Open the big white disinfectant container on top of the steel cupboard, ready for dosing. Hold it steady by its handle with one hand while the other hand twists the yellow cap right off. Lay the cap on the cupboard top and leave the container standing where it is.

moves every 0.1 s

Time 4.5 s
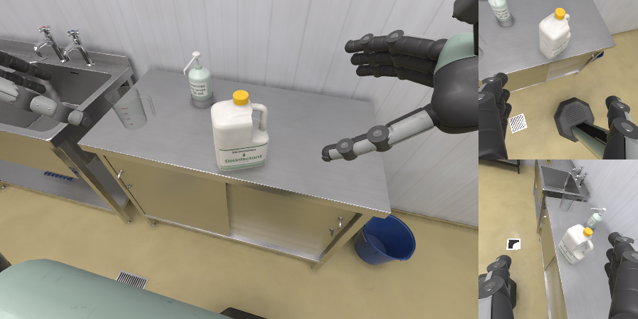C551 R535546311433555550537466586126t500425645i523574647m500574647r477574647e641537238 L434548317546578542578488438126t500576645i523426647m500426647r477426647e358534241

R500499498 L500499498
Li500498499r500498499
Li500490495r500490495
L500500499i500486493r500486493
Li500480489r500480489
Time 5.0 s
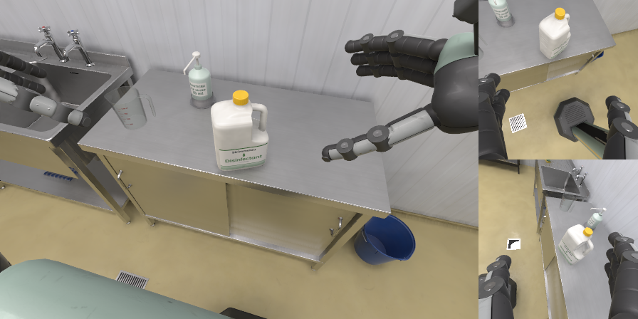C551 R535546311433555550537466586126t500425645i523574647m500574647r477574647e641537238 L434548317546578542578488438126t500576645i523416642m500426647r477416642e358534241

Li500485491r500485491
Li500487491r500487491
Li500491492r500491492
hold
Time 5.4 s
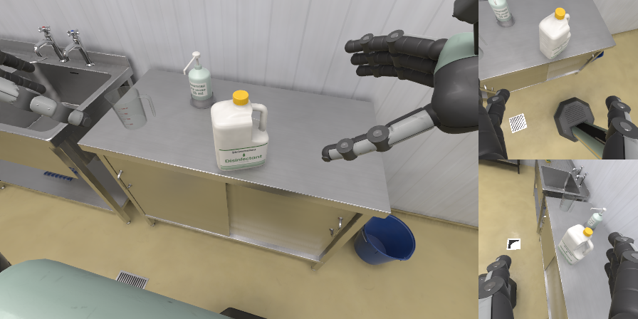C551 R535546311433555550537466586126t500425645i523574647m500574647r477574647e641537238 L434548317546578542578488438126t500576645i523400631m500426647r477400631e358534241

hold
R501504502499501502500t500503500i500496500m500496500r500496500 L501498502499499498500t500496500m500504500e500498499
R502510508497503505500t500507500i500493500m500493500r500493500 L503496507497496494500t500493500m500507500e502494496
R504520516493506509500t500510500i500490500m500490500r500490500 L506493515493492488500t500490500m500510500e500496504
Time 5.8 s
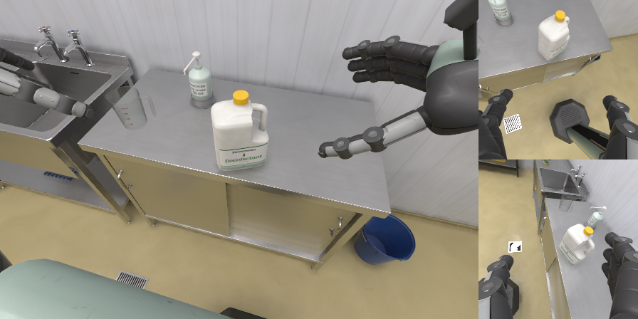C551 R535549314432553551542471586121t500429645i523568647m500568647r477568647e641539238 L435547319549577541579481442121t500571645i523398629m500432647r477398629e359533240

R506531525489510514500t500511500i500490500m500490500r500490500 L508491525489488482500t500489500m500510500
R506539533485512519500t500509499i500490499m500490499r500490499 L510492534484485478500t500491500m500511500
R507544537482513521500t500507499i500490499m500490499r500490499 L512494539481483476500t500492500m500511500
R508546539480514523500t500506500i500489500m500489500r500489500 L514497541478482477500t500494500m500511500
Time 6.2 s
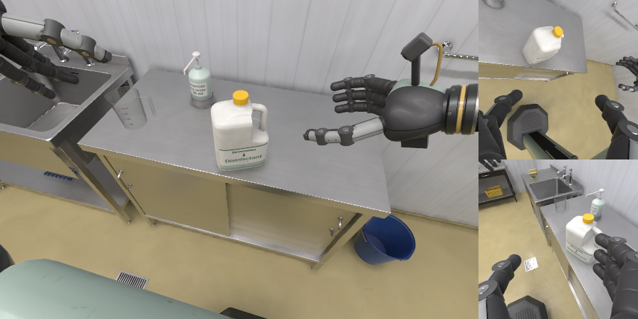C551 R538566328427546551560506580098t500440645i523555646m500555646r477555646e642550239 L440545334564568535577443471098t500560646i523398629m500445647r477398629e358535252

R507545538479514524500t500506500i500489500m500489500r500489500 L515500541476482479500t500494500m500504500e503519557
R507545537478514525500t500507500i500489500m500489500r500489500 L517504541475482482500t500494499m500504500e510532571
R507546538475514526500t500509500i500488500m500488500r500488500 L519508540475482484500t500493499m500504500e517537573
R506545539473513528500t500509500i500495500m500495500r500495500e496516510 L522513538474483486500t500501500i500500501m500505500r500500501e521528561
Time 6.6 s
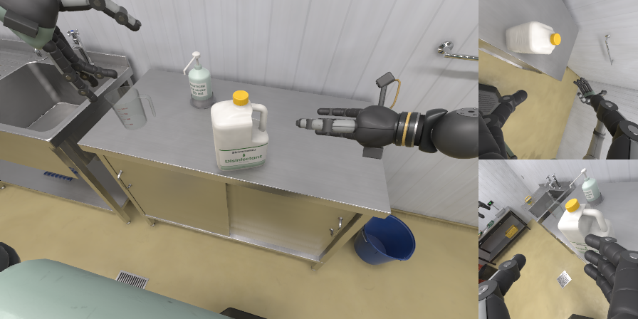C551 R540587346422536552562556555077t500447645i523542647m500542647r477542647e640563244 L448548352573562527560422517085t500553645i523398629m500451647r477398629e361547280

R506544539471513529500t500510500i500495500m500495500r500495500e488532520 L524514536475484489500t500492501i500501502m500519499r500501502e521513549
R506542537469513529500t500510500i500497500m500497500r500497500e483542522 L525517533475485492500t500501500i500500501m500501500r500500501e520505537
R504542535467512531500t500505500i500499500m500499500r500499500e480540522 L526519530475485493500t500496500e520502532
R503536534466511531500t500504500i500496500m500496500r500496500 L528521529476485495500t500498499e520497530
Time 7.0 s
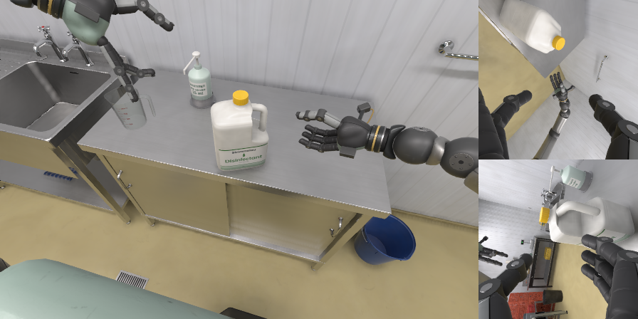C551 R542605362418524552533594508066t500456645i523539647m500539647r477539647e633577252 L459556367575563519543430558079t500552646i523398630m500455647r477398630e370550298

R501534532465510530500t500500499i500499500m500499500r500499500 L528523528476485497500i500499499r500499499e521493529
R500530529464510529500t500503500 L528525526477484498500e522493526
R499527527463509529500t500504500i500498500m500498500r500498500 L529527524477484499500e522493526
R497522523463507529500t500511499i500494500m500494500r500494500 L529528522478484501500e526490526
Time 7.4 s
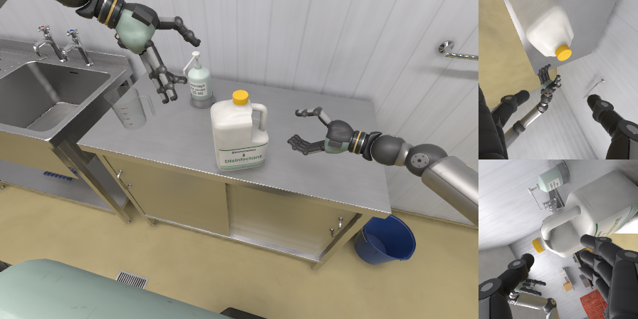C551 R542618375416516552488588454061t500458645i523537647m500537647r477537647e623589261 L471567379573567513525456586079t500550645i523399630m500453647r477399630e379547309

R495518521462507529500t500502500i500501500m500501500r500501500 L530528520479483503500e528489526
R494514518462506528500t500501500i500502500m500502500r500502500 L530530518480482504500e530490525
R492510515462505527500t500498500 L530531517480482506500e534493527
R491507512464505524500 L526529515482482506500e536495525
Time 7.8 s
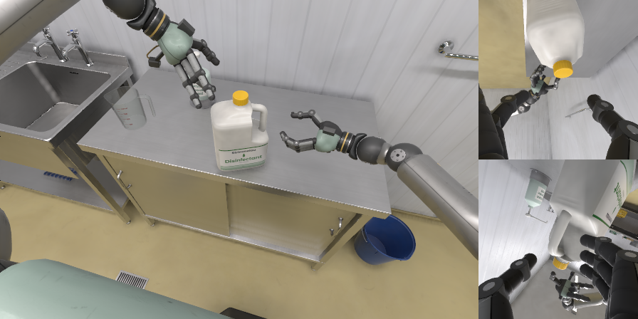C551 R539624383415510551456538419059t500461645i523538647m500538647r477538647e612597268 L484581387564576509503486599079t500550645i523399630m500453647r477399630e392543320

R491504508469504521500 L522525512485484506500e532494520
R493500505477503516500 L516518507490488505500
R495498502485502510500 L511512503494491504500
R497498500492501505500 L505507501497495503500
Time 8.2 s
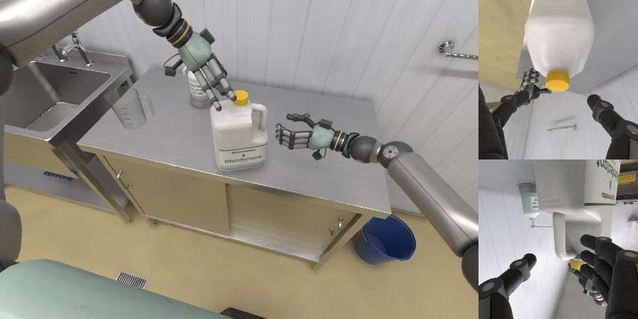C551 R536624385415509552448502415060t500461645i523538647m500538647r477538647e605601271 L490589390557582508486500599079t500550645i523399630m500453647r477399630e402541325

R498498499497500502500 L502502499499498501500
hold
hold
hold
R501499498
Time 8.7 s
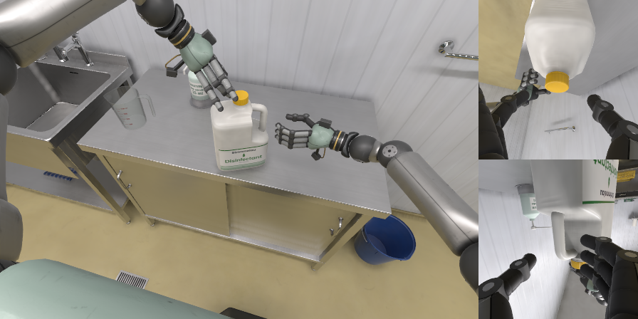C551 R535624386415509552448500414060t500461645i523538647m500538647r477538647e605601271 L490589391557582509485500599079t500550645i523399630m500453647r477399630e403542326

hold
R501498497 L501498497
R501498496
hold
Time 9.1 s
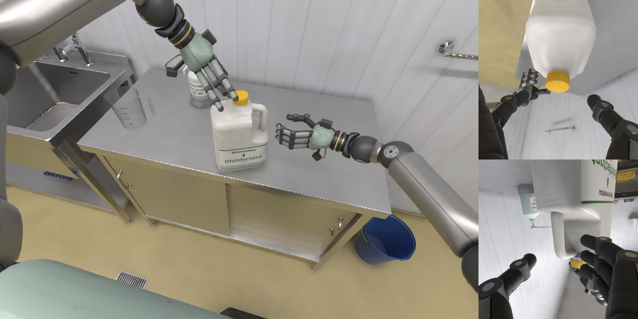C551 R536624385415509552448500415060t500461645i523538647m500538647r477538647e606601271 L490589390557582509485500599079t500550645i523399630m500453647r477399630e402542326

hold
hold
Le503496501
L501499498e501489499
Le501484498
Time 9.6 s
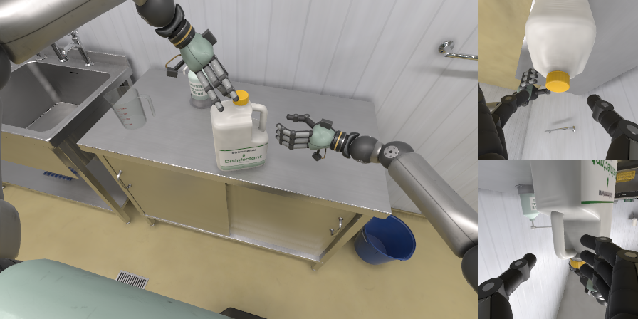C551 R536624385415509552448500414060t500461645i523538647m500538647r477538647e606601271 L490589390557582509485500599079t500550645i523399630m500453647r477399630e402539325

Le501480497
Le502480497
L501499498e503481497
Le504482497
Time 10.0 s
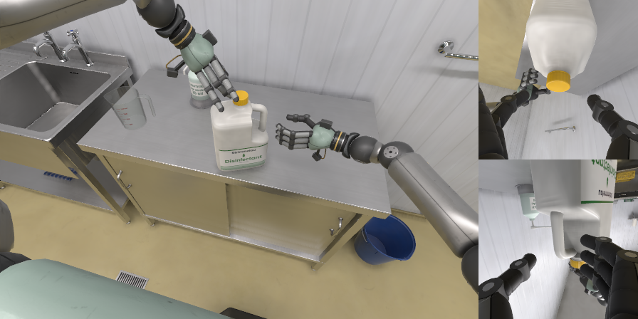C551 R536624385415509552448500414060t500461645i523538647m500538647r477538647e606601271 L490589391557582509485500599079t500550645i523399630m500453647r477399630e401531324

Le505482497
Le505482497
L501499497500501500500e506481497
Le507482497
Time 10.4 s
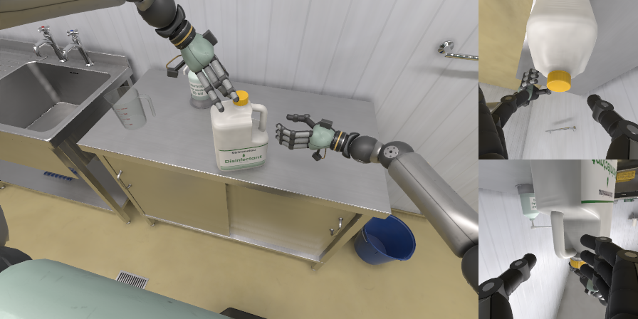C551 R536624385415509552448500414060t500461645i523538647m500538647r477538647e606601271 L490589390557582508486500599079t500550645i523399630m500453647r477399630e402523321

L500499498500500500500
R500499499 Le505495500
hold
hold
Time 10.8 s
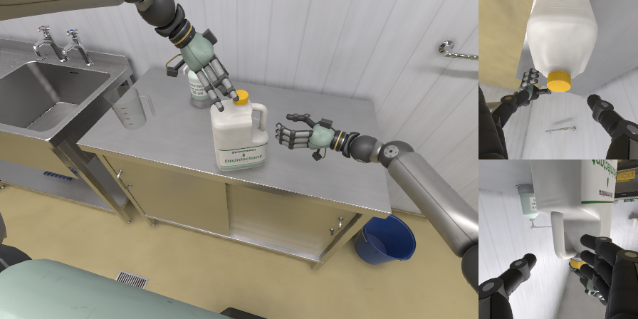C551 R536624385415509552448500414060t500461645i523538647m500538647r477538647e606601271 L490589391557582509485500599079t500550645i523399630m500453647r477399630e403519320

hold
R495500501t500503500i500497500m500497500r500497500 L502501499500501500500t500497500m500502500
R488501505t500505500i500495500m500495500r500495500 L504504500t500495500m500505500
R482502508 L506506501500502500500
R480503510t500505500i500495500m500495500r500495500 L506507502500502500500m500505500
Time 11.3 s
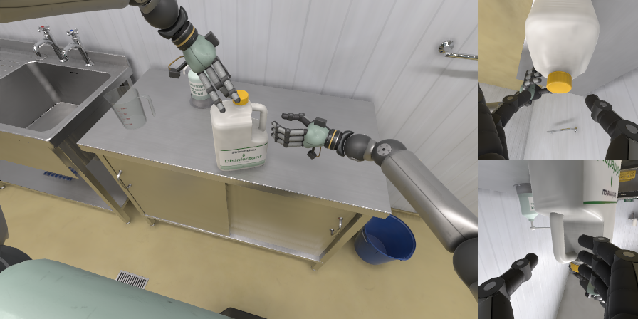C551 R531625388415509552448500414053t500464645i523534647m500534647r477534647e602601274 L492590391557582507487500599072t500546645i523399630m500456647r477399630e405520321

R479502511t500505500i500495500m500495500r500495500 L506507501500502500500t500498500m500505500
R479500511t500506500i500494500m500494500r500494500 L507508500500502500500t500498500
R482500509i500495500m500495500r500495500 L507507499500502500500t500496500
R486501506t500506500i500494500m500494500r500494500 L507507499500502500500t500498500i500499499m500503500r500499499
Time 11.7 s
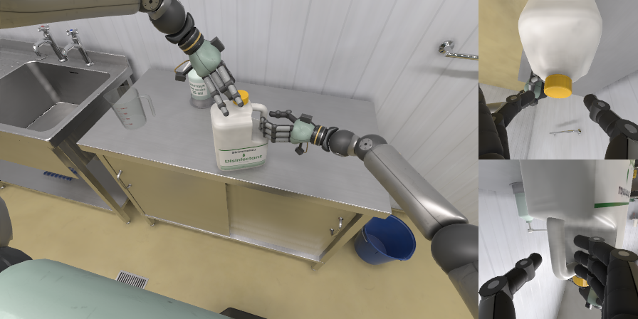C551 R523626392415509551448500414042t500469645i523529647m500529647r477529647e595600279 L494594392557582505490500600066t500544645i523399630m500461647r477399630e408521323

R490500504t500508500i500492500m500492500r500492500 L507507499500502500500t500494500i500501500m500510499r500501500
R494499502t500510500i500490500m500490500r500490500 L507508499501502500500t500498500i500499499m500500499r500499499
R498499500i500493500m500493500r500493500 L507508499501502500500i500497497m500498500r500497497
Rt500507498i500497499m500497499r500497499 L506508499500502500500t500499500i500496496m500498500r500496496
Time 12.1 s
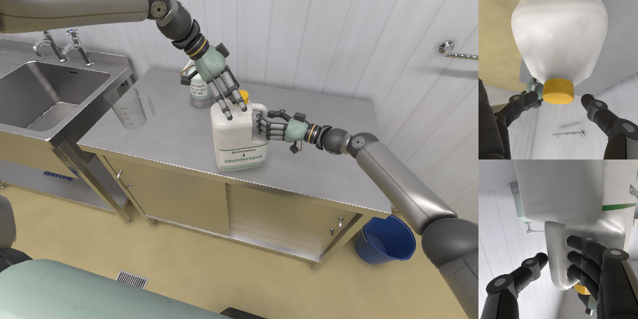C551 R519626394415509552448500414024t500478645i523519647m500519647r477519647e593600281 L497598392557582504494500600060t500541645i523401632m500464646r477401632e410523325

R501500498t500501500i500499500m500499500r500499500 L505506499i500497497m500502500r500497497
R501502498i500496500m500496500r500496500 L505505499500501500500t500495499i500498498m500509499r500498498
R500505498t500508498i500495499m500496499r500496499 L504503498t500499500i500496497m500501500r500496497
R500507498t500517494i500491497m500492497r500492497 L502502498500501500500t500496500m500501500
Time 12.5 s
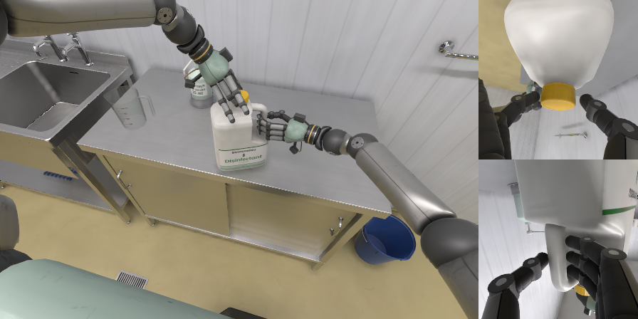C551 R519627394415508552448500414021t500479645i523518647m500518647r477517647e592600282 L499600392557582502495500600053t500538645i523401632m500468646r477401632e412525326

Rt500522491i500489496m500490496r500491496 Lt500495500i500497497m500506500r500497497
R501505498t500519492i500490496m500491497r500492497 Lt500488498i500502501m500519496r500502501
Lt500498500i500499499m500499500r500499499
Rt500517493i500490497 Lm500495501
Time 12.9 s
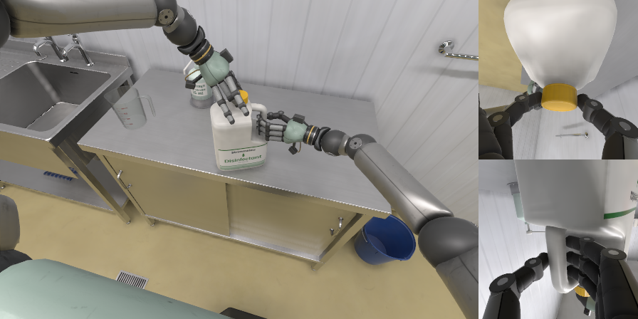C551 R519628395415508552448500414018t500481644i523518646m500517646r477516646e592600282 L499601392557582502496500600044t500533644i523400631m500472646r477400631e413525327

Rt500516494 Lt500497500m500504500
Ri500491497r500493498 L501498500500499500500t500487498i500504503m500521495r500504503
Rt500515494 L501498500t500477494i500506505m500534488r500506505
L501498500501498500500t500476492i500506505m500536484r500506505
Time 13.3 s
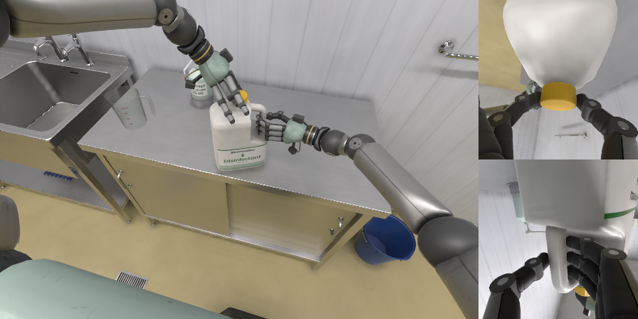C551 R519628395415508551448500414019t500481644i523518647m500517646r477517646e592600283 L499601393557582502495501600041t500531645i523401632m500472646r477401632e413525327

Rm500491497 L502498500501497500500t500476492i500506505m500537484r500506505
Rt500514495 L502498500500496500500t500479493i500506505m500535486r500506505
L503498500500494500500t500480494i500507505m500534487r500507505
L503498500500493500500t500481494i500507504m500533487r500507504
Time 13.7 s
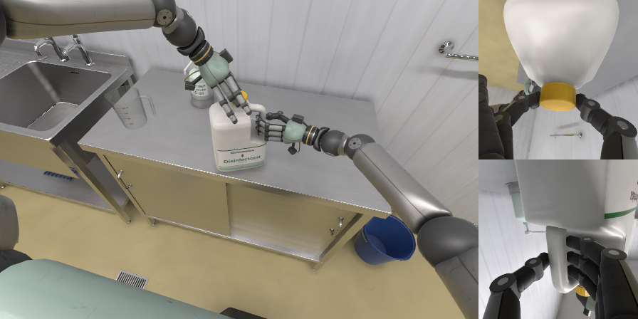C551 R519628395414508551449500414019t500481645i523518647m500518646r477517646e592600283 L499601392557582506489501599040t500530644i523407637m500472646r477407637e411525327

L503498501501493500500i500507504m500532488r500507504
L503498502501492500500t500482495i500507504r500507504
L502498502501491500500i500507504r500507504
Rt500513494i500491497m500492497r500494498 L501498502501490500500i500507504r500507504
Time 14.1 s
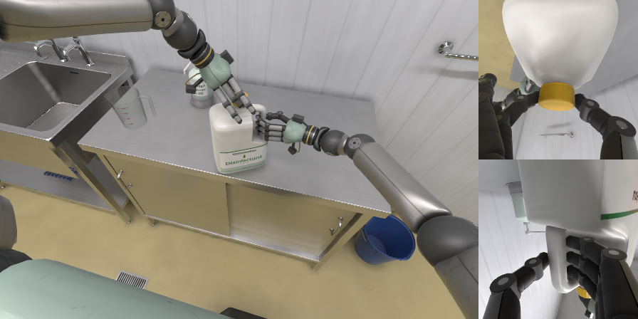C551 R519628395414508551449500414019t500481645i523518646m500517646r477516646e591600284 L500601392556582511480501598040t500528644i523416642m500470646r477416642e409526326

Ri500492498m500493498 L500498502501489500500t500484495m500533489
Rt500514495 L501498502500488500500i500504501r500503501
Rt500514494 L501498502500486500500
L501498502501486500500
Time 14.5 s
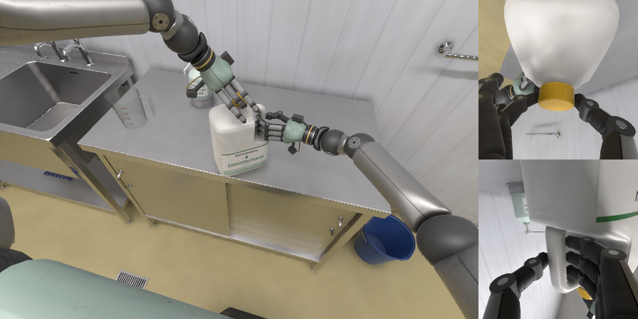C551 R519628395414508551449500414019t500480645i523518646m500517646r477516646e591600284 L500601391554582519465501594041t500528644i523422645m500470646r477421645e406526325

L501498502501485500500t500485495m500533489r500501500
L501498502501483500500
L501499502501480500500
L502499502501479500500
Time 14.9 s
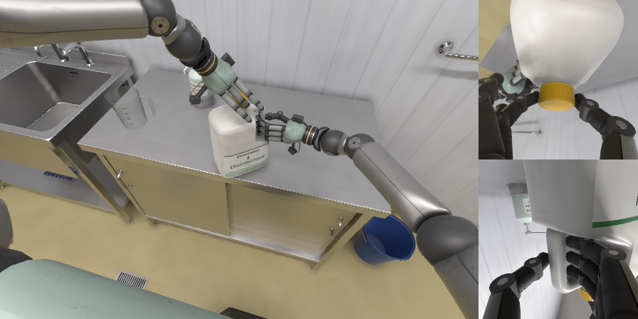C551 R519628395414508551449500414019t500480645i523518647m500518647r477517646e591600284 L499601390549582530446501584040t500528644i523422644m500470646r477422645e404526324

L502499501501479501500
R502502499 L503499500501479501500
L502499501501479501500
Rt500505499i500498499m500497499r500497500 L500499501501479500500t500483495i500500501m500533489
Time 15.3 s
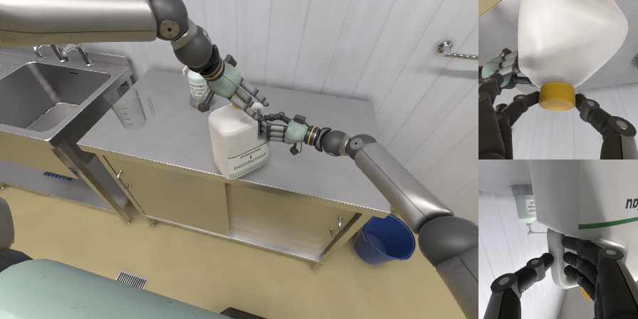C551 R520628395415508552448500415011t500485643i523513646m500514645r477514645e591600283 L499600390538582542425501566041t500529644i523422644m500471646r477422645e406525325

R497501499t500500501i500501500m500499500r500499500 L501499501501479500500
R498501499 L501499500501480500500m500534488
L502499500501481501500
Rr500499500 L502500501500481501500
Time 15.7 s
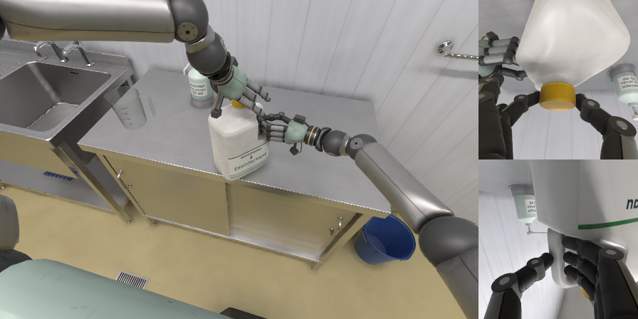C551 R520628395415509552448500414012t500485644i523514646m500514646r477514646e592600283 L499600389524582552409501542040t500530645i523422645m500472646r477422645e413523328

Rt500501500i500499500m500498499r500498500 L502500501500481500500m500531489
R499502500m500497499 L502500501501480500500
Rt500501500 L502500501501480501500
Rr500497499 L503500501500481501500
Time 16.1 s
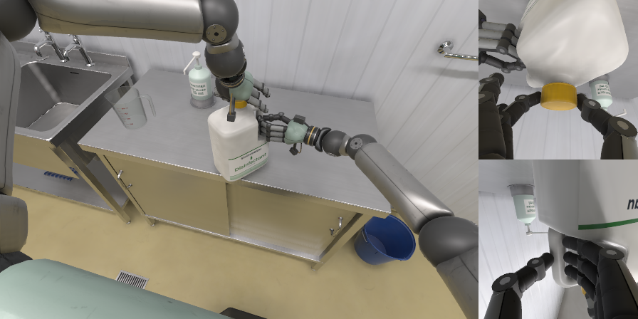C551 R520628395415509551449500414012t500485644i523514646m500515646r477515647e592600283 L499600389509582556401501514040t500531645i523422645m500473646r477422645e424521330

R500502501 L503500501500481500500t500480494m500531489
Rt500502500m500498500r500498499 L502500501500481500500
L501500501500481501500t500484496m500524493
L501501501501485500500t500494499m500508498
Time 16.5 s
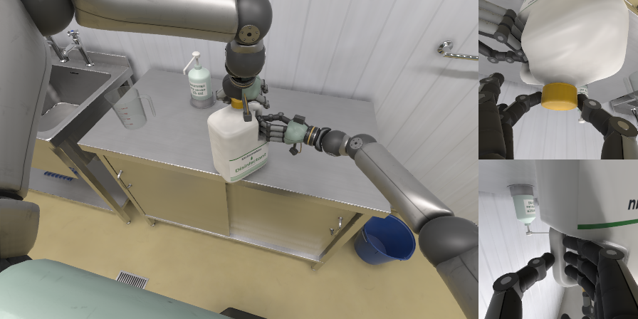C551 R519628395414509551449500414011t500486644i523515646m500515646r477515646e592600283 L499600388493582556401500487041t500532645i523422645m500474646r477422645e436520332

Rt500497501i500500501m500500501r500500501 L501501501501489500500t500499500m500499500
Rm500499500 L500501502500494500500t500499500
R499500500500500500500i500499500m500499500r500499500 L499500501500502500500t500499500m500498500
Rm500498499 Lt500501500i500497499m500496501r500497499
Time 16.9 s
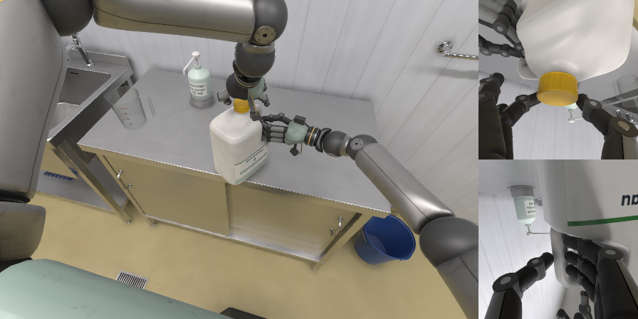C551 R520629394414509551449499414014t500484644i523515647m500516647r477517647e591600283 L499600388488582556402500479042t500532645i523422645m500473646r477422645e439520332

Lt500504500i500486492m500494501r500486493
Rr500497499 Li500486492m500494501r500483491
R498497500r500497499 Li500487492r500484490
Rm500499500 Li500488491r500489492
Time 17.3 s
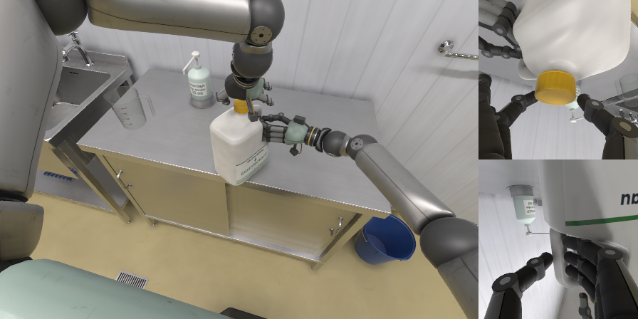C551 R519629394414509551449499414014t500484644i523515647m500515646r477516647e592600282 L499600387489582556402500481051t500535645i523408638m500467647r477406636e439520331

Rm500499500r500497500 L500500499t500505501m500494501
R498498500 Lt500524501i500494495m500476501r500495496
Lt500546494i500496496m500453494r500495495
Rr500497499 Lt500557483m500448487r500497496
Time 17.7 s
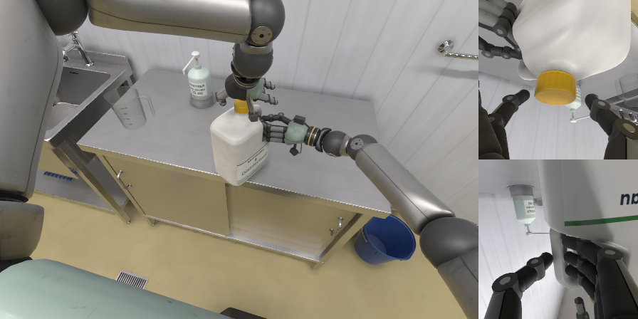C551 R519629394414509551449500414014t500484644i523514647m500515647r477516647e592600282 L499600387489582556402500481092t500554646i523400631m500444648r477400631e439520331

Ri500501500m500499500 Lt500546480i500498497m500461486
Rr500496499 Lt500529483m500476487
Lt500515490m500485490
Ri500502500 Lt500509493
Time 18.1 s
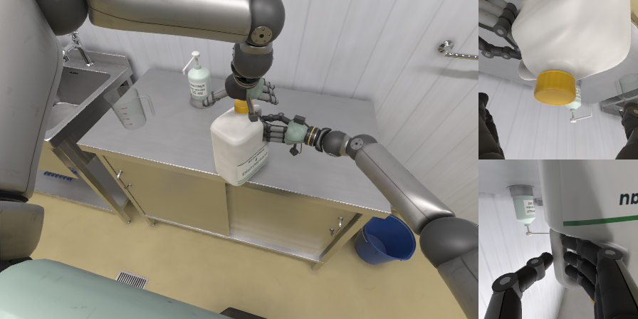C551 R519629394414509551449500414013t500484644i523514646m500515647r477516647e592600282 L499600387489582556402500481126t500596631i523400630m500403632r477402633e439520331

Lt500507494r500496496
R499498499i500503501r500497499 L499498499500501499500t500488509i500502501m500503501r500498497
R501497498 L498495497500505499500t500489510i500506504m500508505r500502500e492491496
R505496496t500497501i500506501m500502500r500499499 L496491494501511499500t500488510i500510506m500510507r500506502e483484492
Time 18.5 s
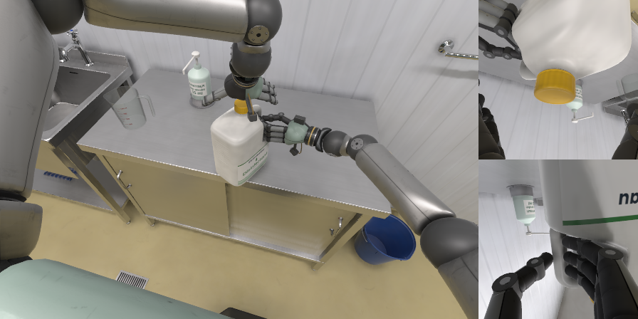C551 R520628393414509551449500414013t500484644i523515647m500515647r477515647e592600281 L499599387492582556401501484126t500594633i523402632m500404632r477404635e437519330

R511495492t500494500i500508500m500505500r500502499 L491487486502518498500t500494504i500511507m500510507r500507502e464480487
R516494489t500497500i500502500m500503500r500501500 L485487478503524497500t500494504i500511507m500511507e445487483
R519493487t500496500i500502500m500505500r500506501 L478491470505528496500t500495503i500506504m500508505r500503500e428501480
R519493487500501500500t500494500i500504500m500507500r500508501 L474498465506529496500i500505504r500505503e420517476
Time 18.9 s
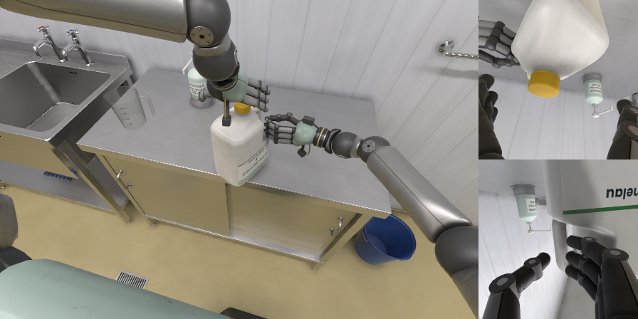C551 R526626390414509551449499414021t500480645i523520647m500518647r477517646e598601277 L494595379514579560402504517126t500587638i523414639m500415640r477411637e414513323

R520493488t500491500i500508500m500509500r500511500 L473505466508529496500i500503502
R521494489t500488500i500511500m500511500r500512500 L474510468510529496500r500504503
R519494490501500500500t500488500i500512500m500512500r500512500 L481514476510526497500r500499500
R516496491t500488500i500511500m500512500r500512500 L488514485510522497500t500496502i500503501m500503501r500501500
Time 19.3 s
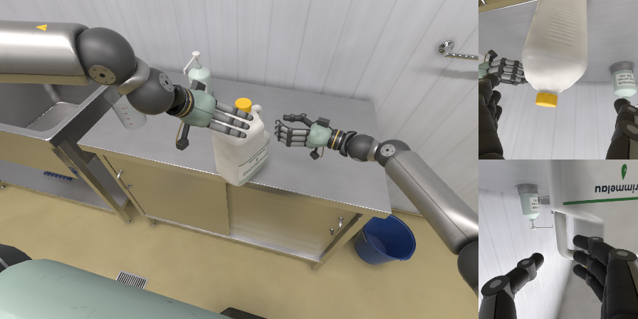C551 R535624386415509552448500415043t500469645i523530647m500530647r477529647e606601272 L485599366543570557418504556126t500585639i523417641m500417641r477415640e383530309

R513497493t500491500 L494512493508516498500t500501500i500499500m500499500r500501500
R508497495 L498507497506510499500t500498501i500501501m500501501r500502501
R505498497i500502500 L500503499t500495502i500502501m500503501r500503502
L501501499501501500500t500501500i500500499m500501500r500501501
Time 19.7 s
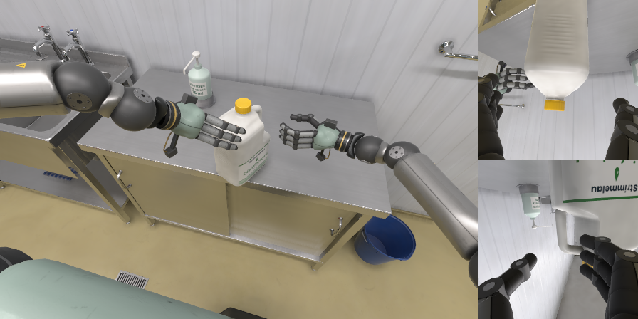C551 R539623384415509552448500415059t500461645i523537647m500538647r477537646e608601270 L483603364553564555428500569126t500583640i523418642m500418642r477417641e374539301

Lt500502499i500499499m500499499
R500499499 Li500498499
L501500499t500499500i500500501m500499500r500501501
L505505501t500497502i500499500r500501500
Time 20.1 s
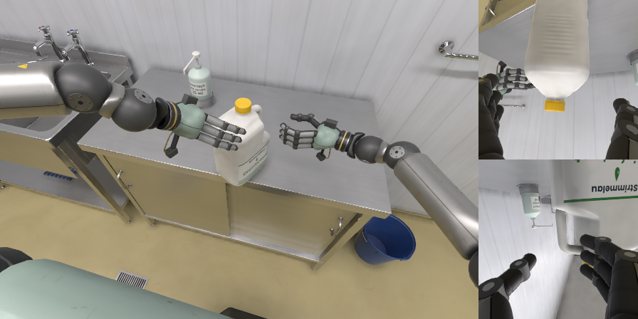C551 R539623384415509552448500415060t500461645i523537647m500538647r477538646e608601270 L483603365553564555428500569126t500584640i523417641m500417641r477417641e374539301

L510510504500499500500t500493504i500501501m500502501r500502501
L514514508t500501500m500499500r500499500e516496519
L515517511500499500500t500499500i500503501m500501501r500500501e519495521
L515517512500498500500t500501499i500501500e521499522
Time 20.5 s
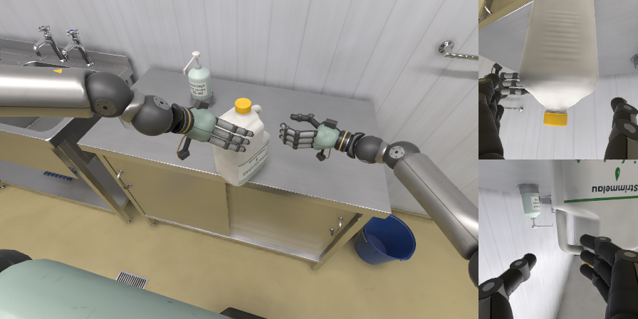C551 R539623384415509552448500415060t500461645i523537647m500538647r477538646e607601270 L489610369552564556427500568126t500581641i523419642m500417642r477417642e380538308

L514517512500498500500t500495502i500503501m500503501r500502500e519503520
L513514511t500501500i500500501m500503501r500503501e517503517
L511512510500499500500t500498502i500504503m500505503r500506503
L507508507t500495503i500507504m500508504r500508504
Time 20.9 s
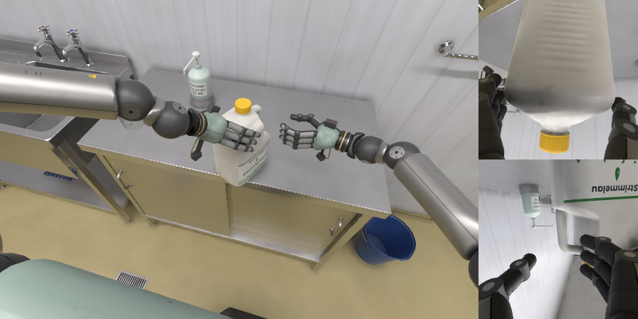C551 R539623384415509552448500415060t500461645i523537647m500538647r477538646e608601270 L494617374551564557426500567126t500580642i523421644m500422644r477422644e387539315

L504504504t500490503i500510503m500510503r500510503
L502502501t500489502i500511502m500511502r500509502
Li500510501m500510501r500509501
Lt500497500i500510500m500510500r500509500
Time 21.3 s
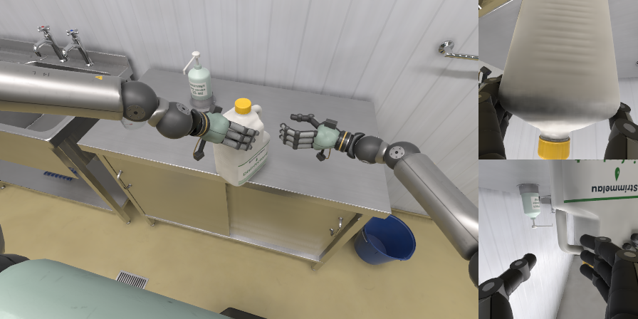C551 R539623384415509552448500415060t500461645i523537647m500538647r477538646e608601270 L495618375551564557426500567119t500570645i523433647m500434647r477434647e389540317

Lt500507498i500499500m500506500r500511500
Lt500496502i500502501m500502501r500501501
Lt500482505i500506502m500505502r500503502
Lt500471506i500514503m500512503r500510503
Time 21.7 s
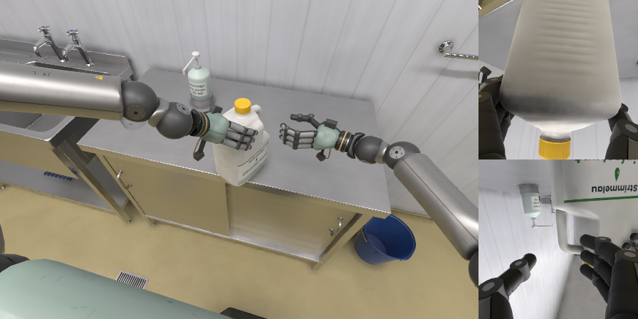C551 R539623384415509552448500415060t500461645i523537647m500538647r477538646e607601270 L495618375551564557426500567117t500570646i523434647m500435647r477436647e389540317

Lt500473505i500515503m500516503r500515503
Lt500474503i500518502m500519502r500517502
hold
L501500500m500518502
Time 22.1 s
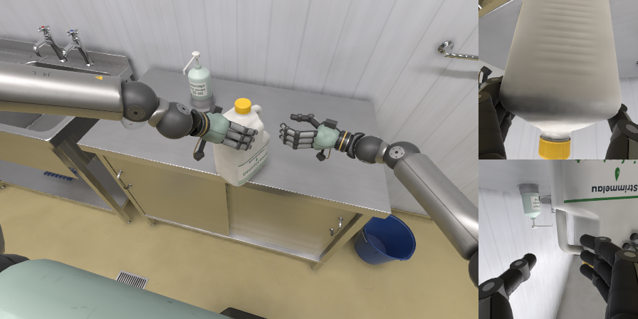C551 R539623384415509552448500415060t500461645i523537647m500538647r477538646e607601270 L495618375552564557426501567116t500569645i523436647m500436647r477438647e388540317

L501501501t500473504i500516502m500516502r500515502
L503502504
L507503509
L508502515501504501500
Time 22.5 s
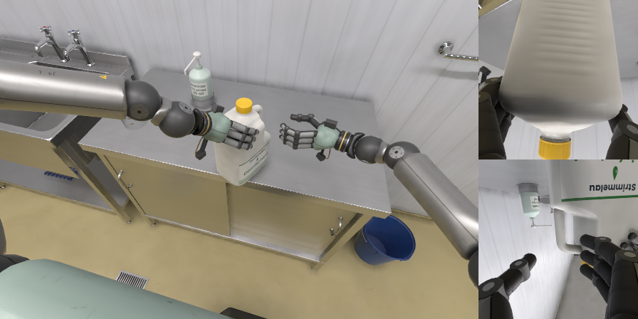C551 R539623385415509552448501415060t500461645i523537647m500538647r477538646e608601271 L497618377552564556426500568116t500570645i523436647m500436647r477438647e391540319

L508500520502509501500t500471504i500515502m500515502r500513502
R502501502 L505500521502513501500e499506500
R502501501 L503500519501516501500e497510499
L500501516501517501500e499506500
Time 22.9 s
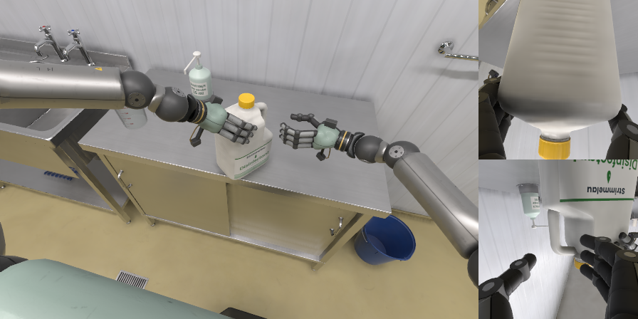C551 R539623385415509552448500415060t500461645i523537647m500538647r477538646e608601271 L496617383562564545442499581116t500569645i523435646m500436646r477437647e389542318

L500501513502517500500e502502502
L500500511502517500500
L501499510502518501500
L501498508502518501500
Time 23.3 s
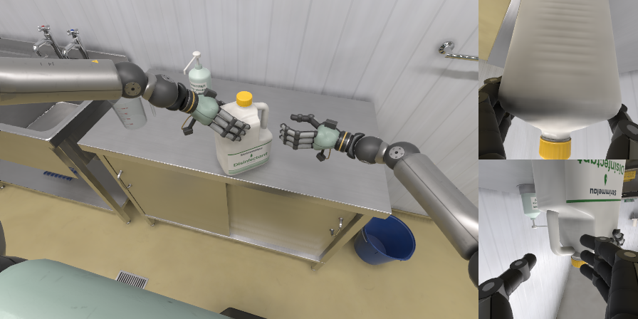C551 R539624384415509552448500415060t500461645i523537647m500538647r477538646e608601270 L494618387571564529462500593116t500569645i523435646m500436646r477437647e389543317

R502498498 L499497508502519501500
L496496507502518500500
L492495505501516500500t500474505i500515503m500514503r500512502
R499499498 L490495503501512500500t500487503i500507502m500507502r500506501
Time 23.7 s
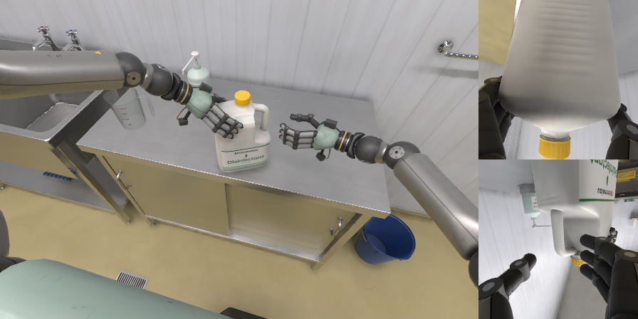C551 R538623384415509552448500415060t500461645i523537647m500538647r477538646e607601269 L491617389576564514482501598116t500568646i523434646m500435647r477437647e391543319

R498499498 L489495501501507501500t500501500i500500499m500501500r500501500
L490495500501504501500i500500499m500500499r500501500
R498498498 Lt500502500i500500501r500500501
Li500500501m500500501
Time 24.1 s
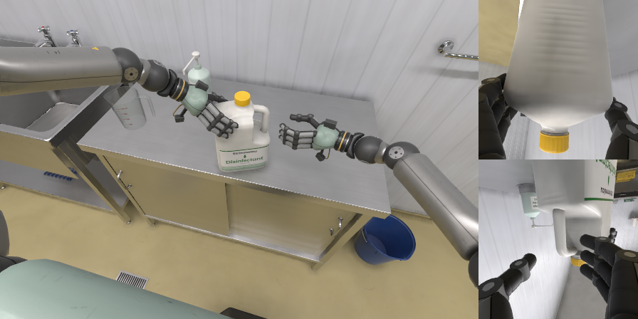C551 R538623384415509552448500415060t500461645i523537647m500538647r477538646e608601270 L489616390576564511486500599119t500570645i523432646m500433645r477436647e392542320

R501500499 L500499501t500502500i500499501m500499501r500498500
Lt500505500i500495500m500496501r500494500
R502499499 Lt500507498i500496501m500495501r500493500
L501499498t500509496i500490498m500490498r500487497
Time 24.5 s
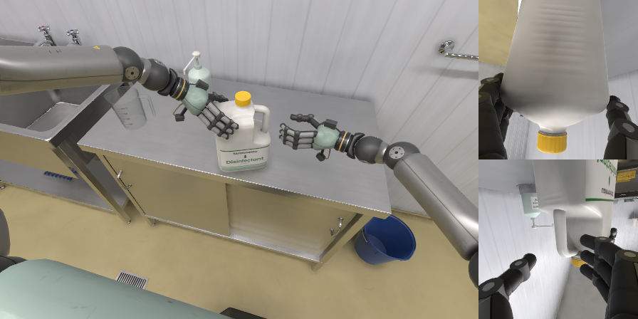C551 R539623384415509552448500415060t500461645i523537647m500538647r477538646e607601269 L490617390576564510487500599126t500576645i523426646m500427646r477429647e393542320

Lt500511494i500490496m500488495r500488495
R500499498 Lt500509495i500491495r500490494
Lt500505497i500495497m500495497r500494496
L501499499i500498499r500497498
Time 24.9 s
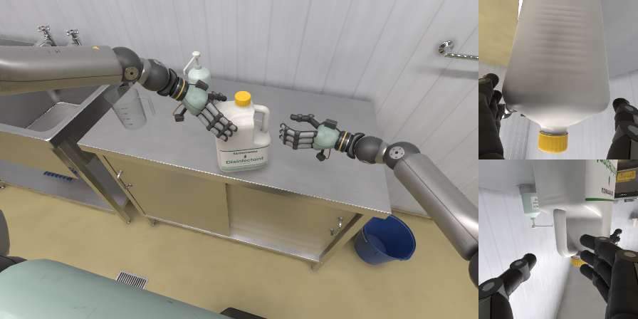C551 R539623384415509552448500415060t500461645i523537647m500538647r477538646e608601269 L489616390576564510487500599126t500584640i523417642m500417642r477418642e392542320

hold
hold
L500494498
L499488498
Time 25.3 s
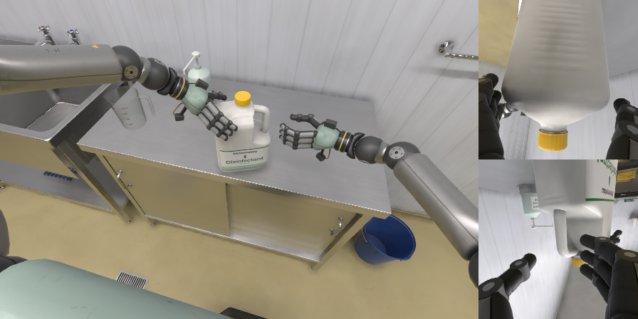C551 R539623384415509552448500415060t500461645i523537647m500538647r477538646e608601269 L489615390576564511487500599126t500585639i523417642m500417642r477417641e392541320

L499480498500501501500
L500473498499501504500e506482501
L504464499499502508500e513471503
L507458500499504511500e522465506
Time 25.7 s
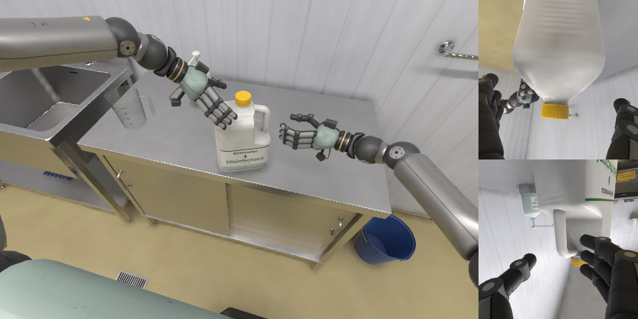C551 R539623384415509552448500415060t500461645i523537647m500538647r477538646e608601269 L490603390571570508489500599126t500585639i523417642m500417642r477417641e394534319

L509460500499505513500
L509466500499504513500
L507477499499503510500e527481508
L504486499499502506500e520492507
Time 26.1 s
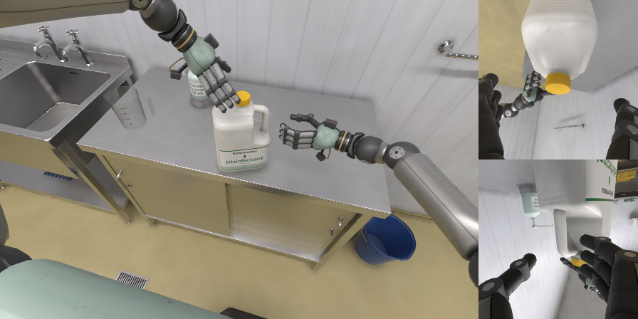C551 R538623384415508552448500415060t500461645i523537647m500538647r477538646e607601270 L492590391559581504494500600126t500585639i523417642m500417642r477417641e403521322

L502494499499501503500
L500497499500501501500
hold
hold
hold
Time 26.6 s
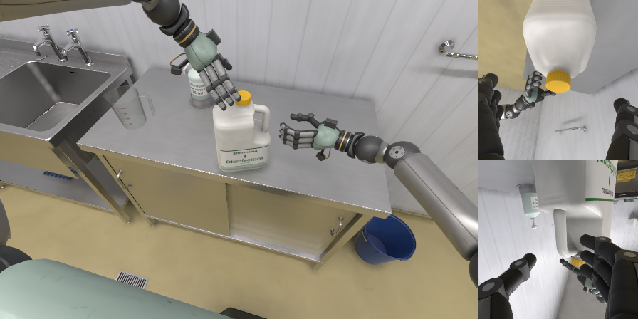C551 R539623384415509552448500415060t500461645i523537647m500538647r477538646e608601269 L492589391558582503495500600126t500585639i523417642m500417642r477417641e406520322

Lt500499501i500497498m500501501r500497498
Lt500496503i500491495m500504502r500490495
Lt500493504i500488493m500507504r500488494
Lt500492504i500487491m500508504r500487492
Lt500494503i500491493r500491494
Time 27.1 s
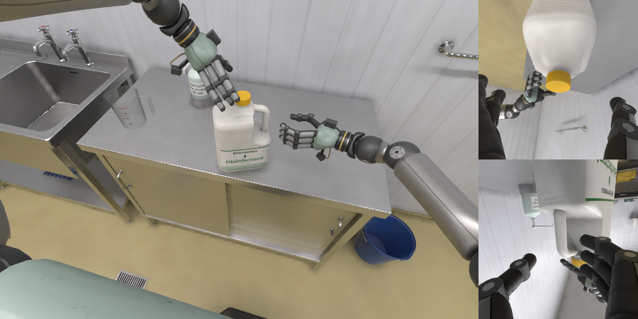C551 R539623384415509552448500415060t500461645i523537647m500538647r477538646e608601269 L492589391558582503495500600126t500579643i523406635m500423645r477405635e406520322

Lt500496502i500493495r500492494
Li500495496
hold
R499499499t500502500i500498500m500498500r500498500 Lt500498500m500503500
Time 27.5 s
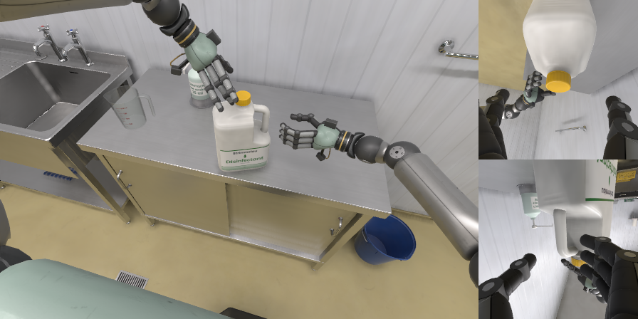C551 R539623384415509552448500415060t500461645i523537647m500538647r477538646e608601269 L492589391558582503495500600126t500576645i523398630m500426646r477398629e406520322

R494500501t500505500i500495500m500495500r500495500 L501500499t500495500m500506500
R488502504500499500500 L502501499t500492500m500509500
R482503507t500505500i500495500m500495500r500495500 L502502499500501500500t500490500m500510500
R478502509500499500500t500505500i500494500m500495500r500495500 L503503499t500489500m500510500
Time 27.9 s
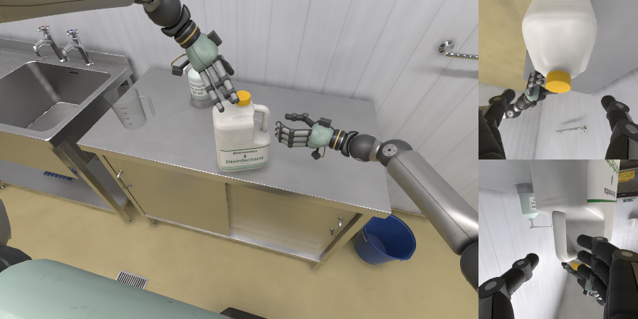C551 R534624386414508551449500414051t500465645i523533647m500534647r477533647e604601273 L493590391558582502496500600115t500568645i523398629m500435647r477398629e407520323

R478502509500499500500t500505500m500495500r500495500 L504504499500501500500t500491500m500511500
R479501509500498500500t500505500i500494500m500495500r500495500 L504503499500501500500t500493500m500511500
R481501508t500505500i500494500m500495500r500495500 L504503499500502500500t500494500m500511500
R485501507t500506500i500493500m500494500r500494500 L505504499t500494500m500511500
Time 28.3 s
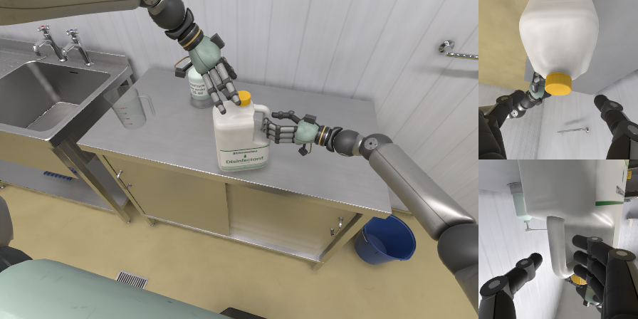C551 R525625391413508549451500413041t500470645i523526647m500528647r477528647e597599279 L495592391558582501498500600093t500559645i523398629m500448647r477398629e409521324

R490500505t500509500i500492500m500491500r500492500 L505505498500501500500t500493499m500512500
R494499502t500511500m500490500r500490500 L505504498501501500500t500492499m500512500
R497499500t500505500i500494500m500494500r500495500 L504504498501502500500t500491499m500512500
Rt500505500i500495500m500494500r500495500 L504504498t500491500m500505500
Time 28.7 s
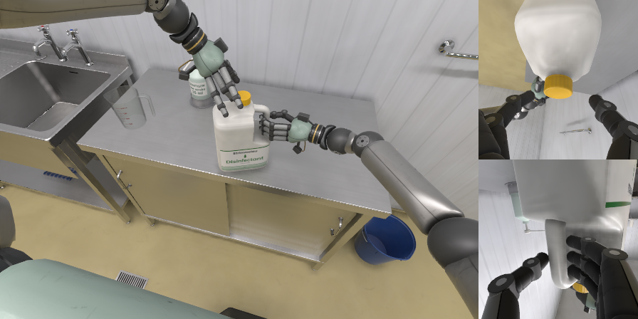C551 R521625393413509549451500413022t500479645i523519647m500519647r477518647e594599281 L497594391558582500500500600071t500551645i523398629m500462647r477398629e410522325

Rt500503499i500498499m500498499r500499499 L504504499500501500500t500491500m500505500
Rt500510496i500495498m500495498r500495498 L505504499500501500500t500491500
Rt500516493i500492496m500492496r500493497 L505505498500502500500t500491500
Ri500491497m500492497 L504505498t500499500
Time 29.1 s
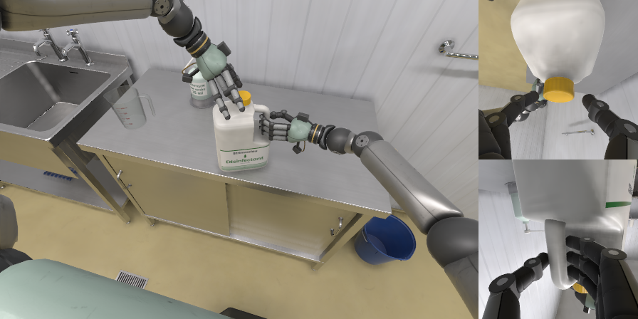C551 R521625393413509549451500413019t500481644i523518647m500517646r477517646e594599281 L498597391558582499502500600057t500541645i523398629m500466647r477398629e412523326

Rt500516494i500491497m500491497r500493498 L504504498500501500500t500495499i500501502m500511498r500501501
Rt500517493i500490497r500492498 L505504498500501500500t500499500i500499500m500501500r500500499
R501500498 L505504498t500495500
R501501498 L504504499500501500500m500495501
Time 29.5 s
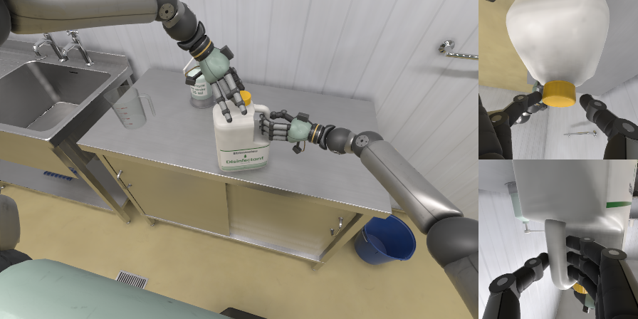C551 R521626393413509549451500413018t500481644i523518646m500517646r477516646e594599281 L500599391558582498504500600051t500538645i523397629m500469646r477400631e413524327

R501503498 L503503499m500497500r500496496
R501505498 L503503498500501500500m500499500r500496496
R501507498
R501509498 L501500499t500499500
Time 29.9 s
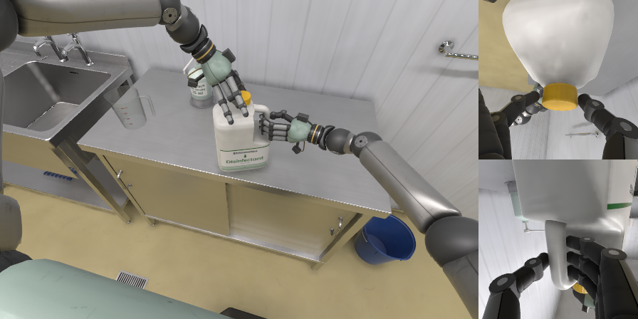C551 R521626393413508549451500413018t500481644i523518646m500517646r477516646e594599282 L501600391558581497505500600051t500536645i523398630m500467646r477401632e415525328

R501509498499500499500 L501500500
hold
Lr500496496
hold
Rt500516494
Lr500496496
hold
L500500500
Lr500496496
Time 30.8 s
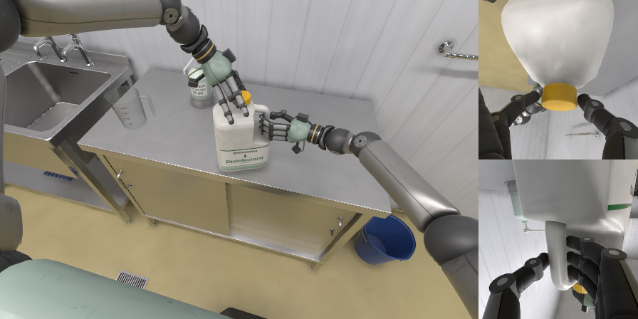C551 R521626394413507549451501413018t500481644i523518646m500517646r477516646e593599283 L501601391558581497505500600051t500535645i523398630m500467646r477402633e415525329

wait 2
Lt500497500m500503500
Lt500495500m500505500
L501499500500499501500
L501499500500498501500t500501500m500505500
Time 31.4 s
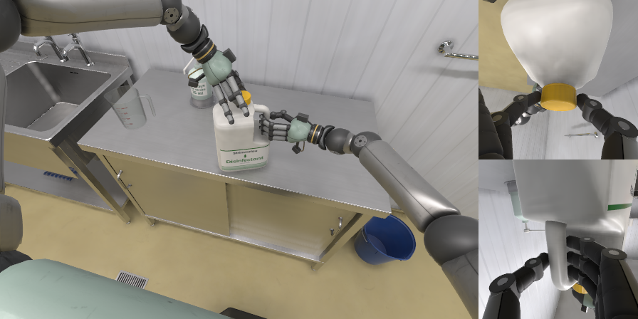C551 R521626394413508549451501413018t500481644i523518646m500517646r477516646e593599283 L501600392557582497504500600045t500533645i523398630m500470647r477402633e415525328

L501499499500496500500t500496499m500507499r500496496
L500499498500492500500t500486497i500502502m500520494r500498499
L500500499500489500500t500476493i500505505m500532488r500502501
L501499499500486500500t500475492i500508507m500533486r500505504
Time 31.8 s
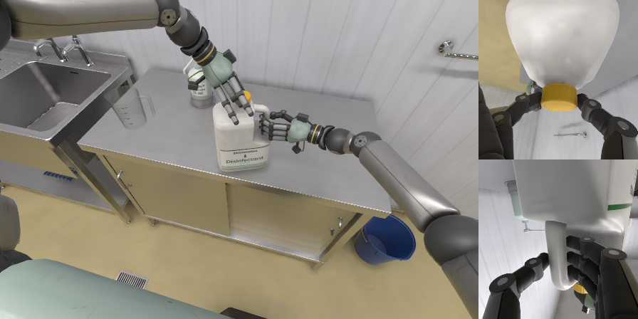C551 R521626394413507549451501413018t500481644i523518646m500517646r477516646e593599283 L501601391557582505491500600041t500531645i523401633m500473646r477403634e412526328

L501499498500484500500i500507506m500532487r500506505
L501499498500483500500t500480494i500506505m500528490r500507505
L501499498500482500500t500482495i500506504m500525492r500506504
L501499497500481500500
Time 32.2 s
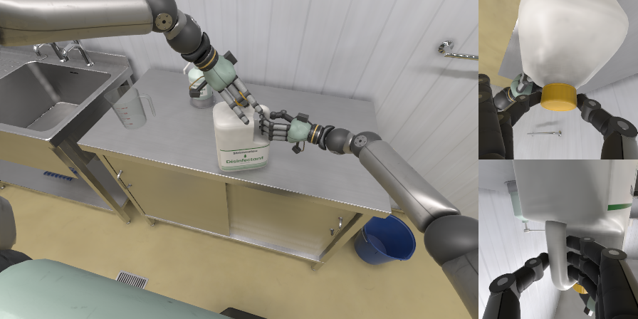C551 R521626394413508549451501413018t500481644i523518646m500517646r477516646e593599283 L501601391554582520466500594041t500531645i523410639m500473646r477410639e407527326

L501499497500482500500i500503502r500505503
L501499498500482500500i500505503r500505503
L501499498500482500500
L502499498500481500500i500503502r500504502
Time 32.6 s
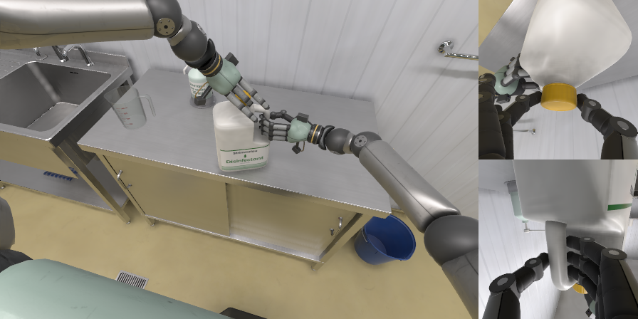C551 R521626393413508549451501413018t500481644i523518646m500517646r477516646e593599283 L502601391547582534441500581041t500531645i523414642m500473646r477415642e405527325

L502499498500481500500i500503501
L502500498499482500500
L502500498499482500500r500503501
Rt500515495 L502500498500482501500i500504502
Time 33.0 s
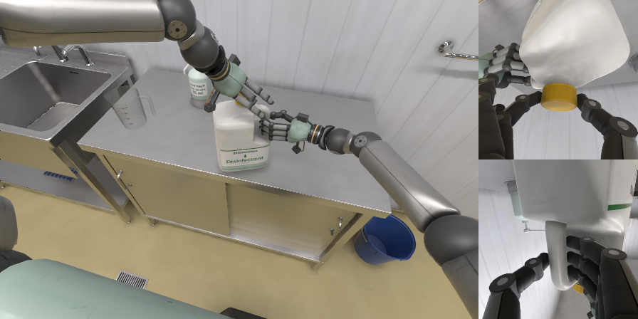C551 R521626394413508549451501413018t500481644i523518646m500517646r477516646e593599283 L502600391536582545421501562041t500531645i523417643m500473646r477419644e409526326

L502500498500482501500
L502500498500482500500i500505502r500503501
L502500498500482500500
Rt500514495 L502500498499481500500
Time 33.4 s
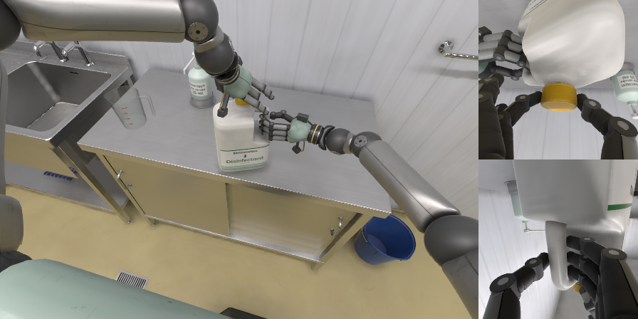C551 R521626394413508549451501413018t500481644i523518646m500517646r477516646e593599283 L502600391523581554408500538041t500531645i523422645m500473646r477422645e416524328

Rm500492498r500493498 L502500499499481500500
Ri500491497 L502500499500482501500
L502500499500484501500t500491498m500513497
L501500499500487500500t500501500m500501500
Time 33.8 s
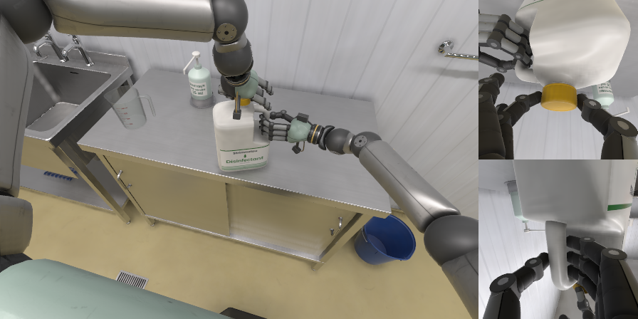C551 R521626394413507549451501413018t500481644i523518646m500517646r477517646e593599283 L502600391508581558401500514042t500532645i523422645m500473646r477422645e426523331

Rt500513495 L501500499500492500500m500499500
hold
Lt500500499m500499500
Rt500512495 Lt500501500m500499500
Lt500504500m500496500
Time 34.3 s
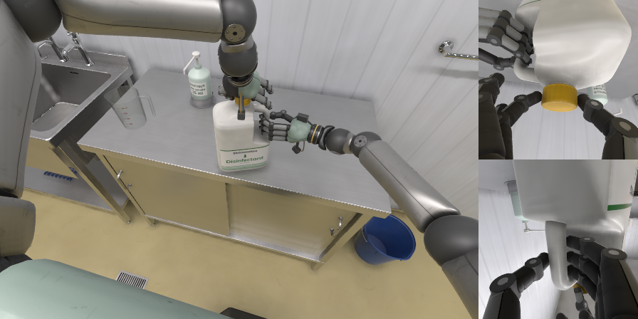C551 R521626394413507549451501413018t500481644i523518646m500517646r477516646e593599283 L502600391506581558400500509046t500534645i523422645m500471646r477422645e429522331

hold
Lt500501500i500498499m500498500r500498499
L499500500500504500500t500503500i500488494m500495500r500488494
L499500500500510500500t500504500i500483491m500494500r500483491
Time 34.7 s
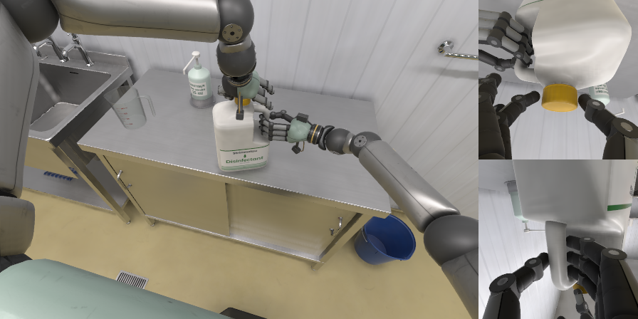C551 R521626394413507549451501413018t500481644i523518646m500517646r477516646e593599283 L502600391508581558401500514053t500537645i523416642m500466646r477416642e428523331

L498499499500519500500i500486492r500486492
L497499500500526500500t500502500i500487491r500488491e464506493
L496499501500530499500t500501500i500491493r500492493
L497499501500531499500i500493494r500492494
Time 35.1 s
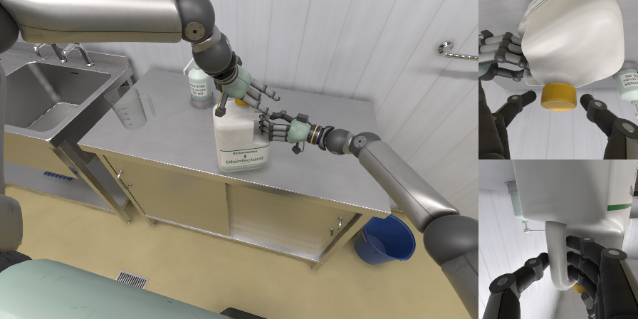C551 R521626394413508549451501413018t500481644i523518646m500517646r477516646e593599283 L502601391529582550413500550060t500540645i523400632m500462646r477401632e415525328

L498499501500532500500
L499499501500532500500i500498498e480507493
L499499501500532500500i500496496
L499499502501532500500i500496496
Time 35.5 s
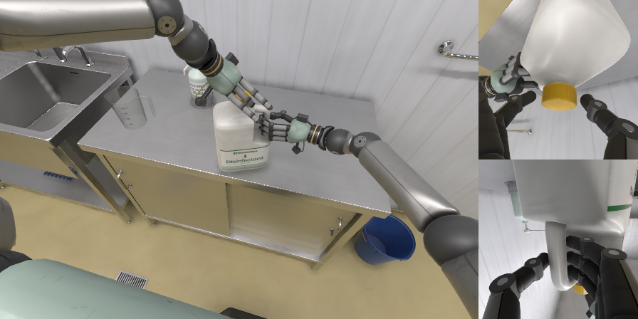C551 R521626394413508549451501413018t500481644i523518646m500517646r477516646e593599283 L501600391548582531446500584060t500540645i523400632m500462646r477398629e406529326

L499500502500532500500
L499500502500532500500t500498500i500497497m500502500
L500499502500529499500t500495500m500505500e518495507
L501500501500526500500t500494499i500498498m500509499r500501501
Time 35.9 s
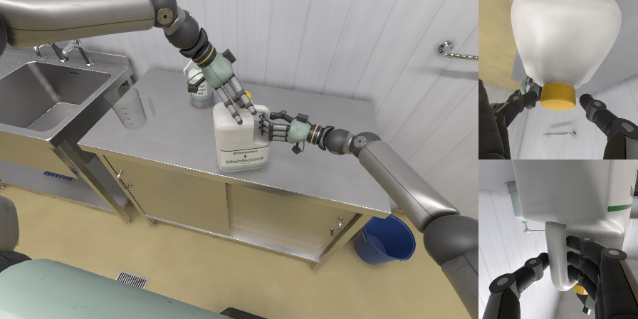C551 R521626393413508549451501413018t500481644i523518646m500517646r477516646e593599283 L501600392557582506488500599055t500538645i523401632m500465646r477398629e409529327

L501499500500520500500t500499500i500497497m500501500r500500499
L501499500500512500500t500498500m500501500
L500500500500506500500i500498498r500499499
hold
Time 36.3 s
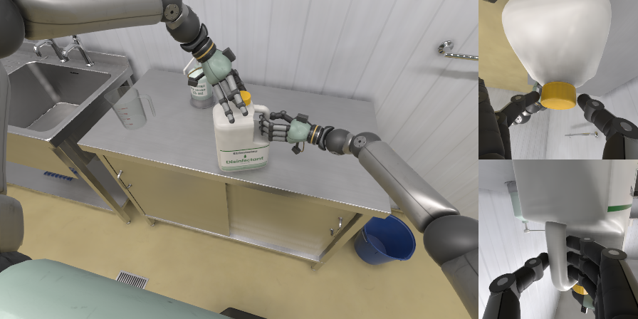C551 R521626393413508549451501413018t500481644i523518646m500517646r477516646e593599283 L501600392558582497505501600051t500535645i523402633m500467646r477397629e415527329

L500500499
Li500495495
Lt500499500m500501500
L501500499t500495500m500504500
L502500499500498500500
L502500499500497500500m500504500
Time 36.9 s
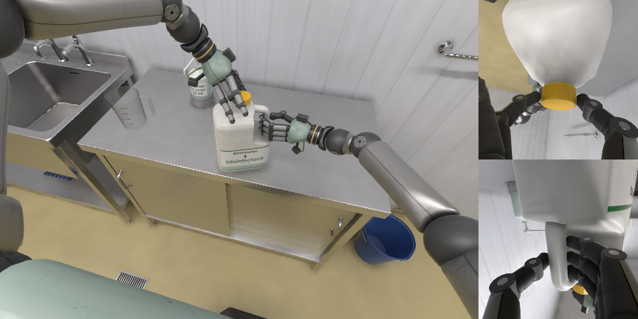C551 R521627393413508549451501413018t500481644i523518646m500517646r477516646e593599283 L501600392558582497504500600046t500533645i523402633m500469646r477397629e415527329

L501499498500496500500t500500501m500500501
L501499498500492500500t500491498i500497497m500514497r500503502
L501500498500488500500t500481495i500499500m500527491r500506505
L500500498500484500500t500475492i500503502m500534486r500506505
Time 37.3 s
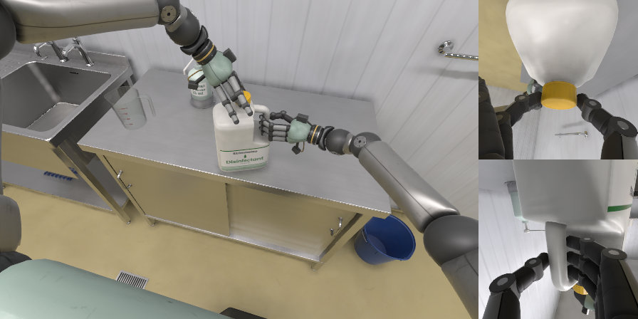C551 R521626393413508549451501413018t500481644i523518646m500517646r477516646e593599283 L502600391558582504492500600042t500532645i523403634m500472646r477400631e411528328

L500500497500481500500t500478493i500505504m500530489r500506505
L500499497500480500500i500506505m500529490r500506505
L500499497500480500500t500484496i500507505m500521494r500507505
R502507497 L501499497499480500500r500507504
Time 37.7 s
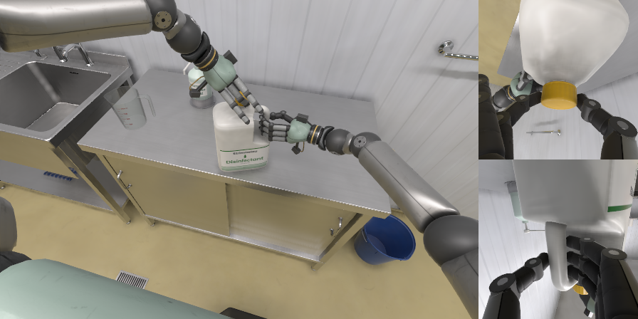C551 R521627393413508549451501413018t500481644i523518646m500517646r477516646e593599283 L502600391554581521464500593041t500531645i523409638m500473646r477407637e405530326

L501499498499481501500r500507504
L501500498500481501500i500503502r500507504
L502500497500480500500i500503502r500507504
L502500497500480500500r500507504
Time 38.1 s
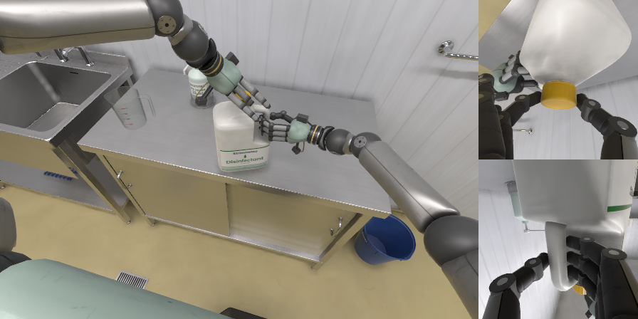C551 R521626393413508549451501413018t500481644i523518646m500517646r477516646e593599282 L502600391546581535439500579041t500531645i523413641m500472646r477415642e405530325

L502500497500481500500m500521494r500507503
L502500498500481500500
L502500498500480501500
L503500498499480501500
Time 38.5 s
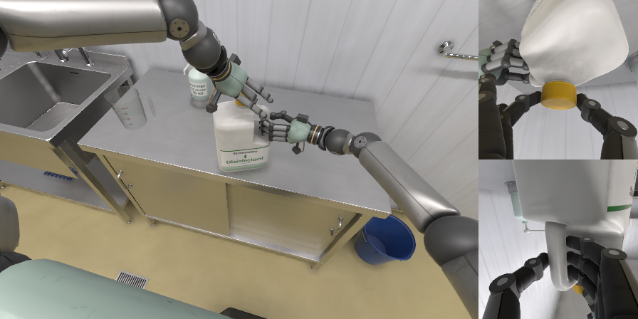C551 R521627393413508549451501413018t500481644i523518646m500517646r477516646e594599282 L502600391534581547419500558041t500531645i523414642m500472646r477422645e410529327

L503500498499480500500
L503500498500481500500
L503500498500480501500
L503500498500480501500
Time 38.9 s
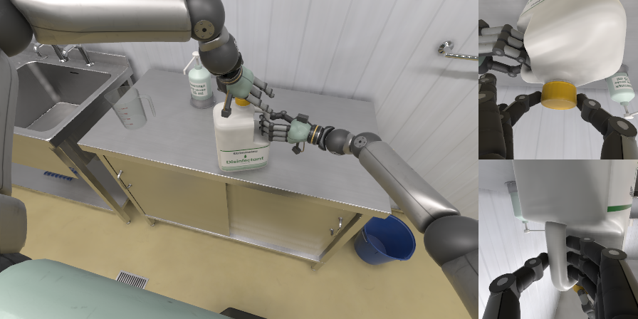C551 R521626393413508549451501413018t500481644i523518646m500517646r477516646e594599282 L502600391519581555405501532041t500531645i523414642m500472646r477423645e419526330

L503500498500481500500t500489498m500516496
L502500498500484500500t500496499m500505499
L502500498500489500500t500501500m500499500
L502500499500494500500
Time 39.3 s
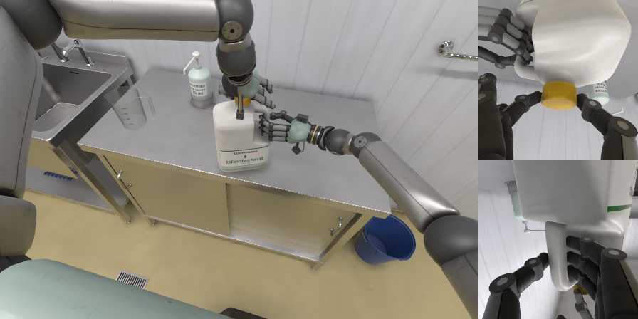C551 R521626393413508549451501413018t500481644i523518646m500517646r477516646e593599282 L502600391506581558400501509044t500533645i523414642m500471646r477423645e428525332

L501500499m500499500
Lt500500499m500499500
Lt500502500i500499499m500497500r500498499
Lt500504500m500496500
Lt500502500m500498500
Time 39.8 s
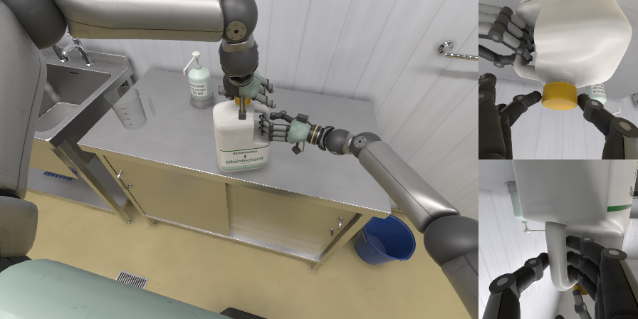C551 R521626393413508549451501413018t500481644i523518646m500517646r477516646e593599283 L502600391505581558400501508049t500535645i523414642m500469646r477422644e429525332

L500499499500505500500t500504500i500495497m500495500r500493497
L499499499500512501500t500505500i500490493m500494500r500485492
L498499499500520501500t500504500i500489492r500485492
L497499500500528500500i500491493r500487491
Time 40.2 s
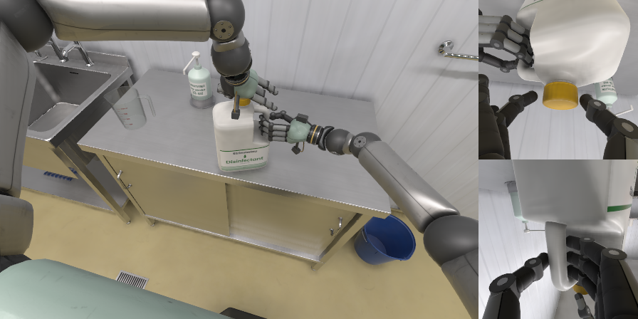C551 R521626393413508549451501413018t500481644i523518646m500517646r477516646e593599283 L502600391514581557403500524058t500539645i523406636m500463646r477409638e422526331

L497499500500533500500t500501500i500493494r500490492e461509490
L497500500500535500500i500495496r500495496
L498499500500535500500i500496497r500497497
L498499501500535500500r500497497
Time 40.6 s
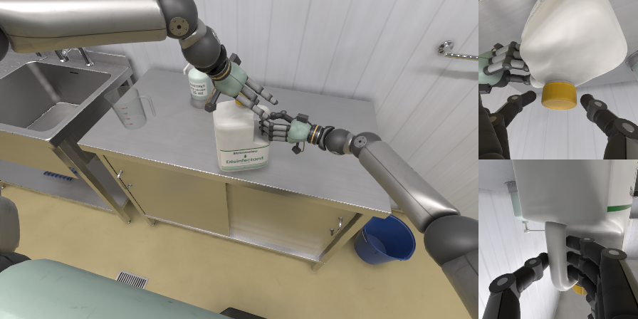C551 R521626393413508549451501413018t500481644i523518646m500517646r477516646e594599283 L502600391539582543427500568060t500540645i523398630m500462646r477402633e407530327

L499499501500535500500r500496496
L500500502500535500500t500498500m500502500e502500501
L500500502500532500500t500495500m500505500
L500499501500529500500
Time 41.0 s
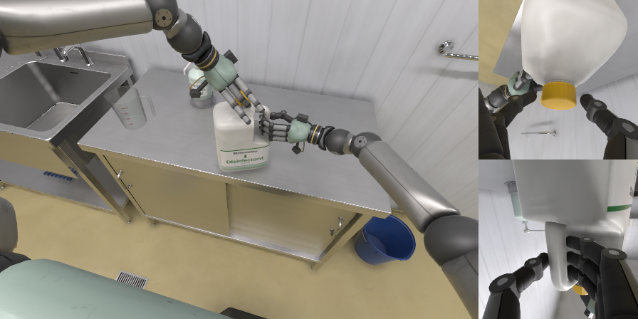C551 R521626393413508549451501413018t500481644i523518646m500517646r477516646e594599283 L502600391554582518469500595058t500539645i523398630m500464646r477398630e406531326

L501499500499522500500m500505500
L501499499500514500500t500491499i500502501m500513498r500503503
L501500499500507500500t500499500i500499499m500501500r500499500
Li500498498
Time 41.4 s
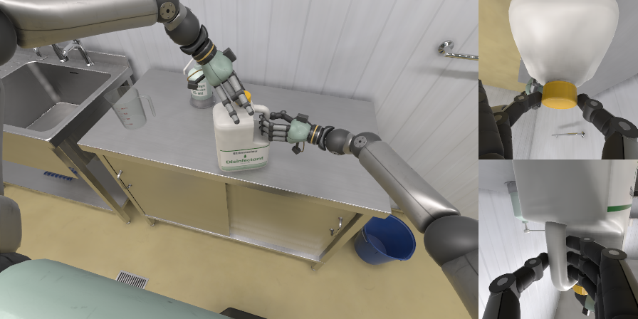C551 R521626393413508549451501413018t500481644i523518646m500517646r477516646e593599282 L501600391557582504492500600045t500534645i523401632m500471646r477399630e411530328

Li500497497m500495501
Li500496496
Lm500499500
Li500497498
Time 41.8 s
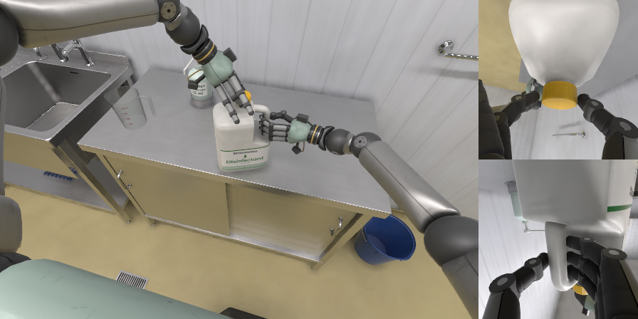C551 R521626393413508549451501413018t500481644i523518646m500517646r477516646e594599282 L502600391557582504493501600050t500535645i523400632m500467647r477399630e411530328

Lr500498498
L501500499i500497497
Li500498498
Rt500513496m500491497r500493497
hold
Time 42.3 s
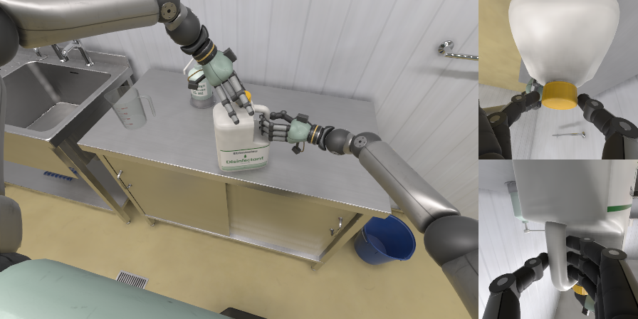C551 R521626393413508549451501413018t500481645i523518646m500517646r477516646e593599282 L502600391557582504492501600050t500535645i523398629m500467647r477399631e411530328

hold
Lt500497500m500503500r500498498
L501500499500499500500t500495500m500505500
L501500499500498500500
L500500499500497500500t500501500m500505500r500498498
Rt500512496i500492498m500492497r500494498 L500499498500494500500t500494499i500501501m500509498r500499499
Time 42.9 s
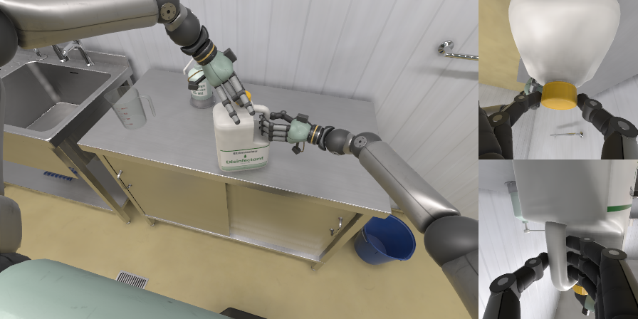C551 R521626393413508549451501413018t500481645i523518646m500517646r477516646e593599282 L502600391557582505490501599045t500533645i523398629m500471647r477399631e410530328

L501499498500490500500t500485496i500506505m500520493r500502501
L501500498500485501500t500477493m500530488r500505504
L500499498500482500500t500478494i500506505m500527490r500506505
L500499498500481500500i500506505r500505504
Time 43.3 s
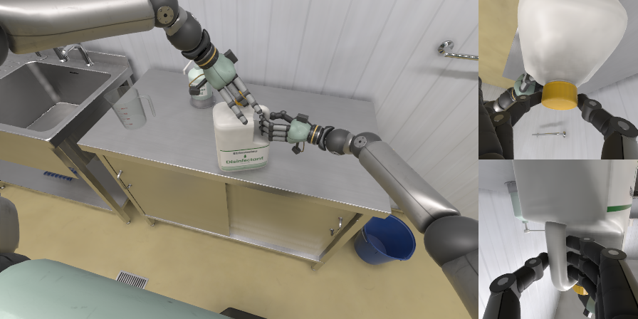C551 R521626393413508549451501413018t500481645i523518647m500517646r477516646e593599282 L502600391555582517470500595041t500532645i523403634m500473646r477406637e406532326

L500499497500481500500t500480494i500506505m500526491r500503502
Rt500511496i500493498m500493497 L501499497500480500500t500481495i500507505m500525492r500503502
L501499497500480500500t500482495i500506504m500524492
L502499498500481500500r500503502
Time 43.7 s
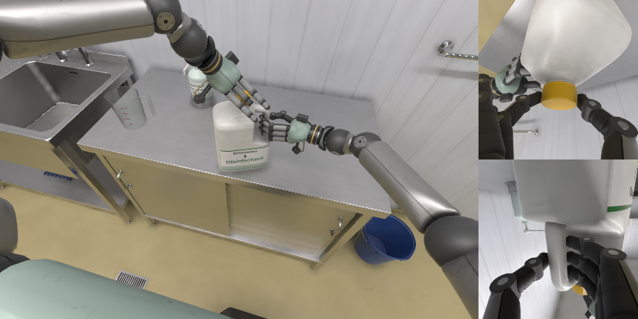C551 R521626393413508549451501413018t500481645i523518647m500517646r477516646e593599282 L502600391548582532444500583041t500532645i523410640m500473646r477410639e405532326

L502499498499480500500i500504502m500523493
L502499497499480500500t500484496i500504502m500522493
L502500497500480500500i500504502
L502500497500481500500i500504502
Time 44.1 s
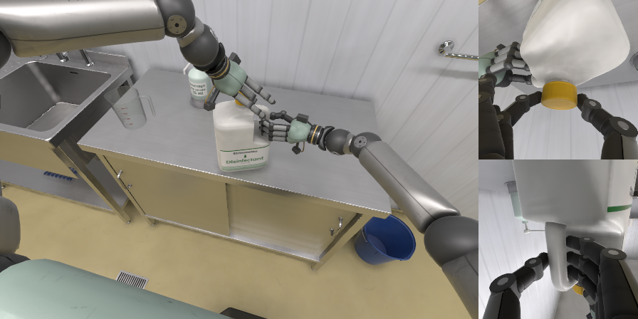C551 R521626393413508549451501413018t500481645i523518647m500517646r477516646e594599282 L502600391537582544422501563041t500532645i523415642m500473646r477412641e408532327

L503500497500481501500i500504502
L503500498500480501500i500504502
L503500498500480500500i500504502
L502500498500482500500
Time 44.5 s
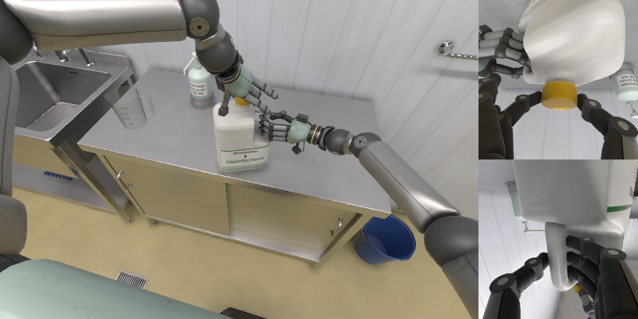C551 R521626393413508549451501413018t500481645i523518647m500517646r477516646e594599282 L502600391522582553407501538041t500532645i523419644m500473646r477413641e416530330

L502500498500487500500
L502499499500492500500
L502497499500496500500
L501495498
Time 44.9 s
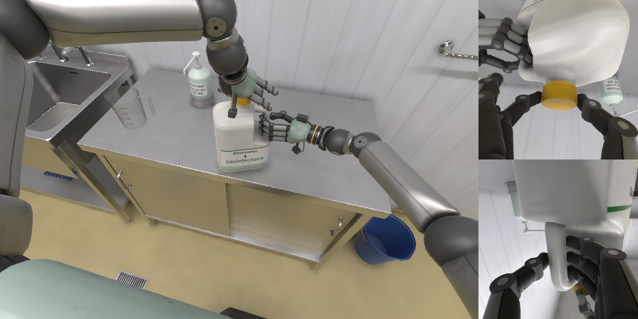C551 R521626393413508549451501413018t500481645i523518647m500517646r477516646e593599282 L503599391515581556403501525041t500532645i523421645m500473646r477413641e421529331

L501494498
L501495499
hold
hold
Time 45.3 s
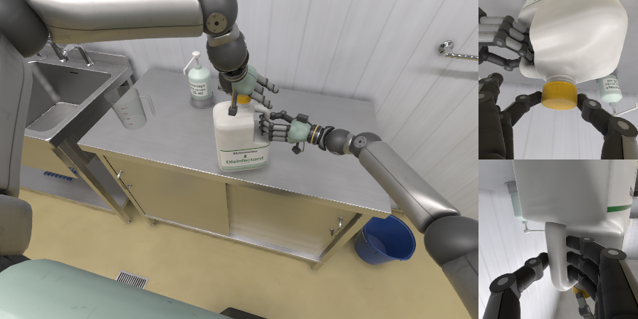C551 R521626393413508549451501413018t500481645i523518647m500517646r477516646e594599282 L503598391515581556403501525041t500532645i523421645m500473646r477413641e422528331

hold
R502502497t500506498i500496499m500496499r500497499 L501496499
R502497497t500499500i500499500m500499500r500499500 L501493499
R502497498i500501500m500501500r500501500 L501491498
L500489498
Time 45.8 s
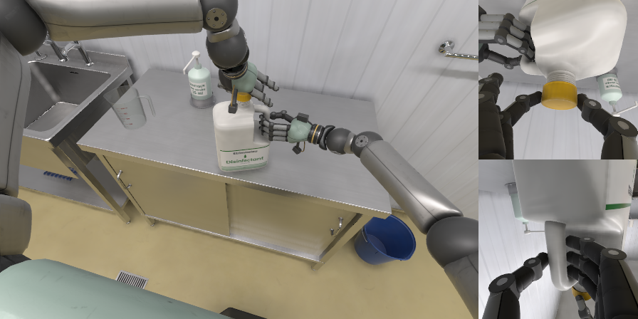C551 R521626393413509549451500413021t500479645i523519647m500518647r477517646e594599281 L503596390515581556403501525041t500532645i523421645m500473646r477413641e421527330

Rt500499500i500501500m500501500r500501500 L497487499
R501497497i500501500m500501500r500501500 L490487501500499500500
R504498496t500495500i500505500m500505500r500505500 L478487504500499499500
R507498494t500490500i500508500m500509500r500510500 L466487507500499499500
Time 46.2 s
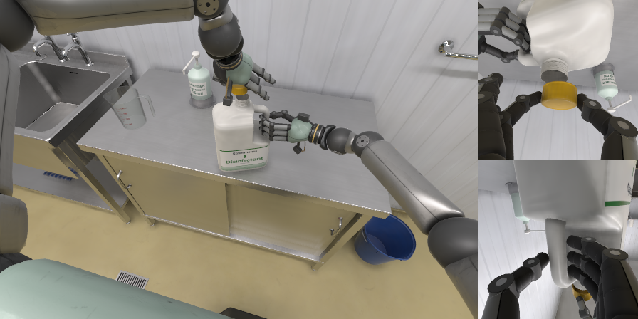C551 R522626392413509549451500413025t500478645i523521647m500520647r477520647e595599281 L498590392515581556403501524041t500531645i523421645m500473646r477413641e417525329

R512498492t500488500i500511500m500511500r500513500 L455490510499499499500
R517496489t500489500i500511500m500511500r500512500 L449495511499499499500e463505485
R523495487 L447501512e464508484
R528493487 L448507511500499499500e466513484
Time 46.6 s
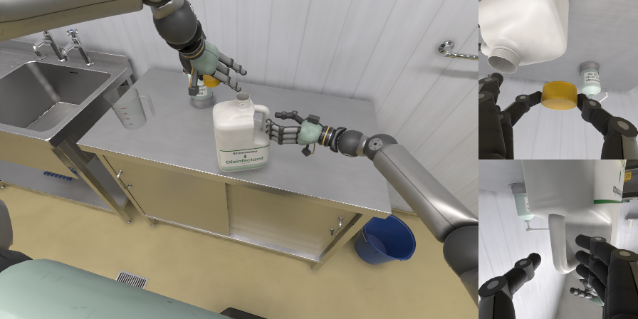C551 R529624389413509549451500413048t500466645i523533647m500532647r477533647e601599277 L477588397515582556403503523041t500532645i523421645m500473646r477413641e401527322

R531490488 L450516511e469517485
R531489490 L454524511500499499500e473519486
R531487492 L459533510500498499500e478520488
R530486495 L465540507
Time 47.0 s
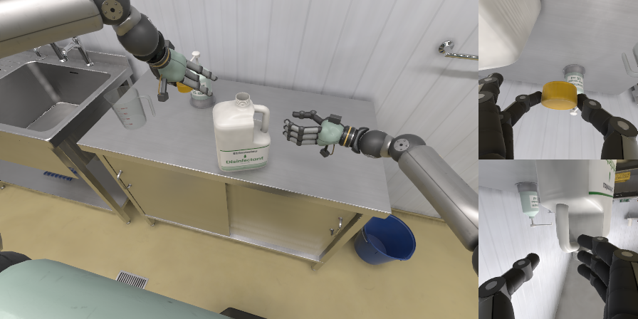C551 R543620385413509549451500413051t500465645i523534647m500534647r477534647e609597272 L457599403516582555402505521041t500531645i523421645m500473646r477413641e388535315

R525485498 L474545505499499499500
R521487499 L480550504499499499500
R514491500 L487551502500499499500
R510493500 L491553500e501518503
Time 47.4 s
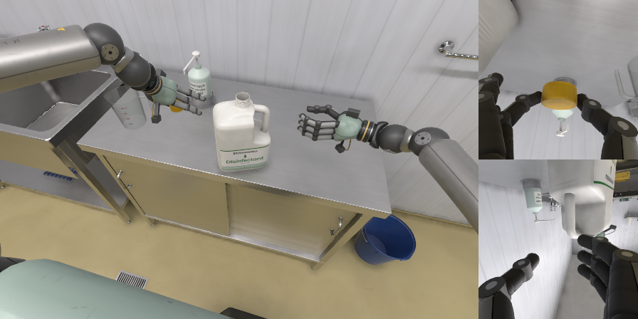C551 R552615385413509549451500413051t500465645i523534647m500534647r477534647e613593271 L448620405516582554402506519041t500531645i523421645m500473646r477413641e384545313

R504496499 L496554499500499499500
L500553499
L502555498
L503553497500499499500
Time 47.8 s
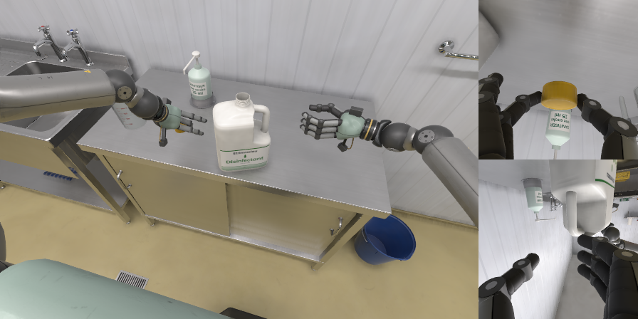C551 R553614385413509549451500413051t500465645i523534647m500534647r477534647e613592271 L447644405516582554402507518041t500531645i523421645m500473646r477413641e386553315

L503546497
L503536498e513514509
L502525498
L501516498
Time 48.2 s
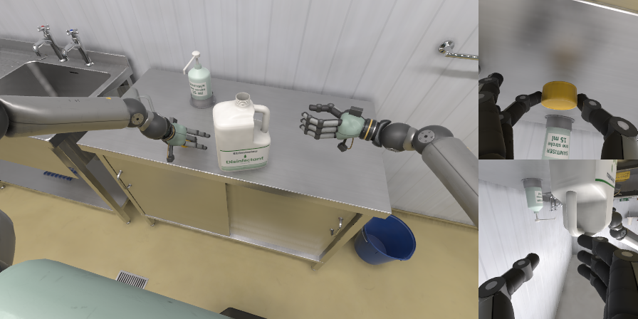C551 R553614385413509549451500413051t500465645i523534647m500534647r477534647e613592271 L448661405516582554402508518041t500531645i523421645m500473646r477413641e390560318

L500507498
hold
hold
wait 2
L500498499
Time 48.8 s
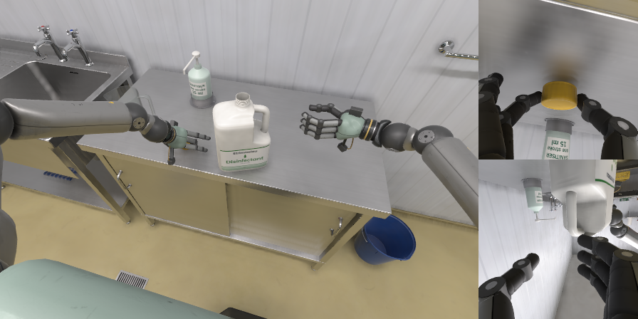C551 R553614385413509549451500413051t500465645i523534647m500534647r477534647e613592271 L448663405516582554402508517041t500531645i523421645m500473646r477413641e391561319

L500497499
hold
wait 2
R500499499 L500500499
L500503499
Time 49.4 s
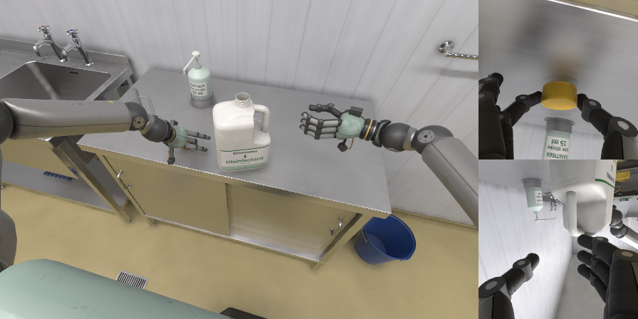C551 R553614385413509549451500413051t500465645i523534647m500534647r477534647e613592272 L448663405516582554402508517041t500531645i523421645m500473646r477413641e391561319

L501505498
R500499498 L501505498
L500504499
L500504499
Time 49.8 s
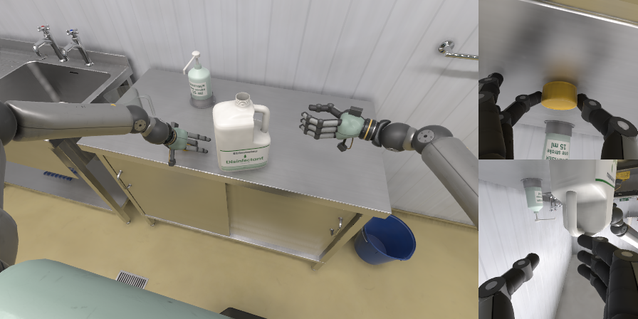C551 R552614385413509549451500413051t500465645i523534647m500534647r477534647e613592271 L448665405517582554402508517041t500531645i523421645m500473646r477413641e391562319

L500505499
L500505499
L500499498
hold
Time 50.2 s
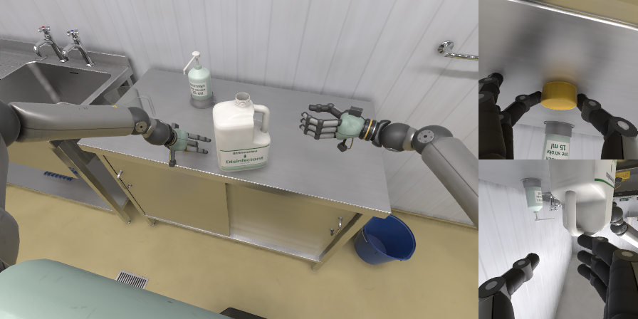C551 R553614385413509549451500413051t500465645i523534647m500534647r477534647e613592272 L448666405516582555402508517041t500531644i523421645m500473646r477413641e392563320

hold
hold
hold
hold
L500499499t500491498m500512497
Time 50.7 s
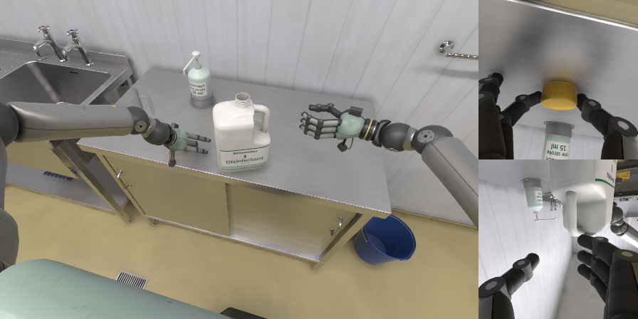C551 R552614385413509549451500413051t500465645i523534647m500534647r477534647e613592272 L448666405516582554402508517041t500531644i523421645m500473646r477413641e392563319

Lt500499500m500501500
Lt500501500m500499500
hold
Lt500502500
Lm500501500
Lt500504500m500499500
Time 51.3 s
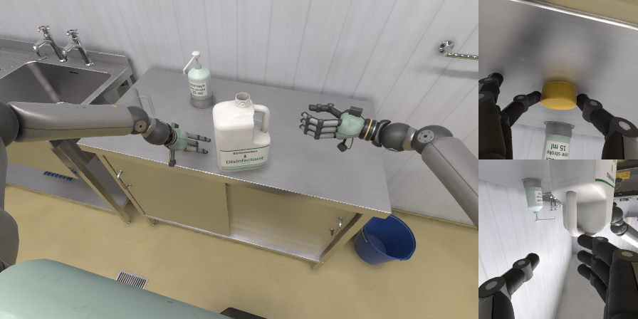C551 R552614385413509549451500413051t500465645i523534647m500534647r477534647e613592272 L448666405516582554402508517046t500533644i523421645m500470647r477413641e392563319

Lt500504500m500498500
Lt500504500
hold
L500498498t500505500i500497499m500497500r500498499
L500496498t500509500i500487493m500493500r500492494
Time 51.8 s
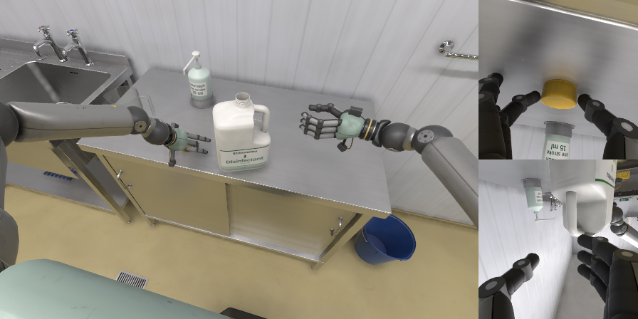C551 R552614385413509549451500413051t500465645i523534647m500534647r477534647e613592272 L448666405516582554402508517051t500537644i523420645m500468647r477412641e391563319

L500492498t500510500i500483489m500490500
L500486496t500505500i500485490m500492500r500495496
L499479493i500488491r500489491
L498470492i500492494
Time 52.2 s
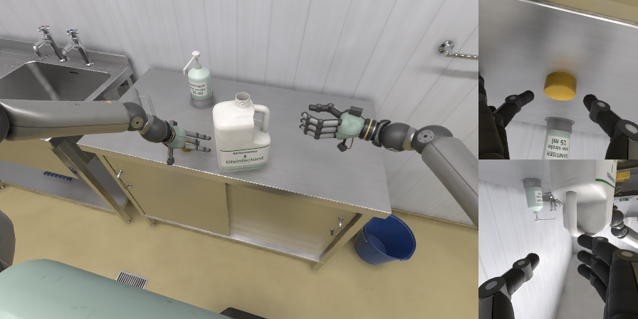C551 R552614385413509549451500413051t500465645i523534647m500534647r477534647e613592271 L447661403517582554402508517067t500544644i523402633m500459647r477407637e389560317

L498463490r500491493
L497458489i500498498r500493494
L497460489i500498498r500496496e490484491
L498465490r500498498e491486493
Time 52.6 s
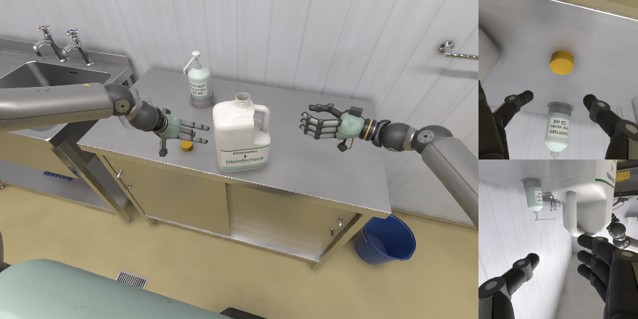C551 R553614385413509549451500413051t500465645i523534647m500534647r477534647e613592272 L446644399516582555402508517068t500544644i523400631m500458647r477398630e382554312

L499476493i500497497e496489497
L500489496e500495500
hold
L501499499i500496497
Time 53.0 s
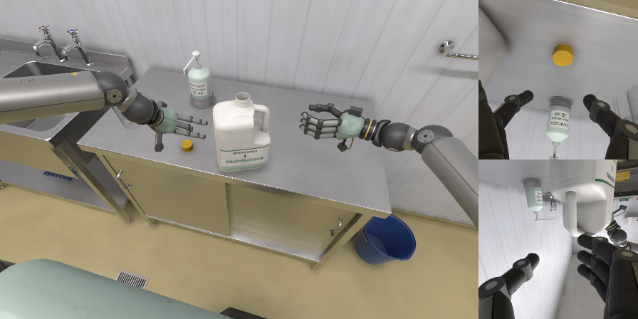C551 R553614385413509549451500413051t500465645i523534647m500534647r477534647e613592272 L446638398516582554402508517068t500544644i523400632m500458647r477397629e380551310

hold
Li500498498
hold
L500499499
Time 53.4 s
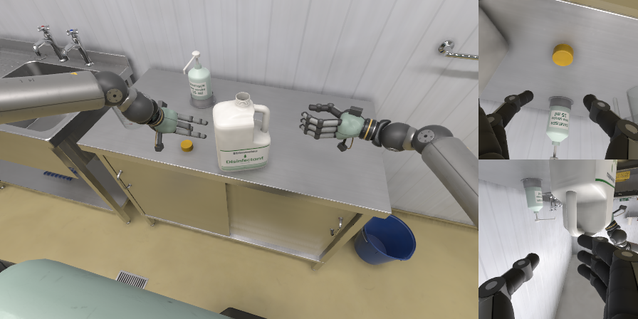C551 R552614385413509549451500413051t500465645i523534647m500534647r477534647e613592272 L446638398516582554402508517068t500544644i523397629m500458647r477397629e381551310

L500499499
hold
hold
hold
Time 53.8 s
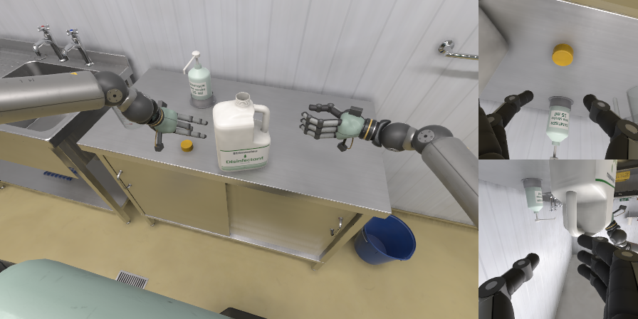C551 R553614385413509549451500413051t500465645i523534647m500534647r477534647e613592272 L446638398516582554402508517068t500544644i523398629m500458647r477397629e381551310

hold
hold
hold
hold
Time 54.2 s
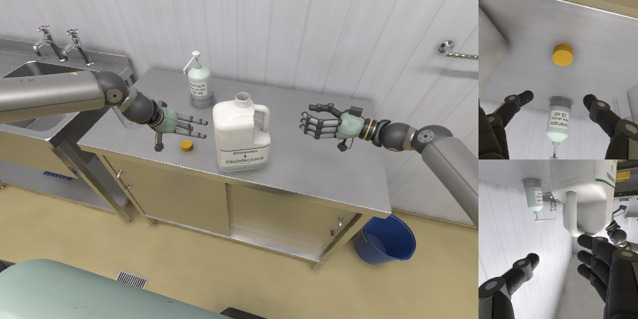C551 R553614385413509549451500413051t500465645i523534647m500534647r477534647e613592272 L446638398516582554402508517068t500544644i523398629m500458647r477397629e381551310

done
